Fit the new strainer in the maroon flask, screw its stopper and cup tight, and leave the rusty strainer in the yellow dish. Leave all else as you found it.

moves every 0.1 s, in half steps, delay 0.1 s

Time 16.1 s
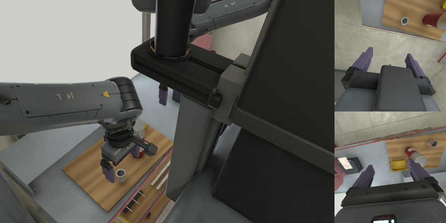C546 R518649415500600500443500418094e586547408 L483654340500600500556500583094e447546286

hold
R500498500 L500498500
R500490500e500490500 L500490500e500490500
R500480500e500478500 L500480500e500480500
R500470500e500470500 L500470502e500470502
R500464500e500464500 L500464500e500464500
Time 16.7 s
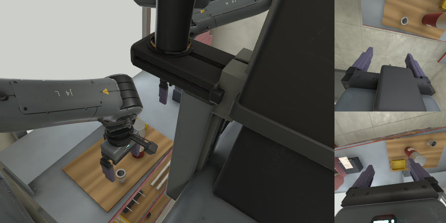C546 R518646415500600500443500418094e586543408 L483650340500600500556500583094e447541286

R500456500e500460498 L500456500e500458498
R500452500e502458498 L500452500e500456496
R500454500e502458498 L500454500e500456498
R500458500e500458500 L500458500e500458500
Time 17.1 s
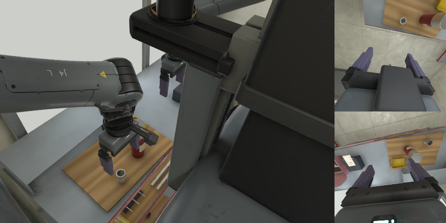C546 R518637415500600500443500417094e586536407 L483642340500600500556500583094e447534285

R500458500e498458500 L500458500e500458500
R500458500e500458500 L500458500e500458500
R500458500e500458500 L500458500e500458500
R500458500e500458500 L500458500e500458500
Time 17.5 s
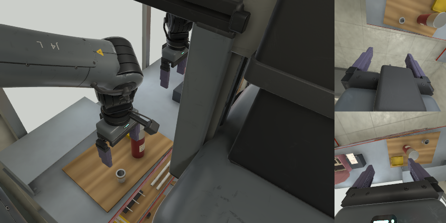C546 R518626415500600500443500418094e586524407 L483631340500600500557500583094e447522285

R500460500e500460500 L500460500e500460500
R500464500e500462500 L500464500e500462502
R500462500e500460500 L500462500e500462500
R500462500e500460500 L500462500e500462500
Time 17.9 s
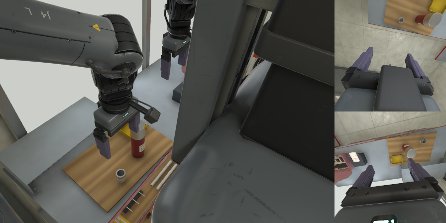C546 R518617415500600500443500418094e586515407 L483622340500600500556500583094e447513285

R500460500e500460500 L500460500e500460500
R500460500e500460500 L500460500e500460500
R500462500e500462502 L500462500e500462502
R500460500e500460500 L500460500e500460500
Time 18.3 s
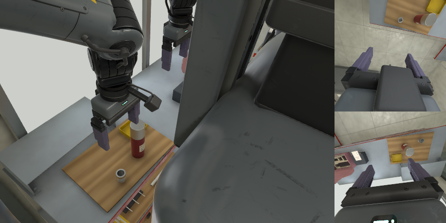C546 R518608415500600500443500418094e586506407 L483613340500600500556500583094e447504285

R500460500e500460500 L500460500e500460500
R500462500e500460500 L500462500e500460500
R500460500e500460500 L500460500e500460500
R500460500e500460500 L500460500e500460500
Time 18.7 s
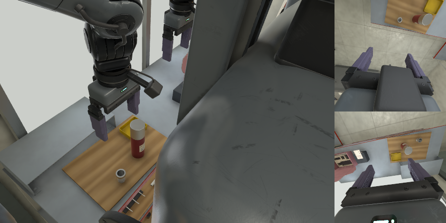C546 R518600415500600500443500418094e586499407 L483605340500600500556500583094e447498285

R500462500e500460500 L500462500e500462500
R500466500e498462502 L500466500e500464502
R500472500e498466504 L500472500e500466506
R500482500e498476504 L500482500e500478504
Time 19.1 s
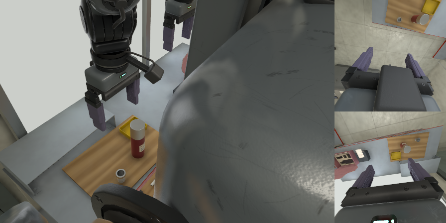C546 R518591415500600500443500418094e586489408 L483596340500600500556500583094e447487286

R500492500 L500492500
hold
hold
hold
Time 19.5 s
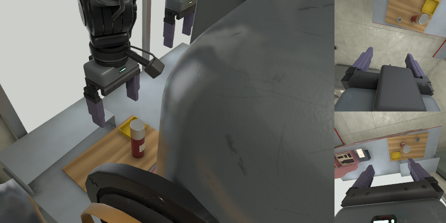C546 R518589415500600500443500418094e586488408 L483594340500600500556500583094e447486286

hold
hold
B502496499
B505487496
B508475493
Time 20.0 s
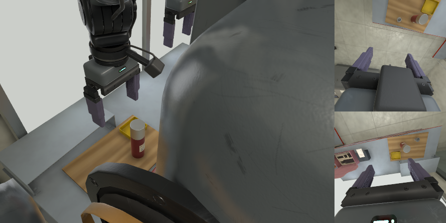C546 R519589416500600500443500418094e587488410 L484594341500600500557500582094e447486289

B512465491
B515456488
B518449486
B520444485
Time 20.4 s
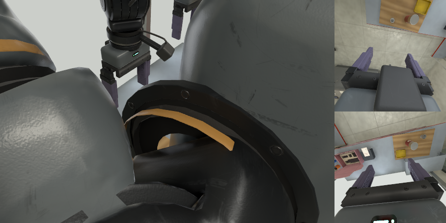C546 R528589434500600500441500420094e597488427 L490594360500600500559500580094e453486311

B521442484
B520441484
B520442484
B519445485
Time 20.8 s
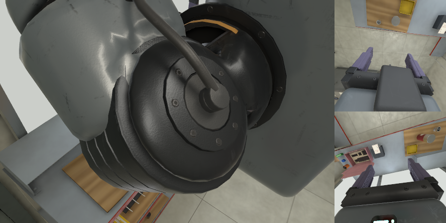C546 R543589462500600500437500423094e612488451 L502594390500600500563500577094e462486342

B517450486
B515457488
B512466490
B509476493
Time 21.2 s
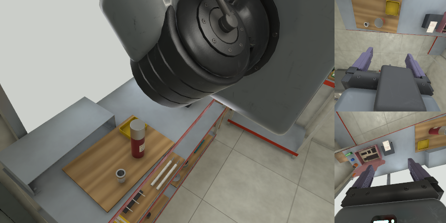C546 R557589483500600500434500425094e624488469 L513594413500600500566500575094e470486366

B505486496
L500500498
hold
hold
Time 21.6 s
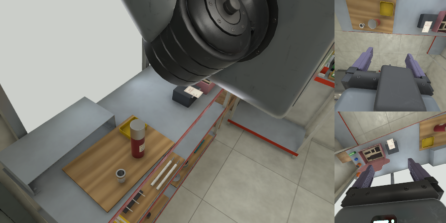C546 R560589489500600500433500426094e626488472 L515594419500600500567500574094e472486370

hold
hold
R491514491497488510500 L519506506507500489486
R480532480492474521500 L539512515516498475500
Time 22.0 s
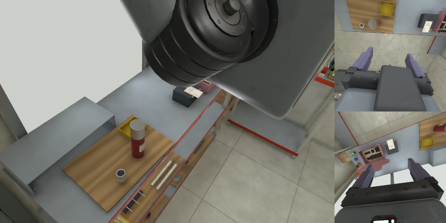C546 R560589488499600500434499425094e628489472 L516594418501600501567499574094e470487369

R471552466489458535500 L564514522524494456500
R462566455488446549500 L581510531533490441500
R457576450497440556500 L581496533534480433500
R453580448507440560500e564610498 L569478536530470429500
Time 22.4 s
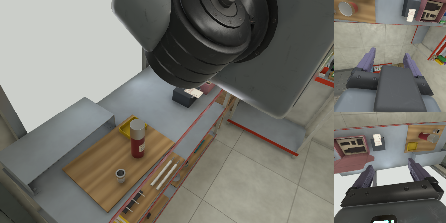C546 R553602480471595487468477408094e643512475 L531597424536591522555461574080e452504363

R451582444519440561500e536570495 L552464538526460427500
R453584446532442561500e522564498 L534456541520452428500
R457584446541448559500 L510456539514448431500
R461584447549454554500 L487458539508444433500
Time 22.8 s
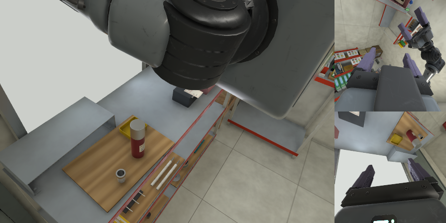C546 R542621468438576481521492403094e649530475 L541588433564556552500432573080e438531350

R463584447555458549500 L467468537500440436500e479600444
R463586447560460543500 L453480534494438436500e492590453
R463586443566462538500 L439496532489438441500e498584456
R464586439569462536500 L428512526483436443500
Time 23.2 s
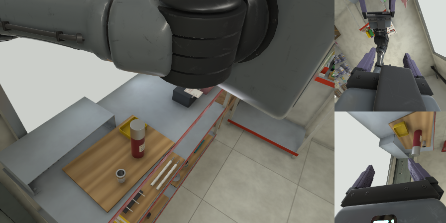C546 R533639456419557486545544422094e652561468 L533582441553528580438448559080e435550340

R464586437573464532500 L421530519477436444500
R462584435577466529500 L417546511473436446500
R460580431581464527500 L414562502470436450500
R462578431582464523500 L415578493466436453500
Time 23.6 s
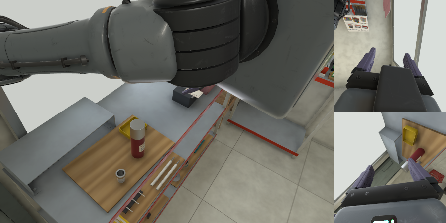C546 R524658441410543490544586474094e647587454 L515590445521529593403491524080e437564332

R462572433582466523500 L420592483464438455500
R462568433582468523500 L429598472462442457500
R464564435580470523500 L441600463461448463500
R466558439576470521500 L454598456461452467500e526552496
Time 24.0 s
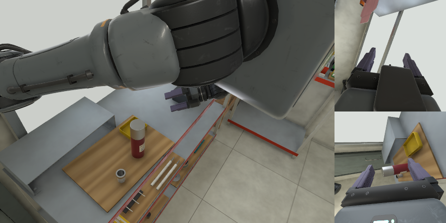C546 R516674426406532490525588541094e635603443 L498611440493553584406525477080e440574328

R469552443574472522500 L462598451461456469500e536562503
R469550445574474524500 L467596447461458471500e545568510
R467548441575474526500 L472598438459460471500e550562516
R467544441577476529500 L480600432455460472500e539542529
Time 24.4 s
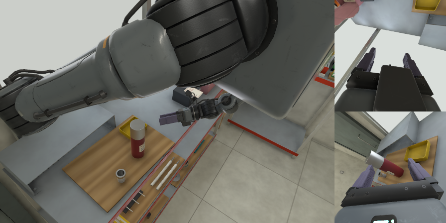C546 R509685414404523486502558582094e624610438 L490630430484575564424532444080e446584328

R469538449571480528500 L487602427453460472500e512502543
R478530460554484521500 L495598420454462474500e488470547
R486520475535490515500 L499590418454464476500e482460544
R495510488517496507500 L503580423456468476500e485462537
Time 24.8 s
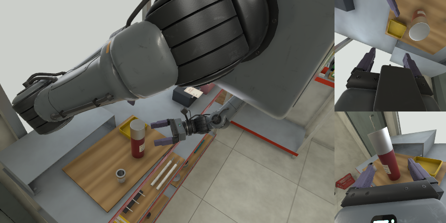C546 R502694402403511479479504598094e606617427 L487655411489596527455519413080e448584336

L506564433462474479500e489468531
L506542453475480486500e492476523
L504524474485488493500e495486514
L501512488494496497500e499494508
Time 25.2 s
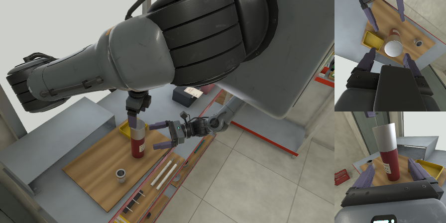C546 R502695401403510478478500598094e606618427 L488667399499600502474502404080e447579341

L502502498498500498500
L500500500
hold
L500500500
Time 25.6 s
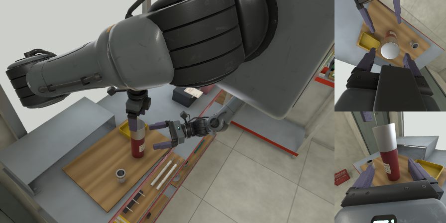C546 R502695401403510478478500598094e606618427 L488668398500600500475500403080e447578342

hold
hold
R486500497 L500510500500526500500e493478515
R469502493 L502522500500554500500e494476519
R451502488 L498532500500562500500e501492512
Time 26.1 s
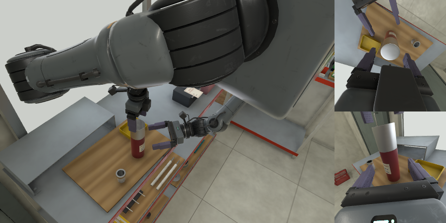C546 R500695401403510478478500598094e605618427 L488670398500600500461500408080e446576343

R440506485 L500542498500562500500
R436506484 L500546498500560500500
R438506485 L500544500500560500500e510514505
R453506490 L502532500500562500500
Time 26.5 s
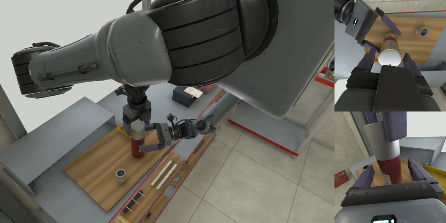C546 R485696397403510478478500598094e590619419 L488680398500600500419499441080e448577346

R467504493500500498460 L502522498500558500460
R484502497500500498460 L500510502502534500460
R496500498500500500460 L500502502502512498460
L500500500500502498500
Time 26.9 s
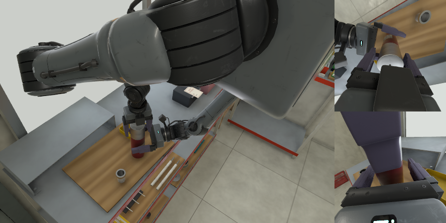C546 R481696396403510478478500598084e586619417 L488683398500600500406500466076e448577347

R500500500500500500460 L500500500500500500460
R500500502500500500460 L500500500500500500460
R500500500500500500490 L500500500500500500490
R500500500500500500490 L500500500500500500490
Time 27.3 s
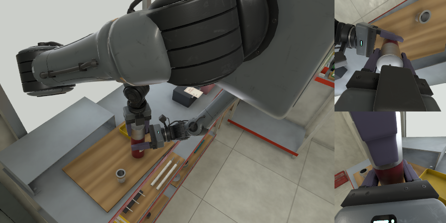C546 R481696396403510478478500598061e586619417 L488683398500600500406500466059e448577347

R500500500500500500490 L500500500500500500490
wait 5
L500500500500454500500
L500500500500410500500
L500500500500396500500
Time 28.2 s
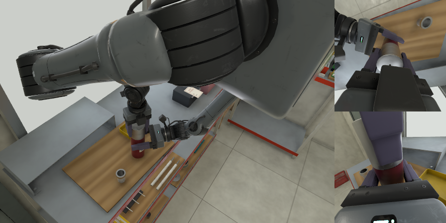C546 R481696396403510477477500597061e586619417 L488683398500600500423500437059e449580345

L500498500500396500500
L500498500500396500500
L500500500500396500500
L500498500500396500500e511522485
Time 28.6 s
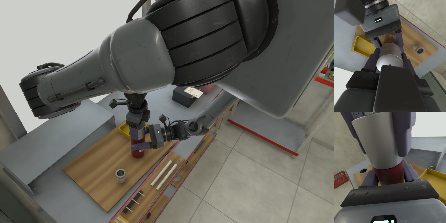C546 R481696396403510478478500598061e586619417 L488683398500600500492500400059e452586339

L500498500500398500500
L500498500500398500500
L500500500500396500500
L500500500500396500500
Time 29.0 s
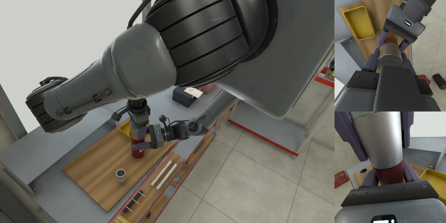C546 R481696396403510478478500598061e586619417 L488683398500600500566500425059e455592336

L500498500500396500500
L500498500500396500500e506506495
L500498500500398500500e498498502
L500498502500398498500e498498502
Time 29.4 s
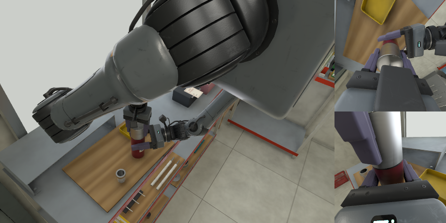C546 R481696396403510478478500598061e586619417 L488683398500600500600500496059e457594334

L502498500500396500500e498496502
L502498500500396500500e502500500
L500498500500404500521
L500498500500440500500
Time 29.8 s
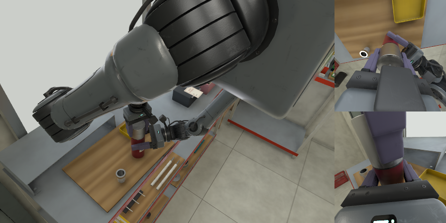C546 R481696396403510478478500598061e586619417 L488683398500600500574500567059e458595333

hold
hold
hold
hold
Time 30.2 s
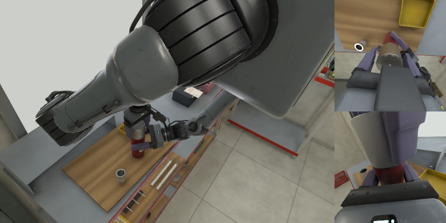C546 R481696396403510478478500598061e586619417 L489682398500600500568500573080e458596333

L500502500500508500500
L500500500500546500500
L498500500500586500500
L498500500500602500500e477472516
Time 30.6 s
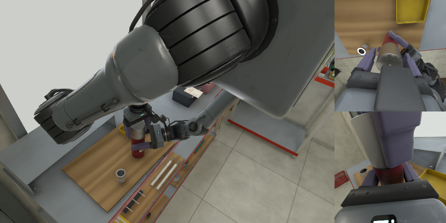C546 R481696396403511478478500598061e586619417 L488682398500600500589500546080e456594334

L500500500500604498500
L500498500500606498500
L500500500500606500500
L500500500500606500500
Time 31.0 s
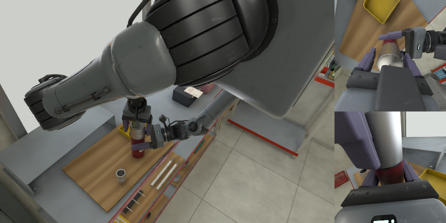C546 R481696396403510478478500598061e586619417 L488683398500600500594500466080e452588338

L502500500500606500500e484470524
L500500500500606500500
L500498502500604500500
L500498500500604500500
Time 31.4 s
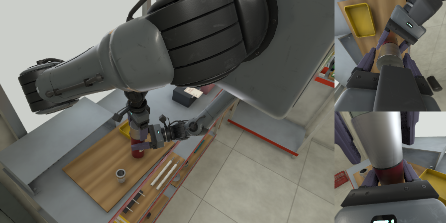C546 R481696396403510478478500598061e586619417 L488683398500600500548500412080e450583342

L500500500500606500500
L500500500500606500500e492468527
L500500500500606500500
L500500500500606500500
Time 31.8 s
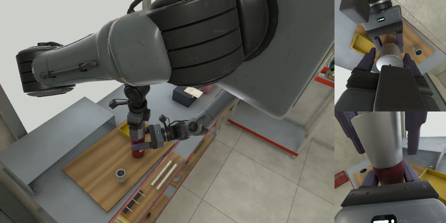C546 R481696396403510478478500598061e586619417 L488682398500600500469500405080e448577347

L500500500500606500500e497466530
L500498500500604500500
L500498500500604500500
L500500500500606498500
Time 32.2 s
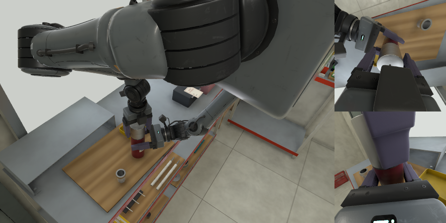C546 R481696396403511478478500598061e586619417 L488682397500600500406500467080e447568355

L500500500500606500500e502476522
L500500500500606500500e504482518
L500500500500606500500e503492510
L498500500500604500500e500500500
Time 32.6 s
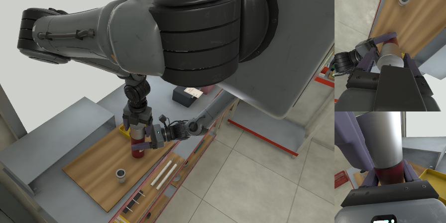C546 R481696396403511478478500598061e586619417 L488682398500600500412500547080e448563359

L500500500500604500500e500502498
L500500502500606500500e500500500
L500500500500606500500e500502498
L500500500500606500500
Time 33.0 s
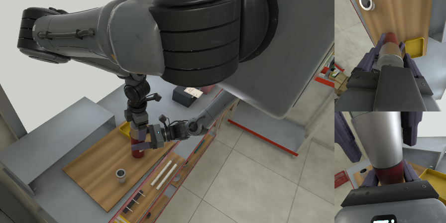C546 R481696396403510478478500598061e586619417 L488683398500600500474500597080e448564359

L500500500500602500500e506476524
L500498502500588500500
L500500498498572500500e511472529
L502500500500564500500e527450556
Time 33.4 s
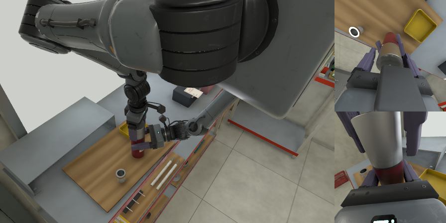C546 R481696396403510478478500598061e586619417 L488682398500600500541500591080e450558365

L500500500500544500500e531448557
hold
hold
L500500500500500500460
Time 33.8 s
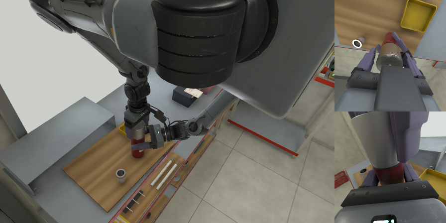C546 R481696396403510478478500598061e586619417 L488682398500600500559500581080e454551372

L500500500500500500460
L500500500500500500460
hold
hold
L500500500500500500460
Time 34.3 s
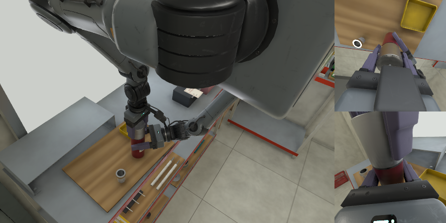C546 R481696396403510478478500598061e586619417 L488682398500600500559500581059e454551372

L500500500500500500490
L500500500500500500490
L500500500500500500490
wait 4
L500500500500454500500
L502500502500408500500e476536460
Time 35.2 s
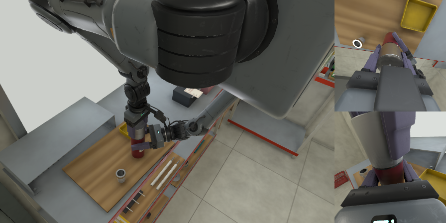C546 R481696396403510478478500598061e586619417 L488682398500600500546500589059e453553371

L500500500500396500500e471554440
L500500500502394498500e474564432
L500500500502394498500
L500498500500394500500
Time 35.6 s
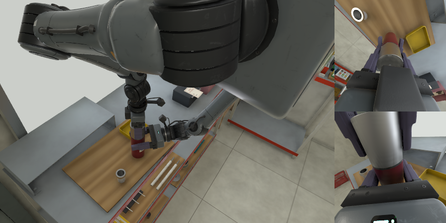C546 R481696396403511478478500598061e586619417 L488682398500600500467500594059e447565358

L500498500500394500500
L500498500500394500500
L500498500500396500500
L500498502500396500500
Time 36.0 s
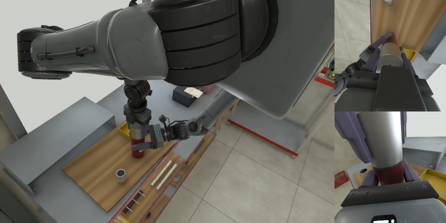C546 R481696396403510478478500598061e586619417 L488682398500600500408500540059e447572351

L500498500500394500500
L500498500500394500500
L500498500500394500500
L500498500500394500500e506522481
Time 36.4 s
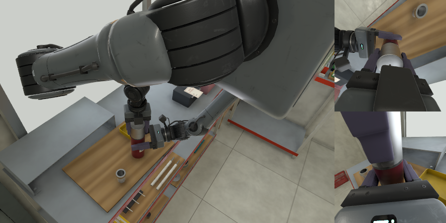C546 R481696396403510478478500598061e586619417 L488682398500600500408500460059e449579345

L500498500500394500500
L500498500500394500500
L502498500500396500500
L500498500500396500500e511522483
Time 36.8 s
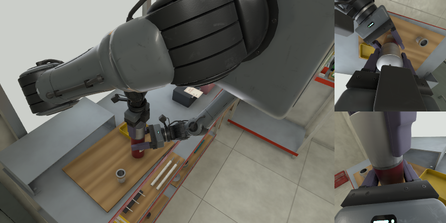C546 R481696396403510478478500598061e586619417 L488682398500600500467500406059e451585340

L500498500500394500500
L500498500500394500500
L500498500500394500500
L500498500500394500500
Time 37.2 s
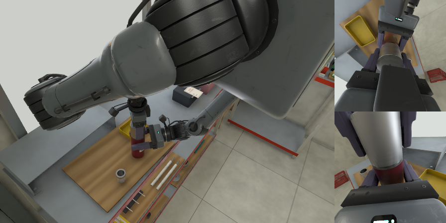C546 R481696396403510478478500598061e586619417 L488682398500600500546500411059e454590336

L500496500500394500500e504506496
L500496500500394500500e498498502
L500496502500394500500e500500502
L502496500500394500500e498498502
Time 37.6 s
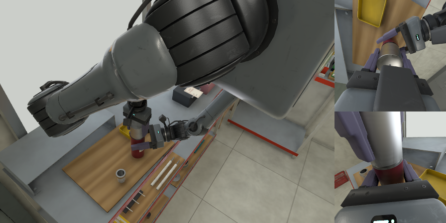C546 R481696396403510478478500598061e586619417 L488682398500600500596500474059e455592335

L500494500500394500500e495492507
L500494500500394498500e496494502
L500494502500394498500e498496502
L502494502500402500500
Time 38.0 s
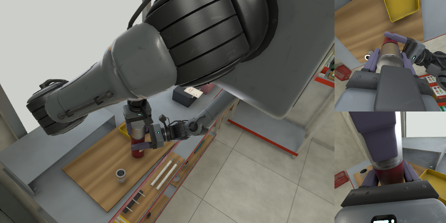C546 R481696396403510478478500598061e586619417 L488681397500600500590500544059e454591336

L500496500500440500500
hold
hold
L500500500500500500500
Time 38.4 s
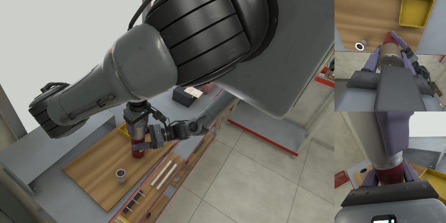C546 R481696396403511478478500598061e586619417 L489681398500600500568500573059e455592335

hold
L500496500
L498484500e492490505
L498470502e483476512
L500456502e474462518
L500446500e468452523
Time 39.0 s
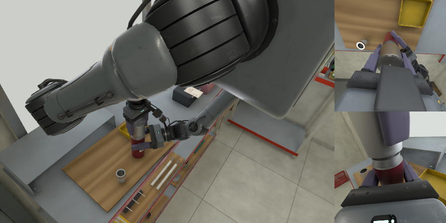C546 R481696396403510478478500598061e586619417 L488676398500600500568500573059e452587337

L500454498e472452523
L500468498e479462518
L500484500e489478511
hold
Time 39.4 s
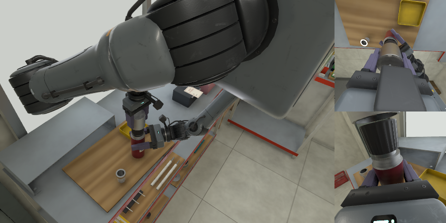C546 R481696396403511478478500598061e586619417 L488667398500600500568500573059e447579341

hold
hold
L484494505500520500500e487474509
L463490513500542500500e479456512
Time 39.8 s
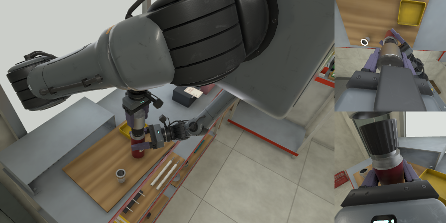C546 R481696396403510478478500598061e586619417 L488667398500600500570500572059e447579341

L436488524500564500500e478456506
L418494527500580500500e480458502
L416506528500588500500e486468505
L426522527500590500500e493476513
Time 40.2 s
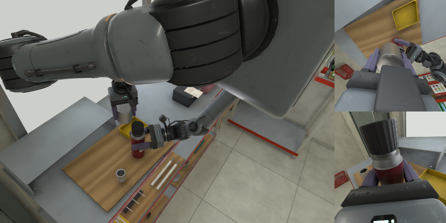C546 R481696396403511478478500598061e586619417 L471666403500600500598500518059e442568343

L442542521500590500500e503494516
L455562516500590500500
L475588508502590500500
L486606505502590500500
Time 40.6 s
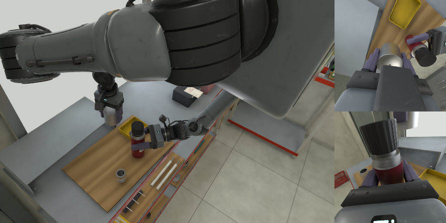C546 R481696396403511478478500598061e586619417 L461680407501600499587499451059e444569348

L496616500502590500500
L500618500502590502500
L502610498500590502500
L502596500500584500500e569556536
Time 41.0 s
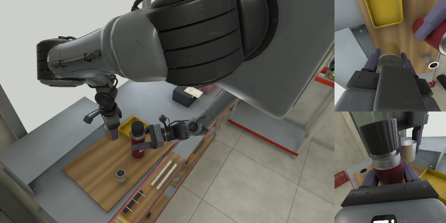C546 R481696396403510478478500598061e586619417 L460706407500600499535499406059e457580358

L502570500502552500500e558550519
L502546498502518502521e543538506
L500522500e524522502
hold
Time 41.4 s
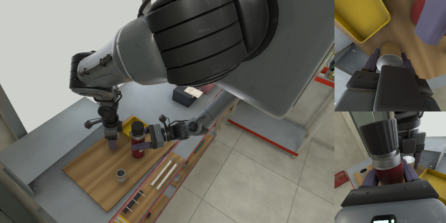C546 R481696396403510478478500598061e586619417 L460717407500600500512500401059e467589361

L500500500
hold
hold
hold
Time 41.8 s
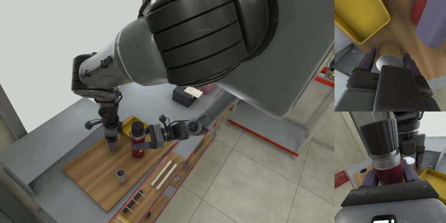C546 R481696396403511478478500598061e586619417 L460717407500600500512500401080e467589361

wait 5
L500500498
hold
hold
hold
L500488500500510500500
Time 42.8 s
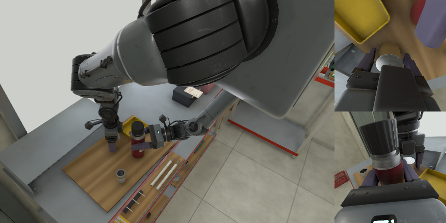C546 R481696396403510478478500598061e586619417 L460717407500600500512500401080e467589361

L500474500500522500500
L498458500500534500500e459470490
L500448500498546500489e457460488
L500440500498568500500e455454488
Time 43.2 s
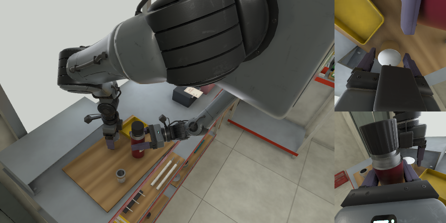C546 R481696396403510478478500598061e586619417 L460710407500600500492500400080e461584359

L500432500500586498500e453446490
L502420498500594498500e453436488
L508408497500596500500e455428490
L516404495500596500500e459428490
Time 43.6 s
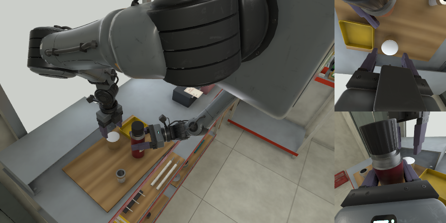C546 R481696396403511478478500598061e586619417 L461690407500600501425500434069e448567356

L521406492498594498500e467426495
L531414489498594498500e475440492
L539426487498596500500e484448495
L549444484498596500500
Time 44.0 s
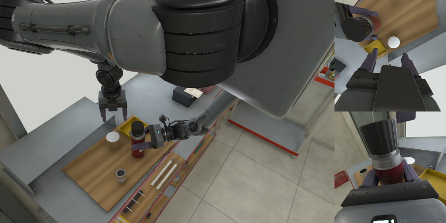C546 R481696396403510478478500598061e586619417 L466673405500600500400500492069e442556354

L555460483500594498500e497470506
L562476478500594498500e503488510
L566490476500596500500
L559502481500596500500e514498525
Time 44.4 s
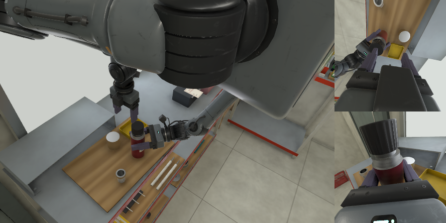C546 R481696396403510478478500598061e586619417 L481665400500600500428500569069e442548358

L547510484498592500500e514512519
L531516489498574500500
L516516497500552500500e507512507
L504510498500528500500e500510498
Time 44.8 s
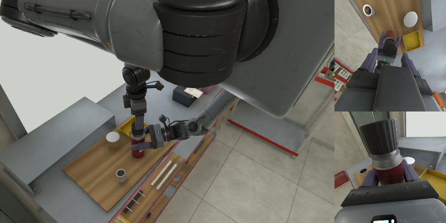C546 R481696396403510478478500598061e586619417 L488667398500600500477500597069e445550361

hold
hold
hold
hold
L500514500500530498500
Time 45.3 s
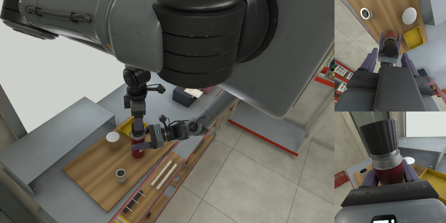C546 R481696396403510478478500598061e586619417 L488668397500600500481500598069e445551361

L500530500500562498500
L500542502500572500500
L500546500500570500500
L500538500500568500500
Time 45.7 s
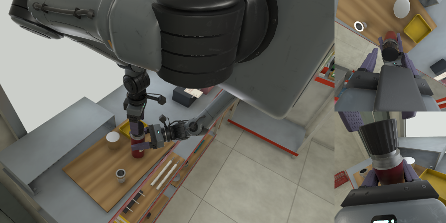C546 R481696396403510478478500598061e586619417 L488676397500600500531500595069e448552365

L500528500500564500460e530484542
L500516500502542500460e532468547
L498504500502516500460e516478525
L498500498500502500460
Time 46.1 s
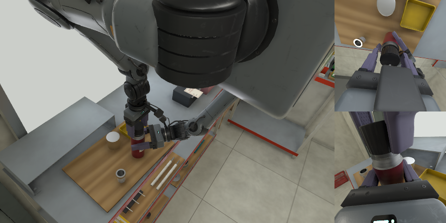C546 R481696396403510478478500598061e586619417 L488680398500600500560500580059e453549372

L500500500500500500460
L500500500500500500490
L500500500498500500490
L500500500498500500490
L500500498500500500500
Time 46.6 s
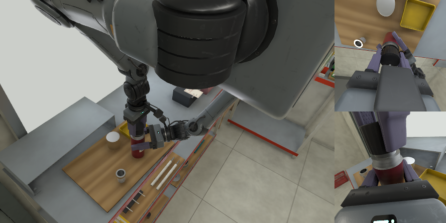C546 R481696396403510478478500598061e586619417 L488680398500600500560500580048e454549373

hold
hold
hold
hold
L500500500500454500500
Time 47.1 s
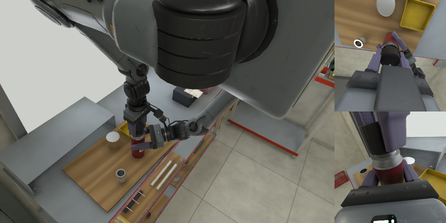C546 R481696396403510478478500598061e586619417 L488680398500600500560500580048e454549373

L500500500500408500500e470544450
L500500500500394500500e464564431
L500500498500394500500e472562434
L500500498500394500500
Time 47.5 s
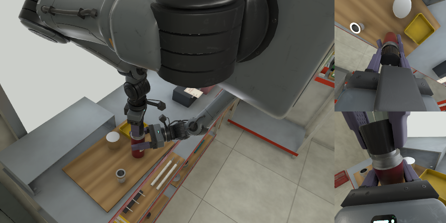C546 R481696396403510478478500597061e586619417 L488680398500600500510500600048e449557364

L498500500500394500500
L498500500500394498500
L500500500500396500500
L500500500500396500500
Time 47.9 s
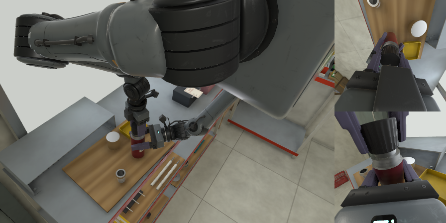C546 R481696396403511478478500598061e586619417 L488680397500600500426500568048e446568353

L500500500500396500500
L500498500500394500500
L500500500500394500500
L500500500500396500500
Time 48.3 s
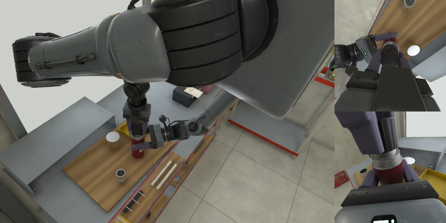C546 R481696396403510478478500598061e586619417 L488680397500600500400500493048e447575347

L500498500500396500500e507522483
L500498500500394500500e505514490
L500498500500394500500
L500498500500396500500
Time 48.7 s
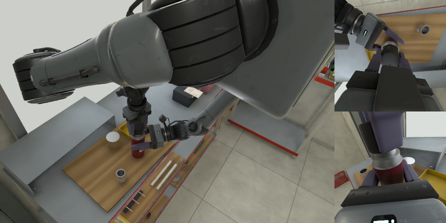C546 R481696396403510478478500598061e586619417 L488680397500600500437500423048e448580343

L500500500500396500500
L500498500498394500500
L500498500498394500500
L500500500500394500500
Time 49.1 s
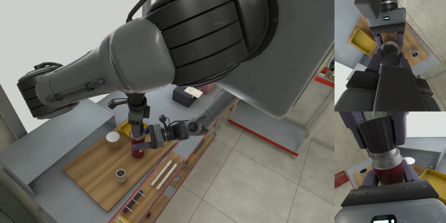C546 R481696396403510478478500598061e586619417 L488680397500600500513500401048e451586338

L500498500500394500500e511520487
L498498500500396500500e502504500
L498498500500396500500e500500502
L500498500498394500500e502502502
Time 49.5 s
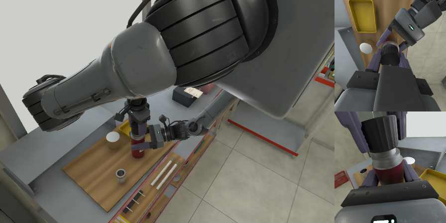C546 R481696396403510478478500598061e586619417 L488680398501600500581500441048e452589337

L500498500498394500500e500498504
L500498500500396500500e499494506
L500498500500396500500e500498502
L500498500498394500500
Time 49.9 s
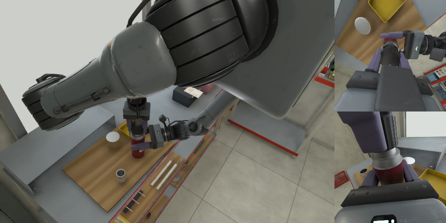C546 R481696396403510478478500598061e586619417 L488680398501600500598499519048e452588337

L500498500498394500500
L500498500500394500500
L500498500500402500521e513516491
L500498500500440500500
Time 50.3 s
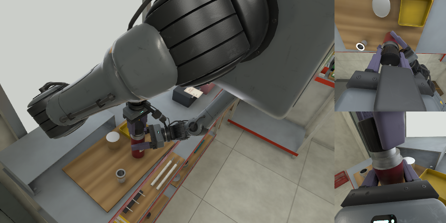C546 R481696396403510478478500598061e586619417 L488679398500600500554500584048e456593334

L500498500500480500500
hold
hold
hold
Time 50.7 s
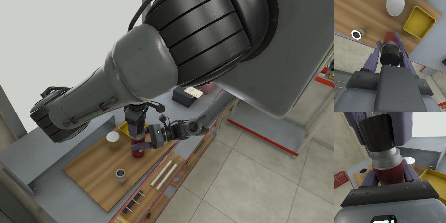C546 R481696396403510478478500598061e586619417 L488679398500600500538500592068e456594334

L500500500500508500500
L500500500500544500500
L500500500500584500500
L500500500500600500500
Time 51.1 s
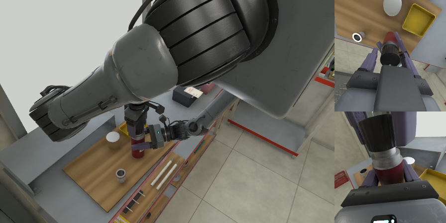C546 R481696396403510478478500598061e586619417 L488679398500600500559500581069e455592335

L500500500500602500500
L500500500500602500500e484474520
L500500500500604500500
L500500500500604500500
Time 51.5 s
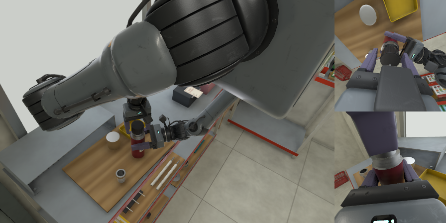C546 R481696396403510478478500598061e586619417 L488679398500600500597500524069e452588337

L500500498500602500500
L500500500500602500500e488472519
L500500500500602500500
L500500500500602500500
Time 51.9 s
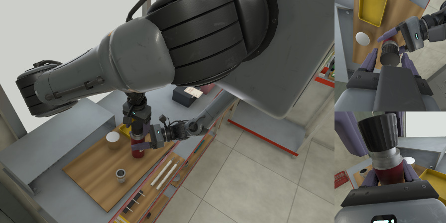C546 R481696396403510478478500598061e585619417 L488679398500600500579500439069e449581342

L500500500500602500500
L500498500500602500500e490470525
L500498500500602500500
L500500500500602500500
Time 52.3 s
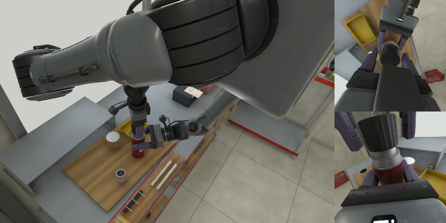C546 R481696396403510478478500598061e586619417 L488679398500600500511500401069e447575347

L500500500500604500500
L500500500500604500500e496466526
L500500500500602500500
L500500500500602500500
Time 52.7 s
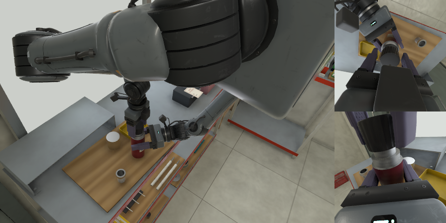C546 R481696396403510478478500598061e586619417 L488679397500600500437500423069e446568353

L500500500500602498500
L500498500500602498500e503464530
L500498500500602500500e504474524
L498500500500602500500e501490508
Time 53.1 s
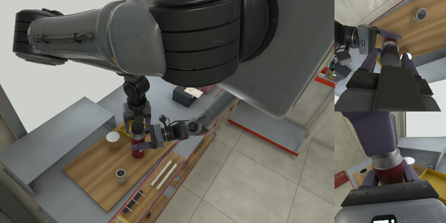C546 R481696396403510478478500598061e586619417 L488679398500600500400500491069e447561359

L500502500500602500500e500500500
L500500500500602500500e500500500
L500500500500604500500e500498502
L498500500500604500500e498500498
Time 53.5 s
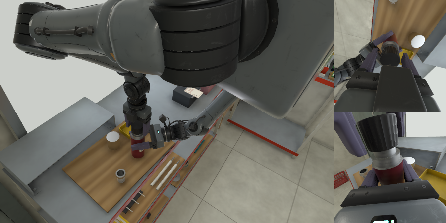C546 R481696396403510478478500598061e586619417 L488679397500600500424500565069e447561359

L500498500500602500500e498498498
L500500500500602500500e500494504
L500500502500602500500
L500500500500602500500
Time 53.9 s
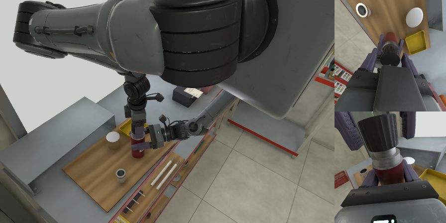C546 R481696396403510478478500598061e586619417 L488679398500600500494500600069e447559361

L500500500500596498500
L500500498500560498500
hold
hold
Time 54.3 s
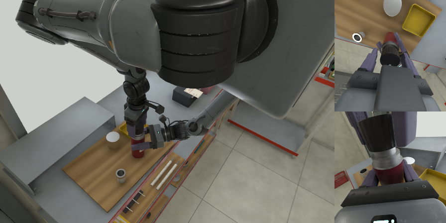C546 R481696396403510478478500598061e586619417 L488679397501600500548500588069e449555365

L500500502500500500460
L500500500500500500460
L500500500500500500460
hold
L500500500500500500460
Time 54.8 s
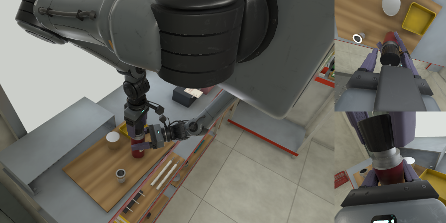C546 R481696396403510478478500598061e586619417 L488679397501600500548500588062e449555365

L500500500500500500460
L500500500500498500490
L500500500500498500490
L500500500500500500490
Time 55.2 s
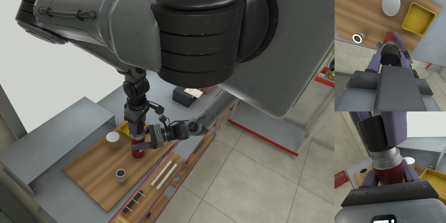C546 R481696396403510478478500598061e586619417 L488679398501600500548500588048e449555365

hold
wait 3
L500500500500456500500
L500500500500412500500
L500500498500398500500
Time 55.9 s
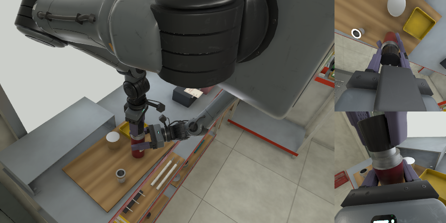C546 R481696396403510478478500598061e586619417 L488679398500600500516500599048e447558362

L500500500500398500500
L500500500498398500500
L500498500500396500500
L500498500500396500500
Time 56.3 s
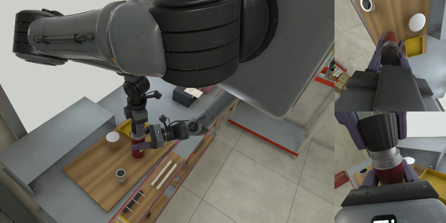C546 R481696396403510478478500598061e586619417 L488679398500600500440500580048e446566355

L500498500500398500500
L500498500500398500500
L500500500500398500500
L500500500498398500500
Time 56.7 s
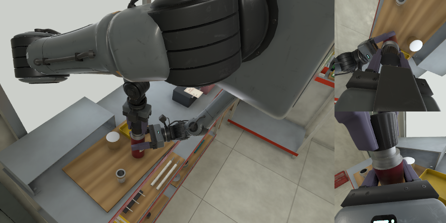C546 R481696396403510478478500598061e586619417 L488679397500600500403500523048e446571350

L500498500498398500500
L500498500500396500500
L500498500500396500500e506522481
L500498500500398500500
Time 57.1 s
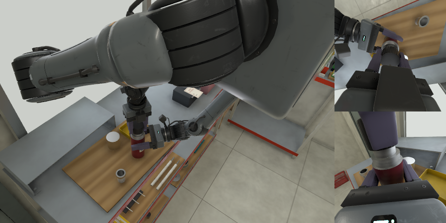C546 R481696396403510478478500598061e586619417 L488679397500600500421500439048e448579344

L498498500500398500500
L500498500498398500500
L500498500498396500500
L500498500500396500500
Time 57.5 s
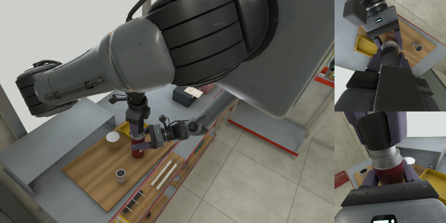C546 R481696396403510478478500598061e586619417 L488679398500600500489500401048e450585339

L500498500500398500500
L500498500500398500500e502504498
L500498500500396500500e496494504
L498498500500396500500e498496504
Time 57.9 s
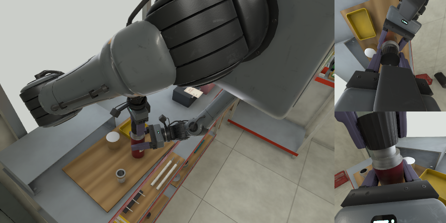C546 R481696396403510478478500598061e586619417 L488679397500600500563500423048e451587338

L500498500500398500500e496494504
L500496500500398500500e498498502
L500496500500396500500e500498502
L500496500500396500500e500500500
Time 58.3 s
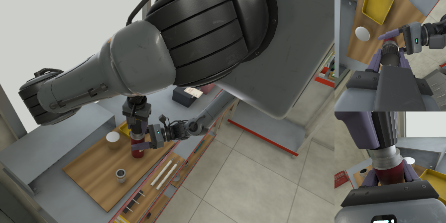C546 R481696396403510478478500598061e586619417 L488678398500600500600500492048e451586338

L500494500500398500500e498494504
L500494500500398500500
R500502502 L500494500500398500500e507512491
L500496500500396500500
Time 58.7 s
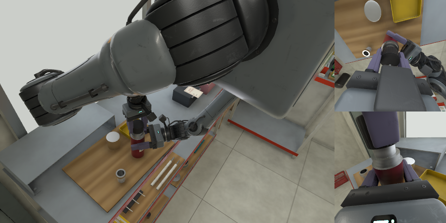C546 R481696396403510478478500598061e586619417 L488678397500600500582500557048e451587338

L500494500500404500500
L500496500500442500500
L500500498500480500500
hold
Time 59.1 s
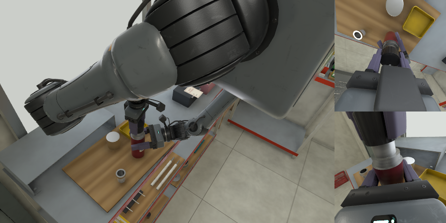C546 R481696396403510478478500598061e586619417 L488677397500600500538500592048e454591335

hold
L500486502500508500500
L500472502500518500500
L500468500500526500500e479470516
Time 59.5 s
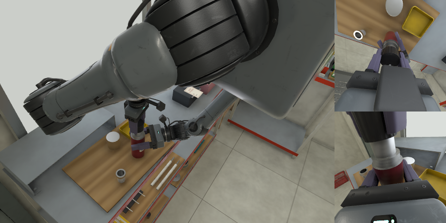C546 R481696396403510478478500598061e586619417 L488675398500600500542500591048e453590335

L500472498498530500500e476462520
L498484500498520500500e485476513
hold
L502500500
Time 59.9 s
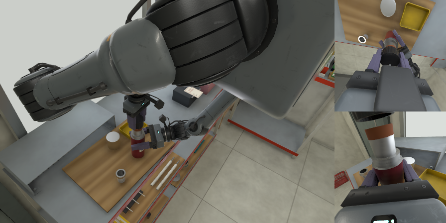C546 R481696396403510478478500598061e586619417 L488671397500600500557500582048e449584339

hold
L498498500500502500500
L494488497500516500500e486480499
L483480491500532500500e477470494
L462484479500552500500e472470474
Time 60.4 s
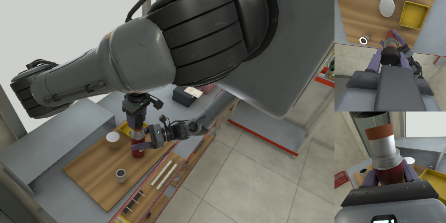C546 R481696396403510478478500598061e586619417 L487669397500600500564500577048e448582339

L445494465500566498500e468470455
L434512460500572498500e471474446
L435532464500572500500e480482452
L443562465500572500500e491494463
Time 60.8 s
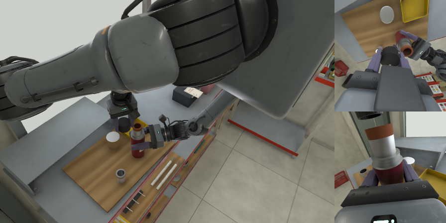C546 R481696396403510478478500598061e586619417 L473671388501600499595500530048e441575328

L451586470502574500500e500506478
L464606477502574500500e510520497
L474616482500574502500e520530516
L485620489502574502500e529536534
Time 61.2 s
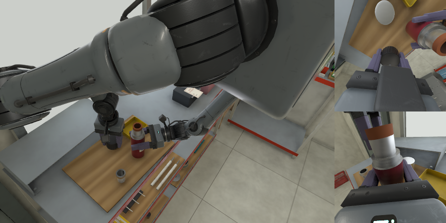C546 R481696396403510478478500598061e586619417 L464693383500600499596499474048e443579328

L492618495502574500500
L496600498502574500500
L500578500500568500500
L498548500500542502500
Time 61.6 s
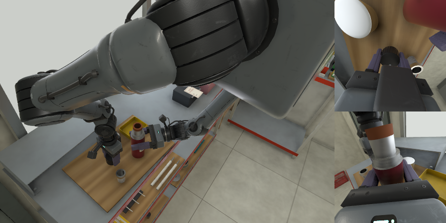C546 R481696396403510478478500598061e586619417 L463716382501600499568499427048e451587338

L500526502502514502521
L500510500500502500500
L502502500
hold
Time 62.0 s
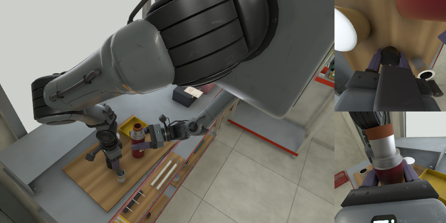C546 R481696396403510478478500598061e586619417 L463719382500600500563499422057e454589339

hold
hold
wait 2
L500484500
L500466500500500500491
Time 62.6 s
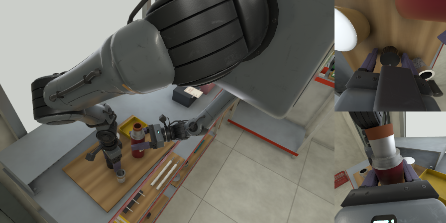C546 R481696396403510478478500598061e585619417 L463719382500600500563499423069e453588338

L500452502e471468489
L506444503e469464489
L517432513e471462493
L534422521e476464500
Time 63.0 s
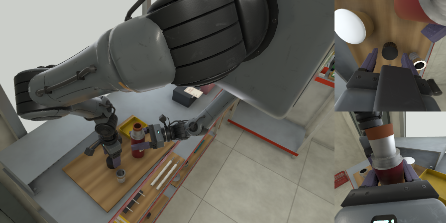C546 R481696396403510478478500598061e586619417 L464707383500600500563500423060e446580336

L547416530e483466510
L557412533e488470519
L561410537e493470529
L561412537
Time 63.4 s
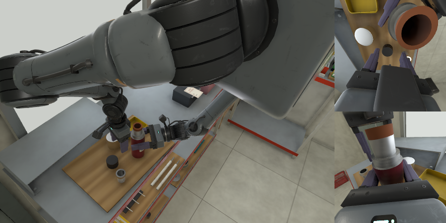C546 R481696396403510478478500598061e586619417 L475688389500600500563500423060e443573339

L555420533
L547432528
L534450521
L523468514
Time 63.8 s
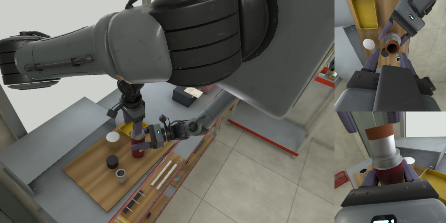C546 R481696396403510478478500598061e586619417 L486671396500600500563500423060e443569346

L512486505
hold
L500500500
hold
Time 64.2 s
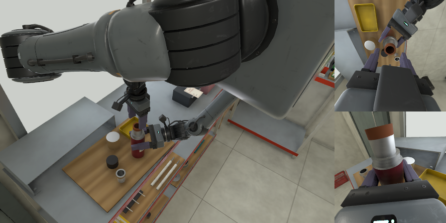C546 R481696396403510478478500598061e586619417 L488668397500600500563500423060e444568348

hold
L500516502
L500534502
L502538500
L500532498
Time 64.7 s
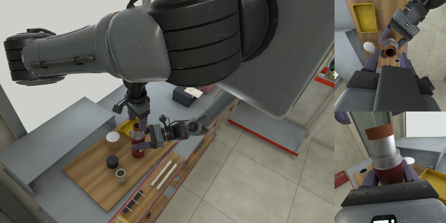C546 R481696396403510478478500598061e586619417 L488674398500600499563499423060e445571348

L500518500
hold
hold
L498500500502500500460
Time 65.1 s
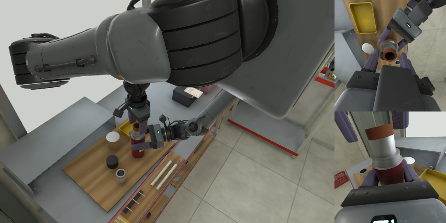C546 R481696396403510478478500598061e586619417 L488676398500600500563499423060e446573348

L498500500502500500460
L500500498500500500460
hold
L500500500500500500460
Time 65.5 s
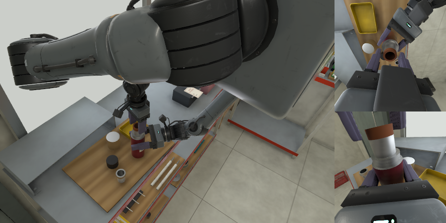C546 R481696396403510478478500598061e586619417 L488676398500600500563500423044e446573347

L500500500500500500463
L500498500
L500488500e497488506
L500474500
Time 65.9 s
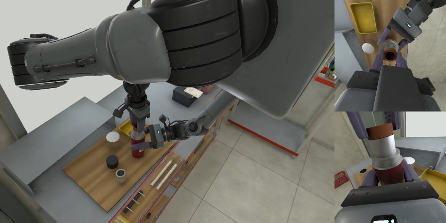C546 R481696396403510478478500598061e586619417 L488675398500600500563500423036e445571348

L500458500
L500450500
L500456500
L500470500
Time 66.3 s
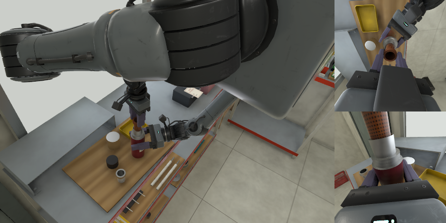C546 R481696396403510478478500598061e586619417 L488665398500600501563500423036e443567347

L500486500
hold
hold
L499492508500506500500
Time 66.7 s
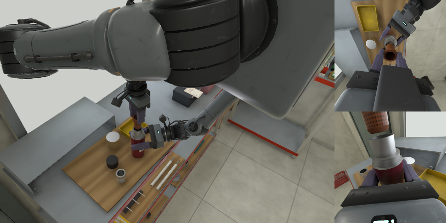C546 R481696396403510478478500598061e586619417 L488663398500600500563500423036e442566348

L496484520500514500500
L488490543500516500500
L482504564500516500500
L475520581500516500500
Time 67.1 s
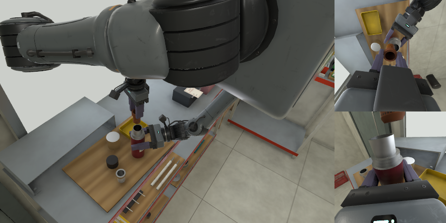C546 R481696396403510478478500598061e586619417 L486662407501600500554500416036e444564353

L474534587500516502500
L477552578500516502500e545512560
L482568566502516500500e549520552
L484582552502518500500
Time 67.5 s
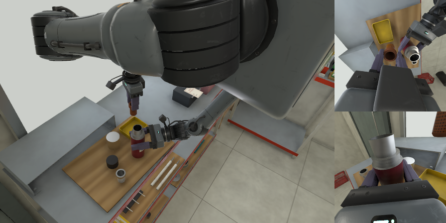C546 R481696396403510478478500598061e586619417 L481673424501600499543499410036e455567366

L489592537502518502500
L494594523502516502500
L497588510500516500500
L498566504500516500500
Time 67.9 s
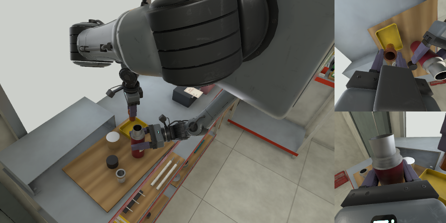C546 R481696396403510478478500598061e586619417 L479693430501600499531499405036e469577374

L500542502502514502500
L500522500502508502500
hold
hold
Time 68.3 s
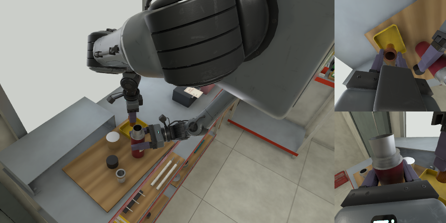C546 R481696396403510478478500598061e586619417 L479699431500600501524501403036e474581375

hold
L500512498
L500526498
L500532500
L500532500
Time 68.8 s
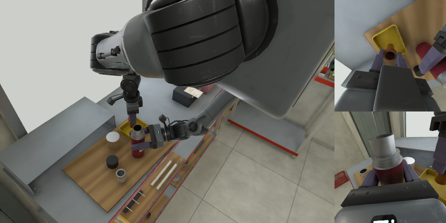C546 R481696396403510478478500598061e586619417 L479703430500600500524500403036e479584375

L500524500500500500500
L500514500500500500524
hold
hold
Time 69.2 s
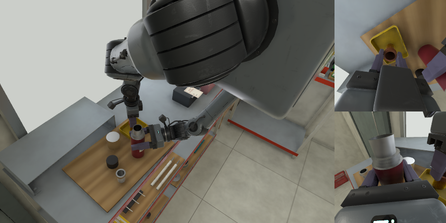C546 R481696396403510478478500598061e586619417 L479707430500600500524500403036e484586376

L500500500
hold
hold
hold
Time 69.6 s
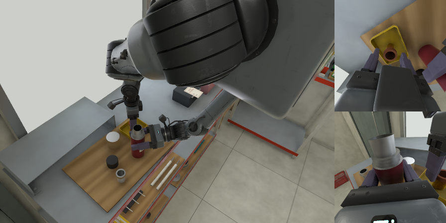C546 R481696396403510478478500598061e586619417 L479707430500600500524500403060e484586376

hold
L500484500
L500466498498496500500
L491448493498490500500
L493438485500486500500
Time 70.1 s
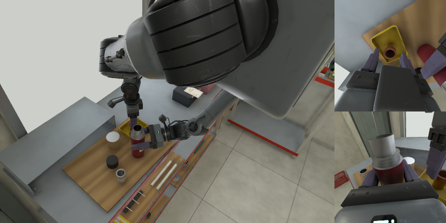C546 R481696396403510478478500598061e586619417 L479702430500600500526500404060e475582374

L481438470500484500500e416458463
L476452454500484498500e422462455
L468468435500486498500e426476440
L465484417500486500500
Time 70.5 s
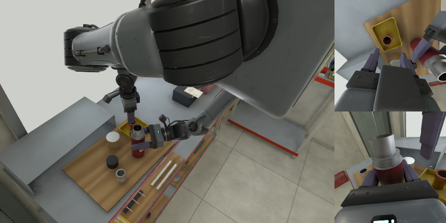C546 R481696396403511478478500598061e586619417 L474690422500600500538500407060e457574363

L465500403500484500500
L471514394500484498500
L484524389498484498500
L498530390498484500500
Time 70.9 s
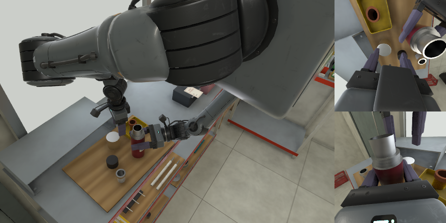C546 R481696396403510478478500598061e586619417 L467691400500600500549500413060e445574344

L512532390500484500500e479508422
L521530394500484500500
L528528405500484500500
L529524419500486500500
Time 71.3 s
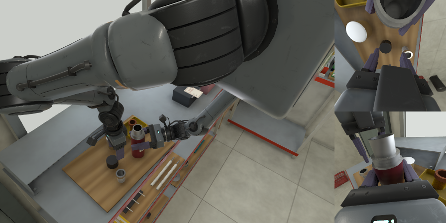C546 R481696396403510478478500598061e586619417 L470697376500600500559500419060e442577327

L521516442500488500500
L513510463500492500500
L507504483500496500500
hold
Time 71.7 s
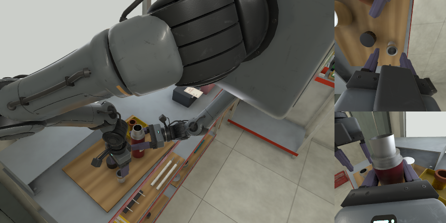C546 R481696396403510478478500598061e586619417 L475701364500600500565500424060e442579320

L500500502
hold
hold
L500516500
L500534500
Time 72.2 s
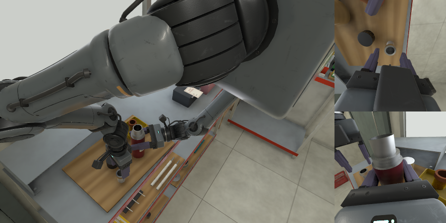C546 R481696396403510478478500598061e586619417 L475701364500600500566500425060e442579320

L500538498e511516515
L500532498
L498518500
hold
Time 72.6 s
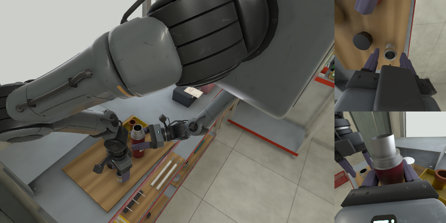C546 R481696396403510478478500598061e586619417 L475708364500600500566500425060e445582323

hold
L500500500500500500460
L500500500500500500460
L502500500500500500460
hold
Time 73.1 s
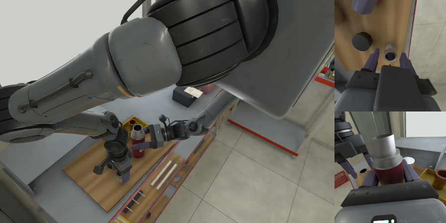C546 R481696396403510478478500598061e586619417 L475709364500600500566500424052e445583323

L500500500500500500460
L500500500500500500462
L500496500
L500482500
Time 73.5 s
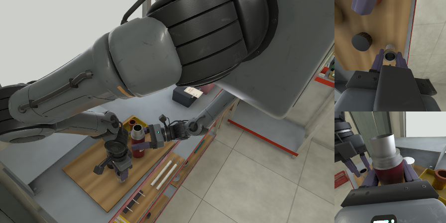C546 R481696396403510478478500598061e586619417 L475709364500600500566500424036e445583323

L498462500
L498438502
L500420504
L505410512500502500500e475454492
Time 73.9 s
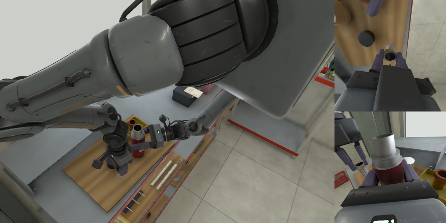C546 R481696396403510478478500598061e586619417 L475696365500600500566500425036e441576319

L508404519e476452504
L513406529e481460516
L515412539e487466529
L520424548498502498500
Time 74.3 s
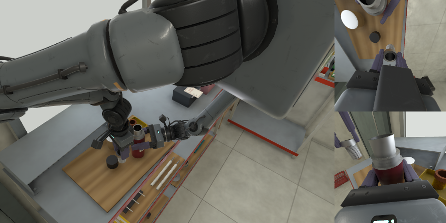C546 R481696396403510478478500598061e586619417 L478675371500600501565501424036e436567321

L521438552
L520458544
L513476533
L508490517
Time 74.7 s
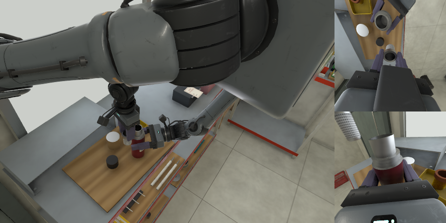C546 R481696396403510478478500598061e586619417 L481665380500600500564500423036e436564330

hold
hold
hold
L503498510
L510494525
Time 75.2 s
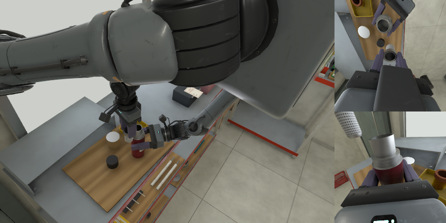C546 R481696396403510478478500598061e586619417 L482664382500600500564500423036e437564333

L518488543500502500500
L523486556
L523492556
L520498546e519500551
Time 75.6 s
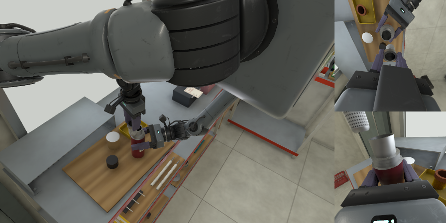C546 R481696396403510478478500598061e586619417 L486662392500600500564500423036e440565344

L513506531
L505512516
hold
hold
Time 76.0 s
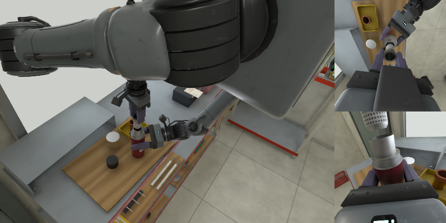C546 R481696396403510478478500598061e586619417 L488664398500600500564499423036e443565348

L500500500
hold
hold
L500506500500498502500
L500510500500492502500
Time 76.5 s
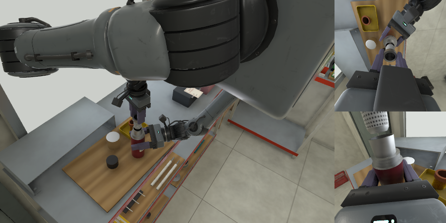C546 R481696396403510478478500598061e586619417 L488664398500600500564500423036e443566348

L500514500500482500500
L500518500500476500500
L500528500500472500500
L500536500500470500500
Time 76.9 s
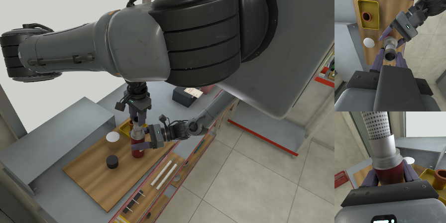C546 R481696396403510478478500598061e586619417 L489669398500600500576500436036e444569348

L500536500500474500500
L500532500502478500500
L500524500
L500514500500496500500
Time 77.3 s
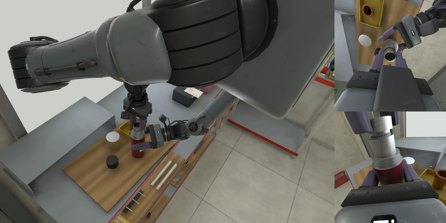C546 R481696396403510478478500598061e586619417 L489675398500600500586500448036e446574347

L500506500
hold
hold
L500502498500500500524
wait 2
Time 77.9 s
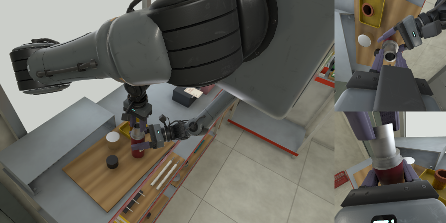C546 R481696396403510478478500598061e586619417 L489676398500600500586500449036e446575347

hold
hold
hold
hold
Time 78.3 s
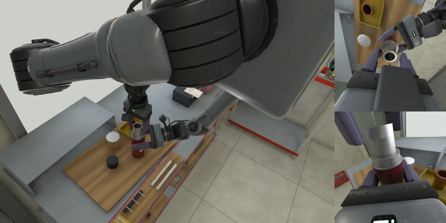C546 R481696396403510478478500598061e586619417 L489677398500600500586500449060e446575347

hold
L498482500500502500509
L498468500
L490470495500504500500
L479480486500508500500
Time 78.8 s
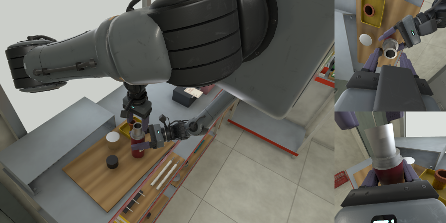C546 R481696396403510478478500598061e586619417 L488672397500600500585500447069e445572346

L460498475500510500500e479480470
L443520465500510500500e478484456
L430542456500510500500e481496445
L426562454500510500500e489508447
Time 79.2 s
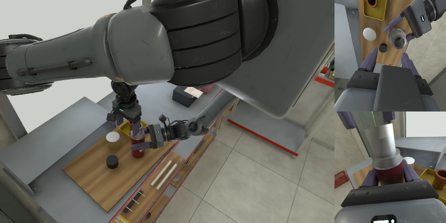C546 R481696396403511478478500598061e586619417 L475676390500600500581500441069e440569336

L434584460500510500500e501520464
L449598468500508500500
L466598481500508500500
L483592489500510500500
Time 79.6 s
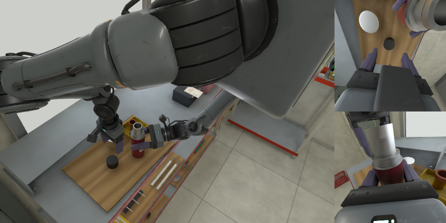C546 R481696396403510478478500598061e586619417 L464696383500600499576500435069e442576332

L492570495502508500500
L498544498502504500500
L498520500
L500506500
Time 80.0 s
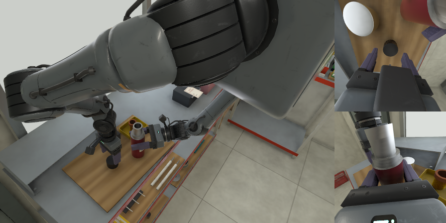C546 R481696396403510478478500598061e586619417 L463707382501600500573500432069e447582334

L500500500500500502500
hold
hold
hold
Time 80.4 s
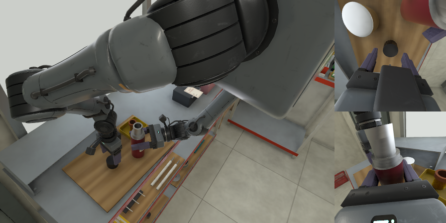C546 R481696396403510478478500598061e586619417 L463707382500600500573500432069e447582334

L500514498
L500528498
L502540500
L500548500e524524522
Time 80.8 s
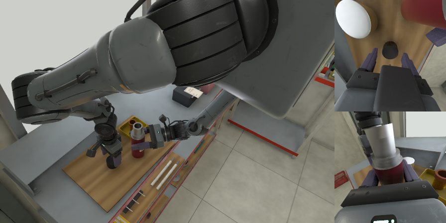C546 R481696396403510478478500598061e586619417 L463713382500600500573500432069e450586336

L502542500e522520520
L500528500e519516510
L500514498e510510503
hold
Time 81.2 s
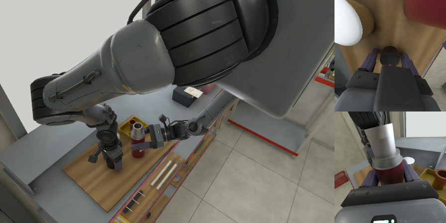C546 R481696396403510478478500598061e586619417 L463719382500600500573500432069e453589339

hold
L498500500500500500460
L498500500500500500460
L500500500500500500460
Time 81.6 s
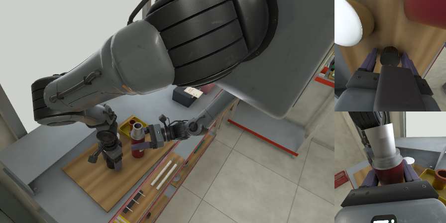C546 R481696396403510478478500598061e586619417 L463720382500600500573500432069e454589339

hold
L500500500500500500460
L500500500500500500460
L500500500500500500490
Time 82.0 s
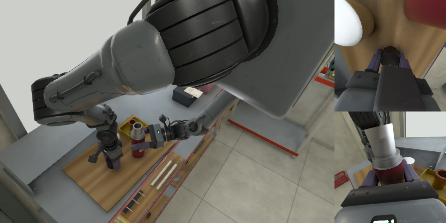C546 R481696396403510478478500598061e586619417 L463720382500600500573500432048e454589339

L500500500500500500490
L500490500500498500490
L500474500500492500500
L500452500500488500500
L502430500500486500500
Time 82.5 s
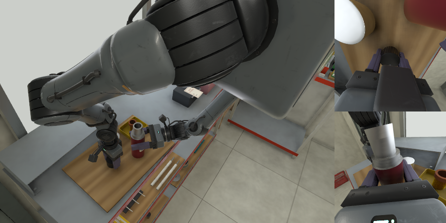C546 R481696396403510478478500598061e586619417 L463715382500600500576500435048e450586336

L504414502500486498500
L507406505500488498500e464452477
L513404507498488500500e469452487
L519406510498486500500e475458490
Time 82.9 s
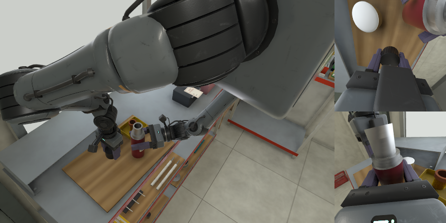C546 R481696396403510478478500598061e586619417 L464696383500600501582501443048e442576330

L525412514500486498500e482466498
L532418519500488498500
L532436519498488500500
L525458516498488500500
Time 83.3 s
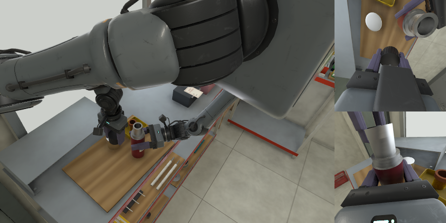C546 R481696396403510478478500598061e586619417 L470677387500600501588500452048e439570331

L517478511500490500500
L506492503
hold
hold
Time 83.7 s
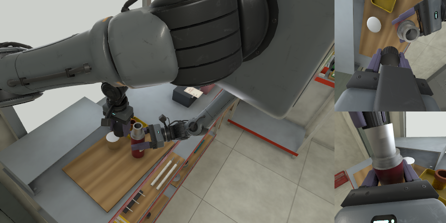C546 R481696396403510478478500598061e586619417 L473672388500600500590500457048e439569332

L508492503500494500500
L517486509500488500500
L534486519500488500500
L549490528498488500500
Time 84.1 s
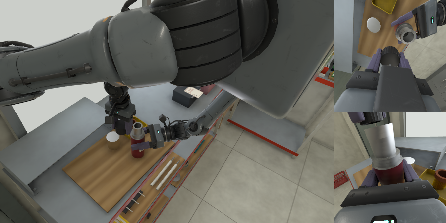C546 R481696396403510478478500598061e586619417 L477670391500600501593500463048e440570335

L555496533498486500500
L549502532500486500500
L534508519500488500500
L519510508500488500500
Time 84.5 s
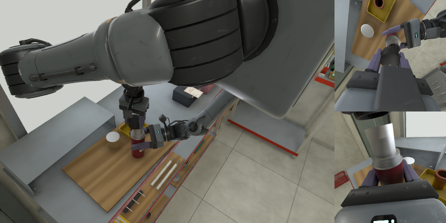C546 R481696396403510478478500598061e586619417 L487670397500600500596500473048e445574344

L508508503
hold
L500500500
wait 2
L500506500500484500500e500500500
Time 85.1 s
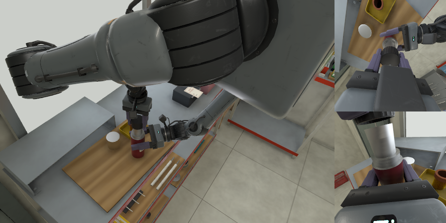C546 R481696396403510478478500598061e586619417 L488671398500600500597500476048e446575344

L500512502500468500500
L500514502500464500500
L500512500500464500500
L500510500502466500500
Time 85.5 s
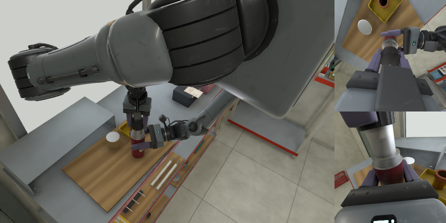C546 R481696396403510478478500598061e586619417 L488674398500600500600500499048e447578344

L500510498500462500500
L498506500500442500500
L498504500500424500500e507518487
L500504498500418500500
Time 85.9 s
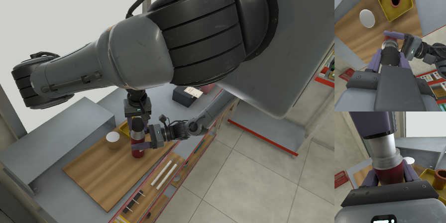C546 R481696396403510478478500598061e586619417 L488676398500600500593500537048e448581341

L500504500500420500500
L500504500500436500500
L500502500500452500500
L500502500500460500500e502506498
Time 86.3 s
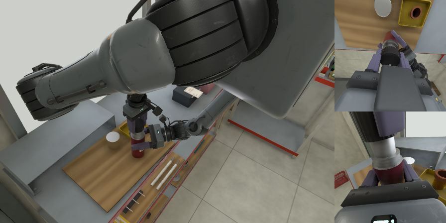C546 R481696396403510478478500598061e586619417 L488676398500600500560500580048e451586339

L502500502500464500500e515526487
L500500502500472500500e530544473
hold
hold
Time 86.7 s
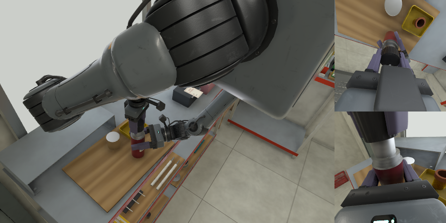C546 R481696396403510478478500598061e585619417 L488677398501600500539500592048e454591335

hold
L502500500500500500500
hold
hold
L500506498
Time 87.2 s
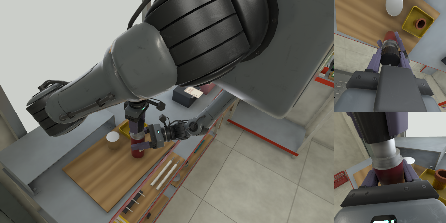C546 R481696396403510478478500598061e586619417 L488677398500600500539500592048e454591335

L500512498
L498510500
L500504500500506500500
L500502500500544500500
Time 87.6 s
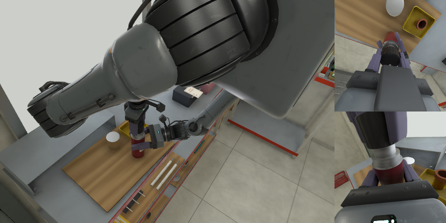C546 R481696396403510478478500598061e586619417 L488678398500600500540500592048e455592335

L500502500500586500500
L500502500500602500500
L500502500502606500500
L500502500500606500500
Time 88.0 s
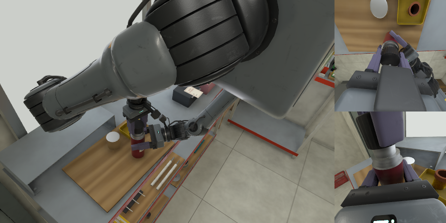C546 R481696396403510478478500598061e586619417 L488679398500600500586500550048e452588337

L500502500500606500500e486474519
L500502500500606500500
L500502500500604500500
L500502500500604500500
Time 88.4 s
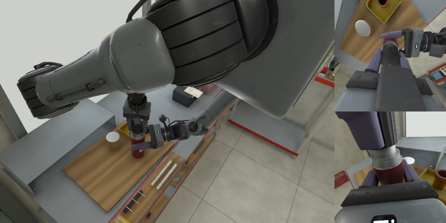C546 R481696396403511478478500598061e586619417 L488679398500600500596500471048e449582342

L500502500500606500500e488470521
L500502500500606500500
L500502500500606500500
L500502500500604500500e494470525
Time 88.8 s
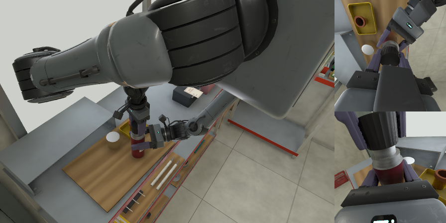C546 R481696396403511478478500598061e586619417 L488679398500600500544500410048e447576346

L500502500500604500500
L500502500500606500500
L500504500500606500500
L500502500500606500500e499466530
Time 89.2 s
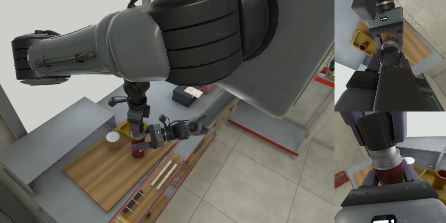C546 R481696396403511478478500598061e586619417 L488679398500600500465500406048e446569351

L500502500500604500500
L500504500500604500500
L500504500500604500500
L500504500500606500500e504482518
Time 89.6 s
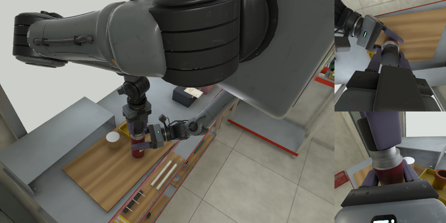C546 R481696396403511478478500598061e586619417 L488679398500600500408500461048e446562358

L500504500500606500500e503496506
L500502500500604500500e502502502
L500502500500604500500e500502500
L500502500500606500500e500502500
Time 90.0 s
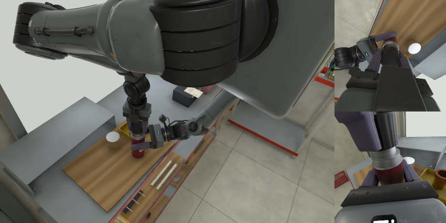C546 R481696396403511478478500598061e586619417 L488679398500600500408500540048e447561359

L500502500500606500500e502502502
L500502500500604500500e502500502
L500502500500604500500
L500502502500606500500
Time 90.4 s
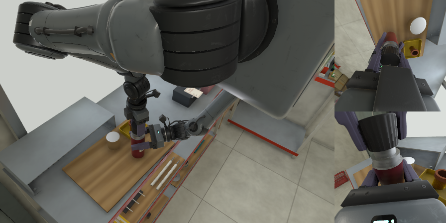C546 R481696396403511478478500598061e586619417 L488679398500600500457500590048e447561359

L500502502500604500500
L500502500500598500500
L502502502502590500521e522462542
L502502500502564500500e528458548
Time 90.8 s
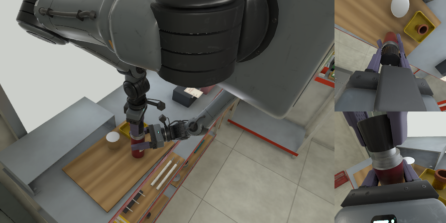C546 R481697396403511478478500598061e586619417 L488679398500600500542500591048e451552369

L500502500500528500500
hold
L500500500
hold
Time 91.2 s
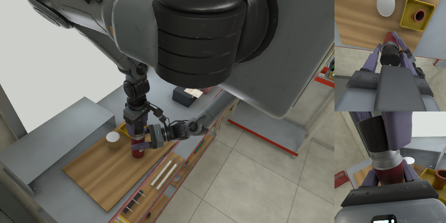C546 R481696396403511478478500598061e586619417 L488680398500600500560500580069e453549372

hold
L502500500500472500500
L502500500500430500500
L500500500500404500500e474546452
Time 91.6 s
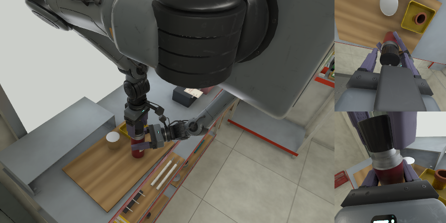C546 R481696396403511478478500598061e586619417 L489680398500600500537500593069e451551369

L500500500500396500500e470566434
L498502498500396500500
L498502500500398500500
L500500502500398500500
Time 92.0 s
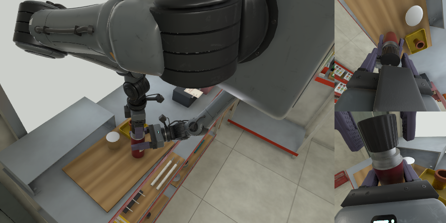C546 R481696396403511478478500598061e586619418 L488680398501600500459500591069e446563358

L500500500500396500500
L500500500500396500500
L500500500500398500500
L500500500498398500500
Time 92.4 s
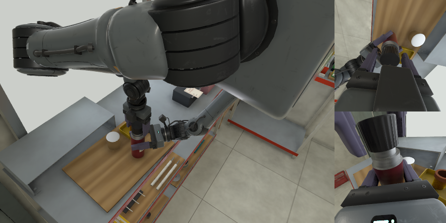C546 R481696396403511478478500598061e586619418 L488679398501600500406500534069e446570351

L500500500498396500500
L500502500500396502500
L500502500500398502500
L500500500500398500500e507520483
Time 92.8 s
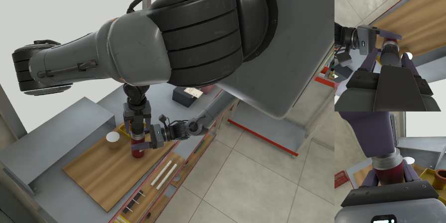C546 R481696396403511478478500598061e586619417 L488680398500600500410500456069e447577346

L500500500500396500500
L500500500500396500500
L502500500500398500500
L500500500500398500500
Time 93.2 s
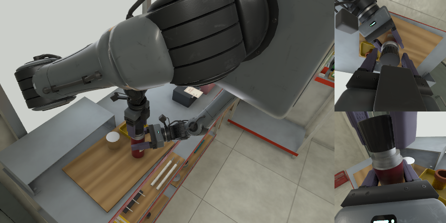C546 R481696396403511478478500598061e586619417 L488679398500600500469500405069e449583341

L500502500500396500500
L500502500500396500500e511520487
L500500500500398500500
L500500500500398500500
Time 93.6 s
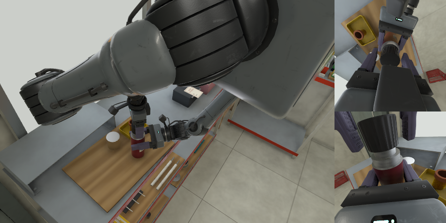C546 R481696396403511478478500598061e586619417 L488680398500600500547500412069e452588337

L500500500498396500500e506508497
L500500500500396500500e500500502
L500498502500396500500e496496502
L502500498500396500500e498498502
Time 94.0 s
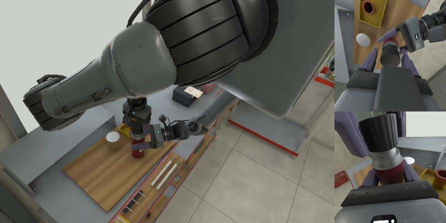C546 R481696396403511478478500598061e586619417 L488680398500600500596500473069e453589337

L500500502500398500500e500500502
L500500500500398498500e502502498
L500500500500396500500
L500500498500396500500
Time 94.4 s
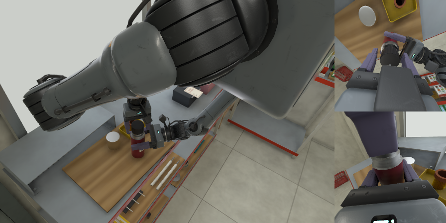C546 R481696396403511478478500598061e586619417 L488679398500600500591500541069e453589337

L502500500500398500500e515520489
L500500500500426500500
L500500500500468500500
hold
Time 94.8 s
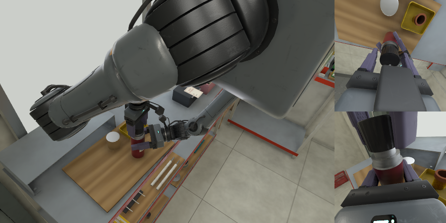C546 R481696396403511478478500598061e586619417 L488680398500600500548500588069e456593334

L500500500500500500460
L500500500500500500460
L500500500500500500460
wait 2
L500500500500500500460
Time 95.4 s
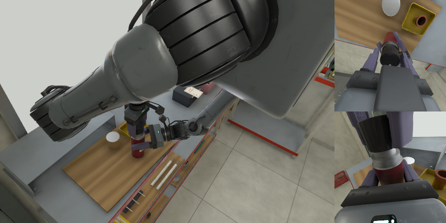C546 R481696396403510478478500598061e586619417 L488680398500600500548500588049e456593334

L500500500500500500490
L500500500500500500490
L500500500500500500490
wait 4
L500500500500546500500
L500502500500592500500
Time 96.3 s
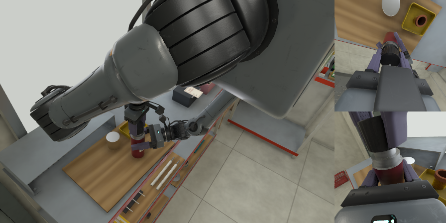C546 R481696396403511478478500598061e586619417 L488680398500600500560500580048e455593335

L500502500500606500500
L500502500500608500500e481474518
L500502500500608500500
L500502500500602500500
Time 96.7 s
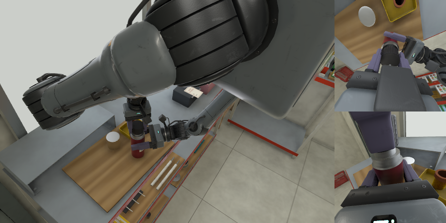C546 R481697396403511478478500598061e586619417 L488680398500600500600500510048e452587338

L502502500500576500500
L500502500500548500500
L500502500500538500500
L500502500500536500500e493486509
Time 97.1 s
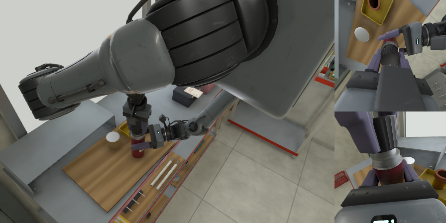C546 R481696396403511478478500598061e586619417 L488680398500600500593500464048e450584340

L500502500500534500500
L500502500500540500500
L500502500500566500500
L500502500500592500500
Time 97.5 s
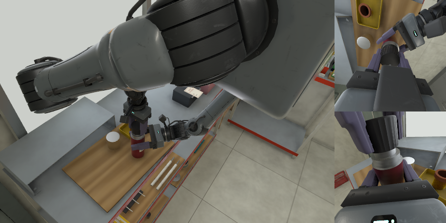C546 R481697396403511478478500598061e586619417 L488680398500600500573500432048e449581343

L500502500500604500500
L500502500500608500500e490468525
L500502500500608500500
L500502500500606500500
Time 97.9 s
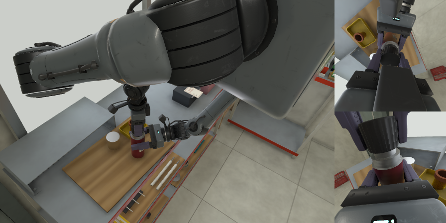C546 R481697396403511478478500598061e586619417 L488680398500600500500500400048e447575348

L500502500500606500500
L500502500500608500500e496466528
L500502500500606500500
L500502500500606500500
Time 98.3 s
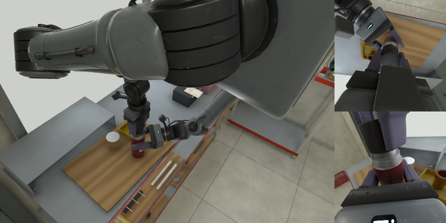C546 R481697396403511478478500598061e586619417 L488680398500600500434500425048e446570352

L500502500500608500500e503464532
L500502500500608500500
L500502500500606500500e503486514
L500502500500606500500e500504498
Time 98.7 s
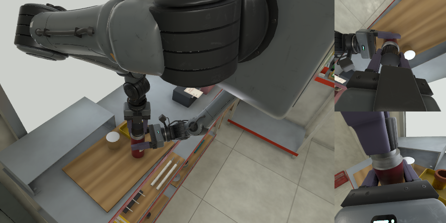C546 R481696396403511478478500598061e586619417 L488680398500600500400500508048e447562359

L500502500500608500500e500506496
L500502500500608500500e500502498
L500502500500606500500e500500500
L500502500500606500500e500502498
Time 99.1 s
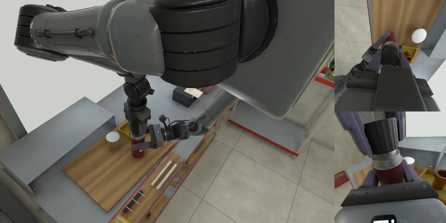C546 R481697396403511478478500598061e586619417 L488680398500600500439500579048e447562359

L500502500500608500500e503494508
L500502500500600500500
L500502500500566500500
L502502500500530500500
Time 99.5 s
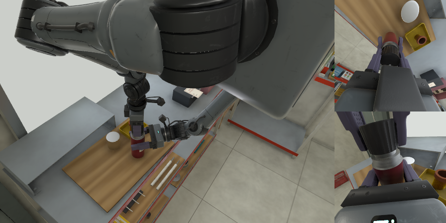C546 R481697396403511479478500598061e586619417 L488680398500600500503500600048e448559362

L500502500500514500500
R500500500500500500500 L500500500500498500500
hold
hold
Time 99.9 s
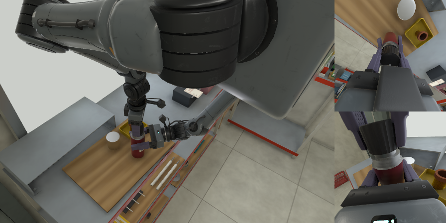C546 R481696396403510478478500598061e586619417 L488680398500600500507500600048e448559362

hold
hold
L500500500500498500532
hold
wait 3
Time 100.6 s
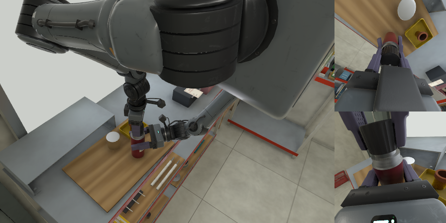C546 R481696396403511478478500598061e586619418 L488680398500600500506500600055e448559362

hold
hold
hold
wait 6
L500488502500490500500
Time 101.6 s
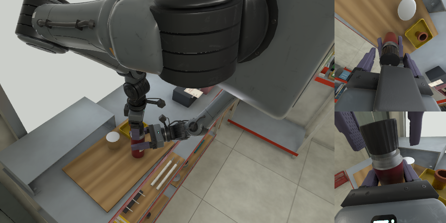C546 R481696396403511479478500598061e586619417 L488680398500600500505500600080e448559362

L500476502500478500500
L500466500500468500500
L500462498500456500500
L496464502500434500500
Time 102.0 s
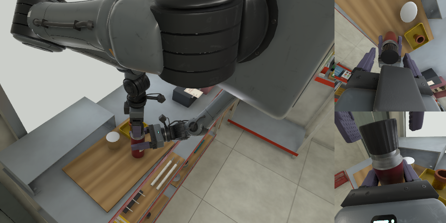C546 R481696396403511479478500598061e586619417 L488674398500600500486500599080e445557359

L490472503500416500500
L478478506498408500500
L463482513498408500500
L447488519500408500500
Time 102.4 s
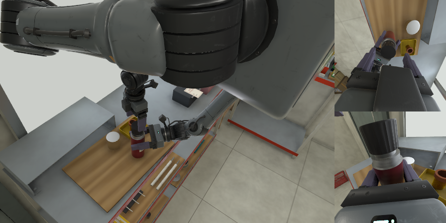C546 R481696396403511479479500598061e586619417 L484668399500600500429500570080e442558353

L439494519500408500500
L441506519500408500500
L447518517500408502500
L455532514500408500500
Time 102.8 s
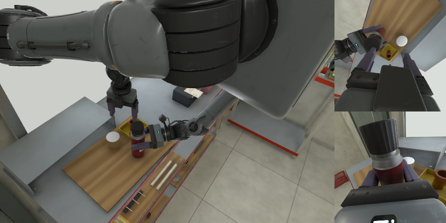C546 R481696396403511479478500598061e586619417 L472668403500600500400500506080e441562348

L459544514500408500500
L465560511500408502500
L471572511500408502500e526550502
L479580508502408502500e530552503
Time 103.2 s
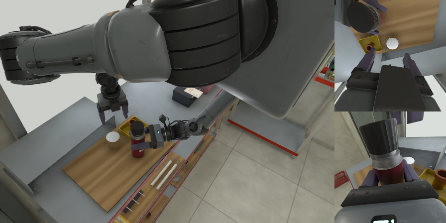C546 R481696396403511479478500598061e586619417 L463680406500600499421500438080e445573347

L486580505502408502500e536560503
L494572501500408500500
L496556502500412500500
L498540500500430502500
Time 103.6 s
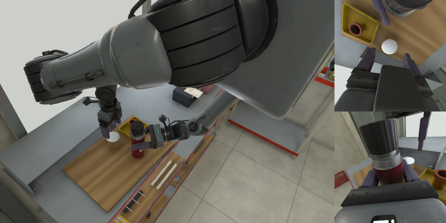C546 R481696396403511479478500598061e586619417 L460695407500600499473500404080e452583347

L500528500500450502500
L500514500502472500500
hold
hold
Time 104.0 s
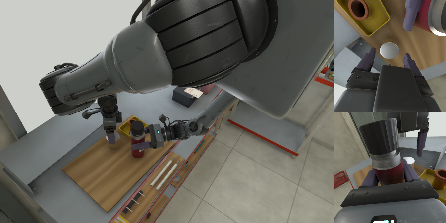C546 R481696396403511479478500598061e586619417 L460701407500600500514500401080e456589346

hold
hold
L500518502
L500536502
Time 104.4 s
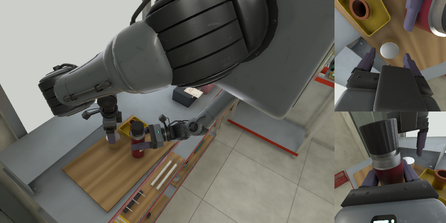C546 R481696396403511479478500598061e586619418 L460703407500600500514500401080e457589347

L502550502
L498556502
L500550500500502502500
L500538498
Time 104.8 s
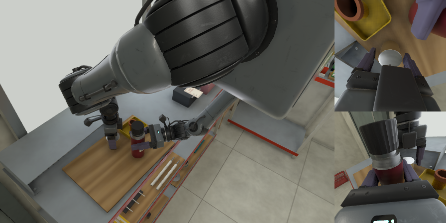C546 R481696396403510479478500598061e586619417 L460714408500600500513500401080e466594353

L500520500
hold
hold
L498500498500500500460
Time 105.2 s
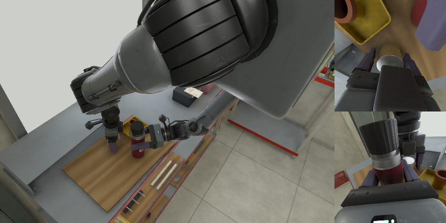C546 R481696396403511479478500598061e586619417 L460717408500600500513500401080e469595355

L500500498500500500460
L500500500500500500460
hold
L500500500500500500460
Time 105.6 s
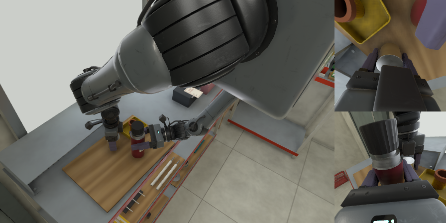C546 R481696396403511479478500598061e586619417 L460717407500600500513500401059e469595355

L500500500500500500490
L500496500500498500490
L500482500500490500490
L500464500500480500500
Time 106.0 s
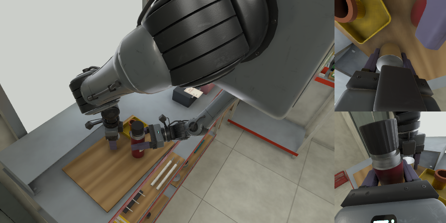C546 R481696396403511479478500598061e586619417 L460715407500600500516500401059e467594353

L500440500500478500500
L504420498500478498500
L506408497500476498500
L510402497498476500500e457470468
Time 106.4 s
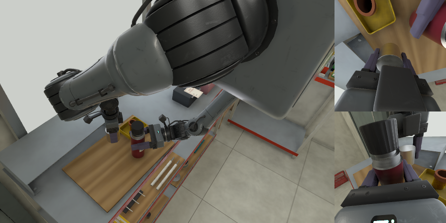C546 R481696396403511479478500598061e586619417 L461699407500600501534501406059e456590344

L516400495498478500500e464470475
L522404494498478498500
L529412489498478498500
L533424489500478500500e475470494
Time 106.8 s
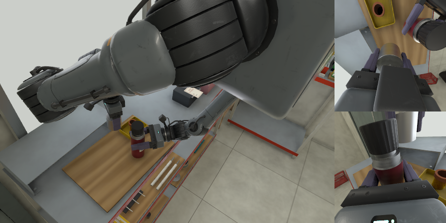C546 R481696396403511479478500598061e586619417 L465677406500600500549500413059e449585338

L531444489500476500500e476464504
L523466490498478498500e485472509
L516486495498488498500e493486507
hold
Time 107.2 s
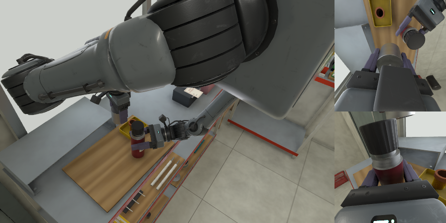C546 R481696396403511479478500598061e586619417 L470668404500600500561500421059e446579339

hold
hold
L508492497500490500500e496490502
L518486494500480500500e493482507
L537486487500478500500e491478511
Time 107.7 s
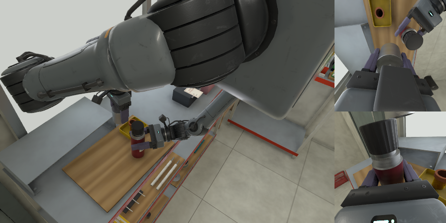C546 R481696396403511479478500598061e586619417 L472667404500600500566500425059e445577340

L556490479500478500500e493478517
L564498478500480500500e498480522
L559504481500480498500e500482526
L541508484498478498500e500486522
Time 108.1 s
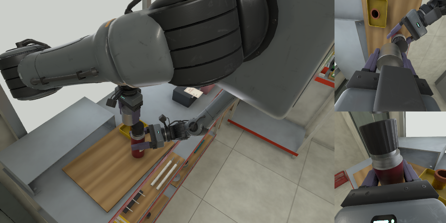C546 R481696396403511479478500598061e586619417 L482666400499600500576501435059e444573343

L521512490498480500500e502490518
L510508497500488500500e501494508
Le500498500
hold
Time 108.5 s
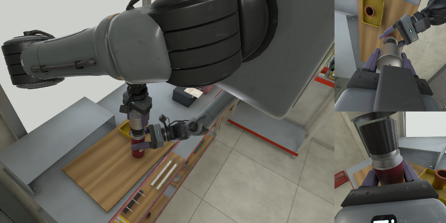C546 R481696396403511479478500598061e586619417 L489668398500600500584500446059e444571347

hold
hold
L498510498500484500500
L498520498500470500500
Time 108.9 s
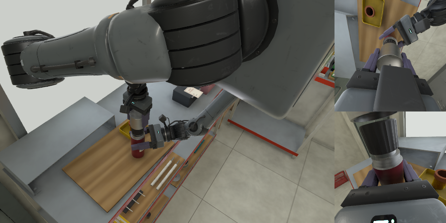C546 R481696396403511479478500598061e586619417 L488668398500600500585500448059e444571347

L500528498500466500500
L500530500500464500500
L502532500500464500500
L500530500500464500500
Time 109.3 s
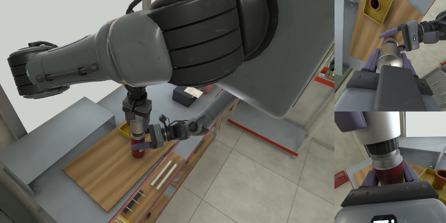C546 R481696396403511479478500598061e586619417 L488675398500600499596500473059e446576345

L500524500502464500500
L500518500502462500500e506514495
L500510500500444500500
L500504502500424500500
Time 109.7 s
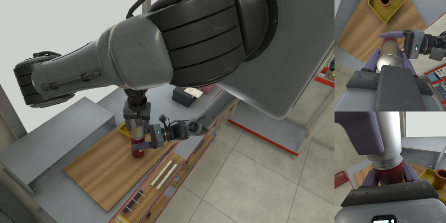C546 R481696396403511479478500598061e586619418 L489680398500600500599500511059e449581343

L500504500500416502500
L500504500500416500500
L500504498500416500500e511518487
L500504500500422500500
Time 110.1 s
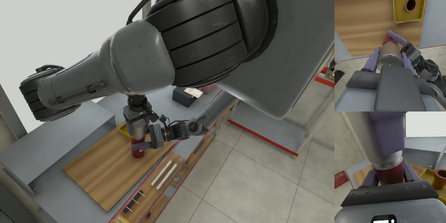C546 R481696396403511479478500598061e586619417 L488681398500600500572500569059e451586339

L500502500500452500500
L500500500500484500500
hold
L500500500500500500500
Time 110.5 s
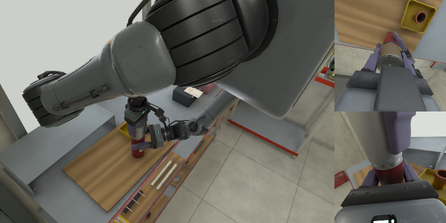C546 R481696396403511479478500598061e586619417 L489681398500600500555500583059e452588338

hold
L500502500
L500504500
L500506500
L500506500500508498500
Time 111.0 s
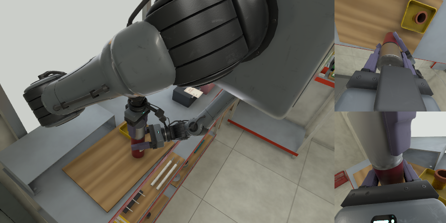C546 R481696396403511479478500598061e586619417 L488682398500600500556500583059e453588338

L500504500500544500500
L502504500500584500500
L502504500500600500500e486472521
L502504500500604500500
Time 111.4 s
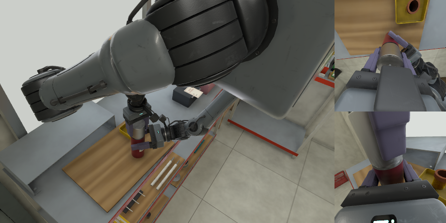C546 R481697396403511479479500598061e586619417 L488682398500600500590500544059e450584341

L502504500500604500500
L502504500502604500500
L502504500500604500500e490470525
L502504500500606500500
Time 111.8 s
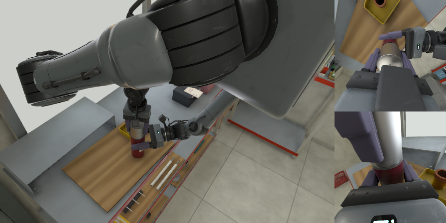C546 R481697396403511479479500598061e586619418 L488682398500600500594500467059e448578346

L502504500500606500500
L502504500500604500500e496468528
L502504500500604500500
L502504500500604500500
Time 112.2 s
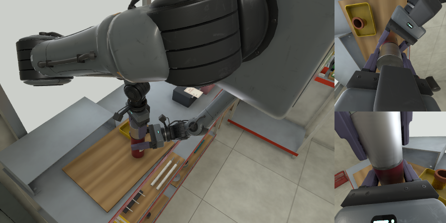C546 R481697396403511479479500598061e586619417 L488682398500600500542500409059e447571352

L502504500500604500500e501468532
L502504500500604500500
L502504500500604500500
L502504500500606500500e503484516
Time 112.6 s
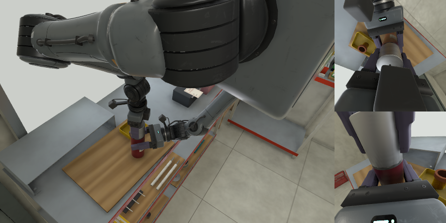C546 R481697396403511479479500598061e586619418 L488682398500600500464500407059e447564358

L502504500500604500500e502502502
L502504500500604500500e499508494
L502504500500604500500e502504500
L502504500500604498500e502502502
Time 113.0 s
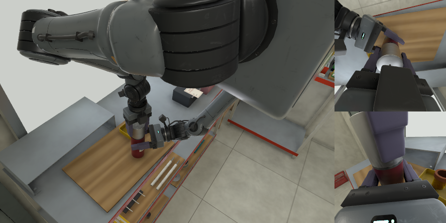C546 R481696396403511479479500598061e586619417 L488682398500600500408500461059e448564359

L502504500500604500500e502502502
L502504498500604500500e502502502
L502504500500606500500e502502502
L500504500500606500500e500504498
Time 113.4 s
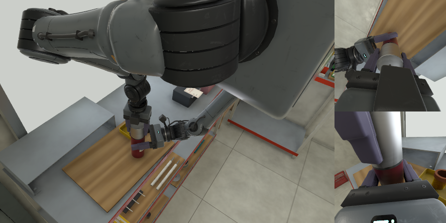C546 R481696396403511479479500598061e586619417 L488682398500600500408500539059e448564359

L502504500500604500500e502506498
L502504500500604500500e502500504
L500504500500604500500e502500504
L502504500500604500500
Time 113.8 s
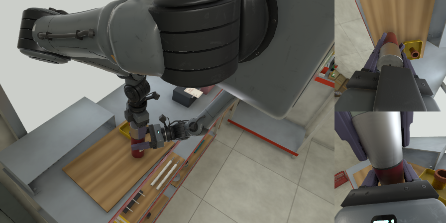C546 R481696396403511479479500598061e586619417 L488682398500600500464500593059e448564359

L502502500500604500500
L502502500500596500521
L502502500500560500500
hold
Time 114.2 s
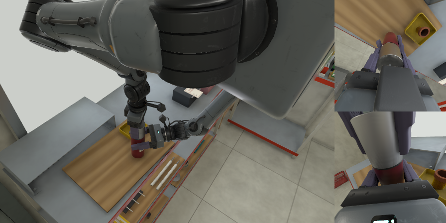C546 R481696396403511479479500598061e586619417 L488683398500600500528500596064e449558365

hold
L500500500500500500500
hold
L500500500500494500500
L500500500500458500500
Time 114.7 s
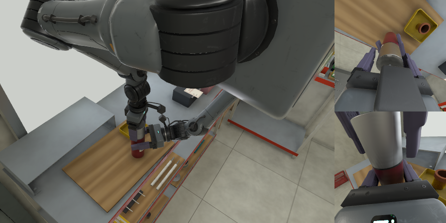C546 R481697396403511479478500598061e586619417 L489683398500600500528500596080e450559365

L500500500500420500500
L498502498500404500500
L498502498500402502500
L500500500500402500500
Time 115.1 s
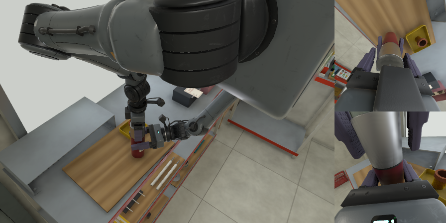C546 R481697396403511479478500598061e586619418 L488683398500600500469500595080e448565358

L502500500500402500500
L500500500500402500500
L500500500500402500500
L500500500500402500500
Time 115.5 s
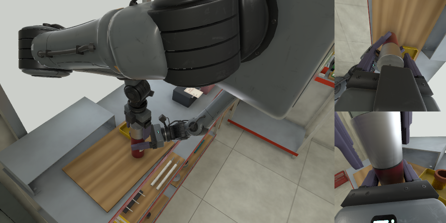C546 R481697396403511479478500598061e586619418 L489683398500600500412500547080e447572351

L500502500500402502500
L500502500500402502500
L500500500500402500500
L500500500500402500500
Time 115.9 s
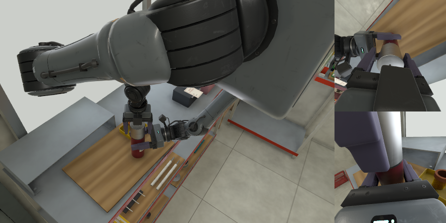C546 R481697396403511479478500598061e586619417 L489683398500600500404500473080e449579345

L500500500500402500500
L500500498500402500500
L500500498500402500500
L502502500500402500500
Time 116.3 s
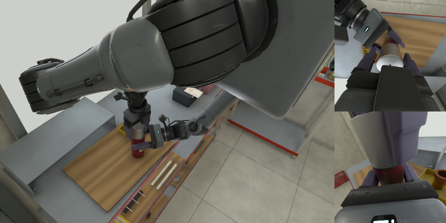C546 R481697396403511479478500598061e586619417 L488683398500600500449500414080e451586340

L500502500500402500500
L500500500500402502500
L500500500500408502500
L500500500500444500500
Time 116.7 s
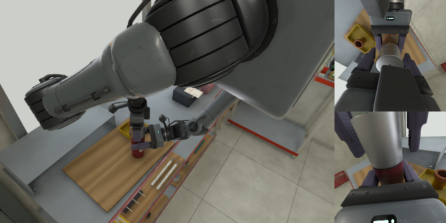C546 R481697396403511479478500598061e586619417 L489683398500600500522500402080e454591336

hold
L500500500500498500500
L502500500500500500460
L502500500500502500460
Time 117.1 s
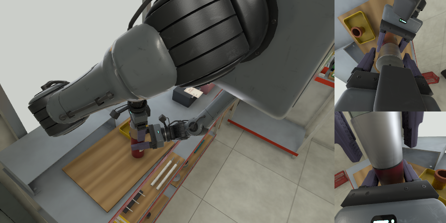C546 R481697396403511479478500598061e586619417 L488683398500600500538500408080e455592336

L500500500500502500460
hold
L500500500500500500460
L500500500500500500490
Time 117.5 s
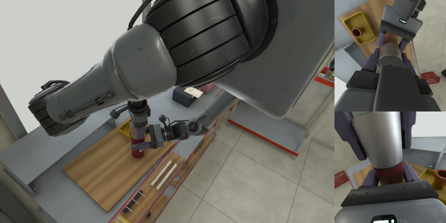C546 R481696396403511479478500598061e586619417 L488683398500600500537500407059e455592336

L500500500500500500490
L500500500500500500490
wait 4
L500500500500544500500
L500502500500588500500e484474520
L500502500500602500500
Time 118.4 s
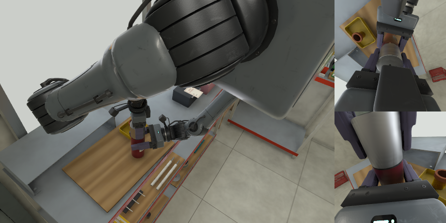C546 R481697396403511479479500598061e586619417 L488683398500600500505500400059e453589338

L502502500500604500500
L502502500500604500500
L502502500500602500500
L500502500500602500500
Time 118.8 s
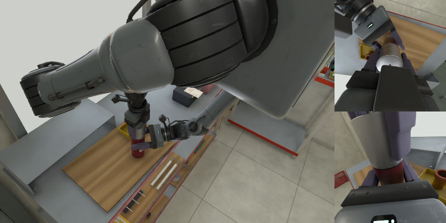C546 R481697396403511479479500598061e586619417 L488683398500600500432500427059e450583342

L502502500500604500500
L502502500500604500500
L502502500500602500500
L502502500500602500500e493464531
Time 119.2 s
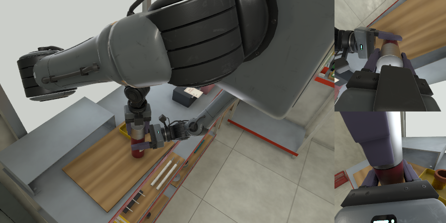C546 R481696396403511479479500598061e586619417 L488683398500600500400500498059e448577347

L502502500500604500500
L502502502500604500500
L502502500500602498500
L502502500500602498500
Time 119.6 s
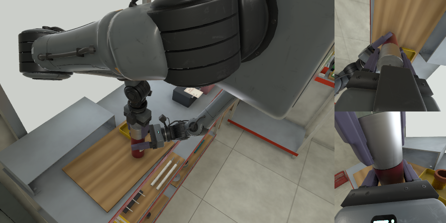C546 R481696396403511479479500598061e586619417 L488683398500600500429500571059e447569354

L502502500500598500500
L502502500500572500500
L502502500500546500500
L502502500500534500500
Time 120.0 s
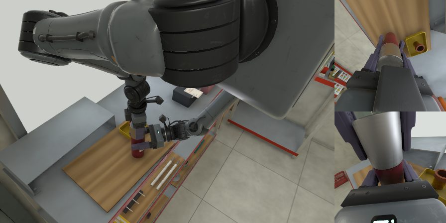C546 R481696396403511479479500598061e586619417 L488683398500600500478500598059e448564359

L502502500500532500500
L502502500500534500500
L502502500500532500500
L502502500498520500500
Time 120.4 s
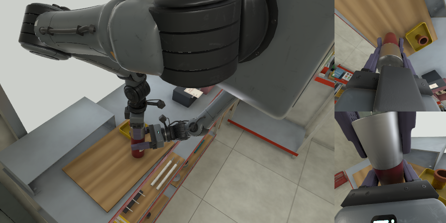C546 R481696397402511481481500598061e586619416 L488683398500600500500500600059e449562361

R500500498500498500500 L500500500500496500500
hold
hold
hold
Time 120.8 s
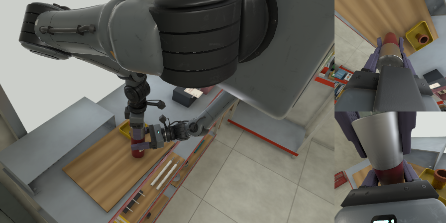C546 R481696396403511480480500598061e586619417 L488683398500600500499500600059e449562361

L500500500
R500500500500502500533 L500500500500498500535
hold
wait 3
R502500502500500500500
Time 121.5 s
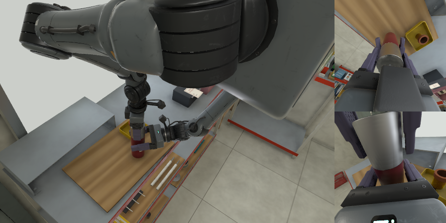C546 R481696396403510480480500598085e586619416 L488683398500600500498500600081e449562361

hold
hold
R502500500 L500498500500494500500
R516498503 L500486500500468500500
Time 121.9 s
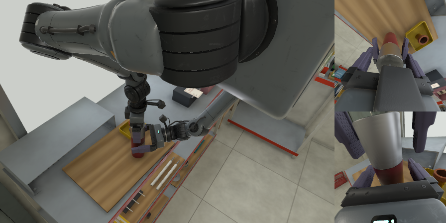C546 R481696397403510480480500598094e587619417 L488683398500600500498500600094e448562361

R539496507 L500472500500444500500
R563490512 L500456500500434500500
R580486517 L502444500500432500500
R584480519 L502438502500432500500
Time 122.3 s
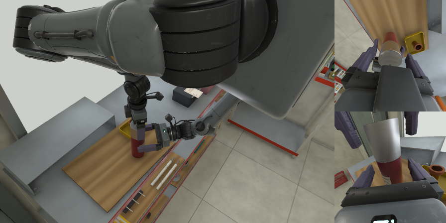C546 R491695399403511480480500598094e600619424 L488675398500600500456500590094e445561356

R578476515 L500442500500434500500
R557480511 L498456500500434500500
R535486507 L500474500500440500500
R516492503 L498488500500464500500
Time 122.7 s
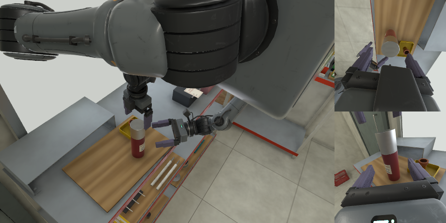C546 R507690402403511480480500598094e612616432 L489664398500600501418500557094e442560352

hold
hold
hold
hold
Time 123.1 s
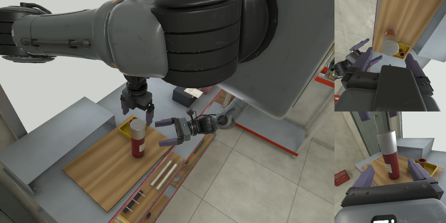C546 R508690402403511480480500598094e613615432 L488663398500600500413500548094e442560352

hold
hold
hold
hold
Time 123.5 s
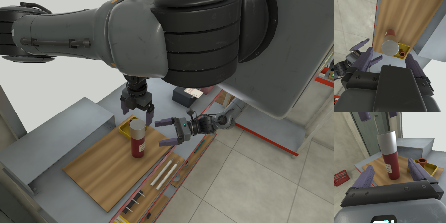C546 R508690402403510480480500598094e613615432 L488663398500600500413500549094e442560352

hold
hold
hold
hold
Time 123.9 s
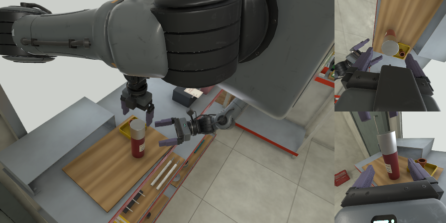C546 R508690402403510480480500598094e613615432 L488663398500600500413500549094e442560352

done
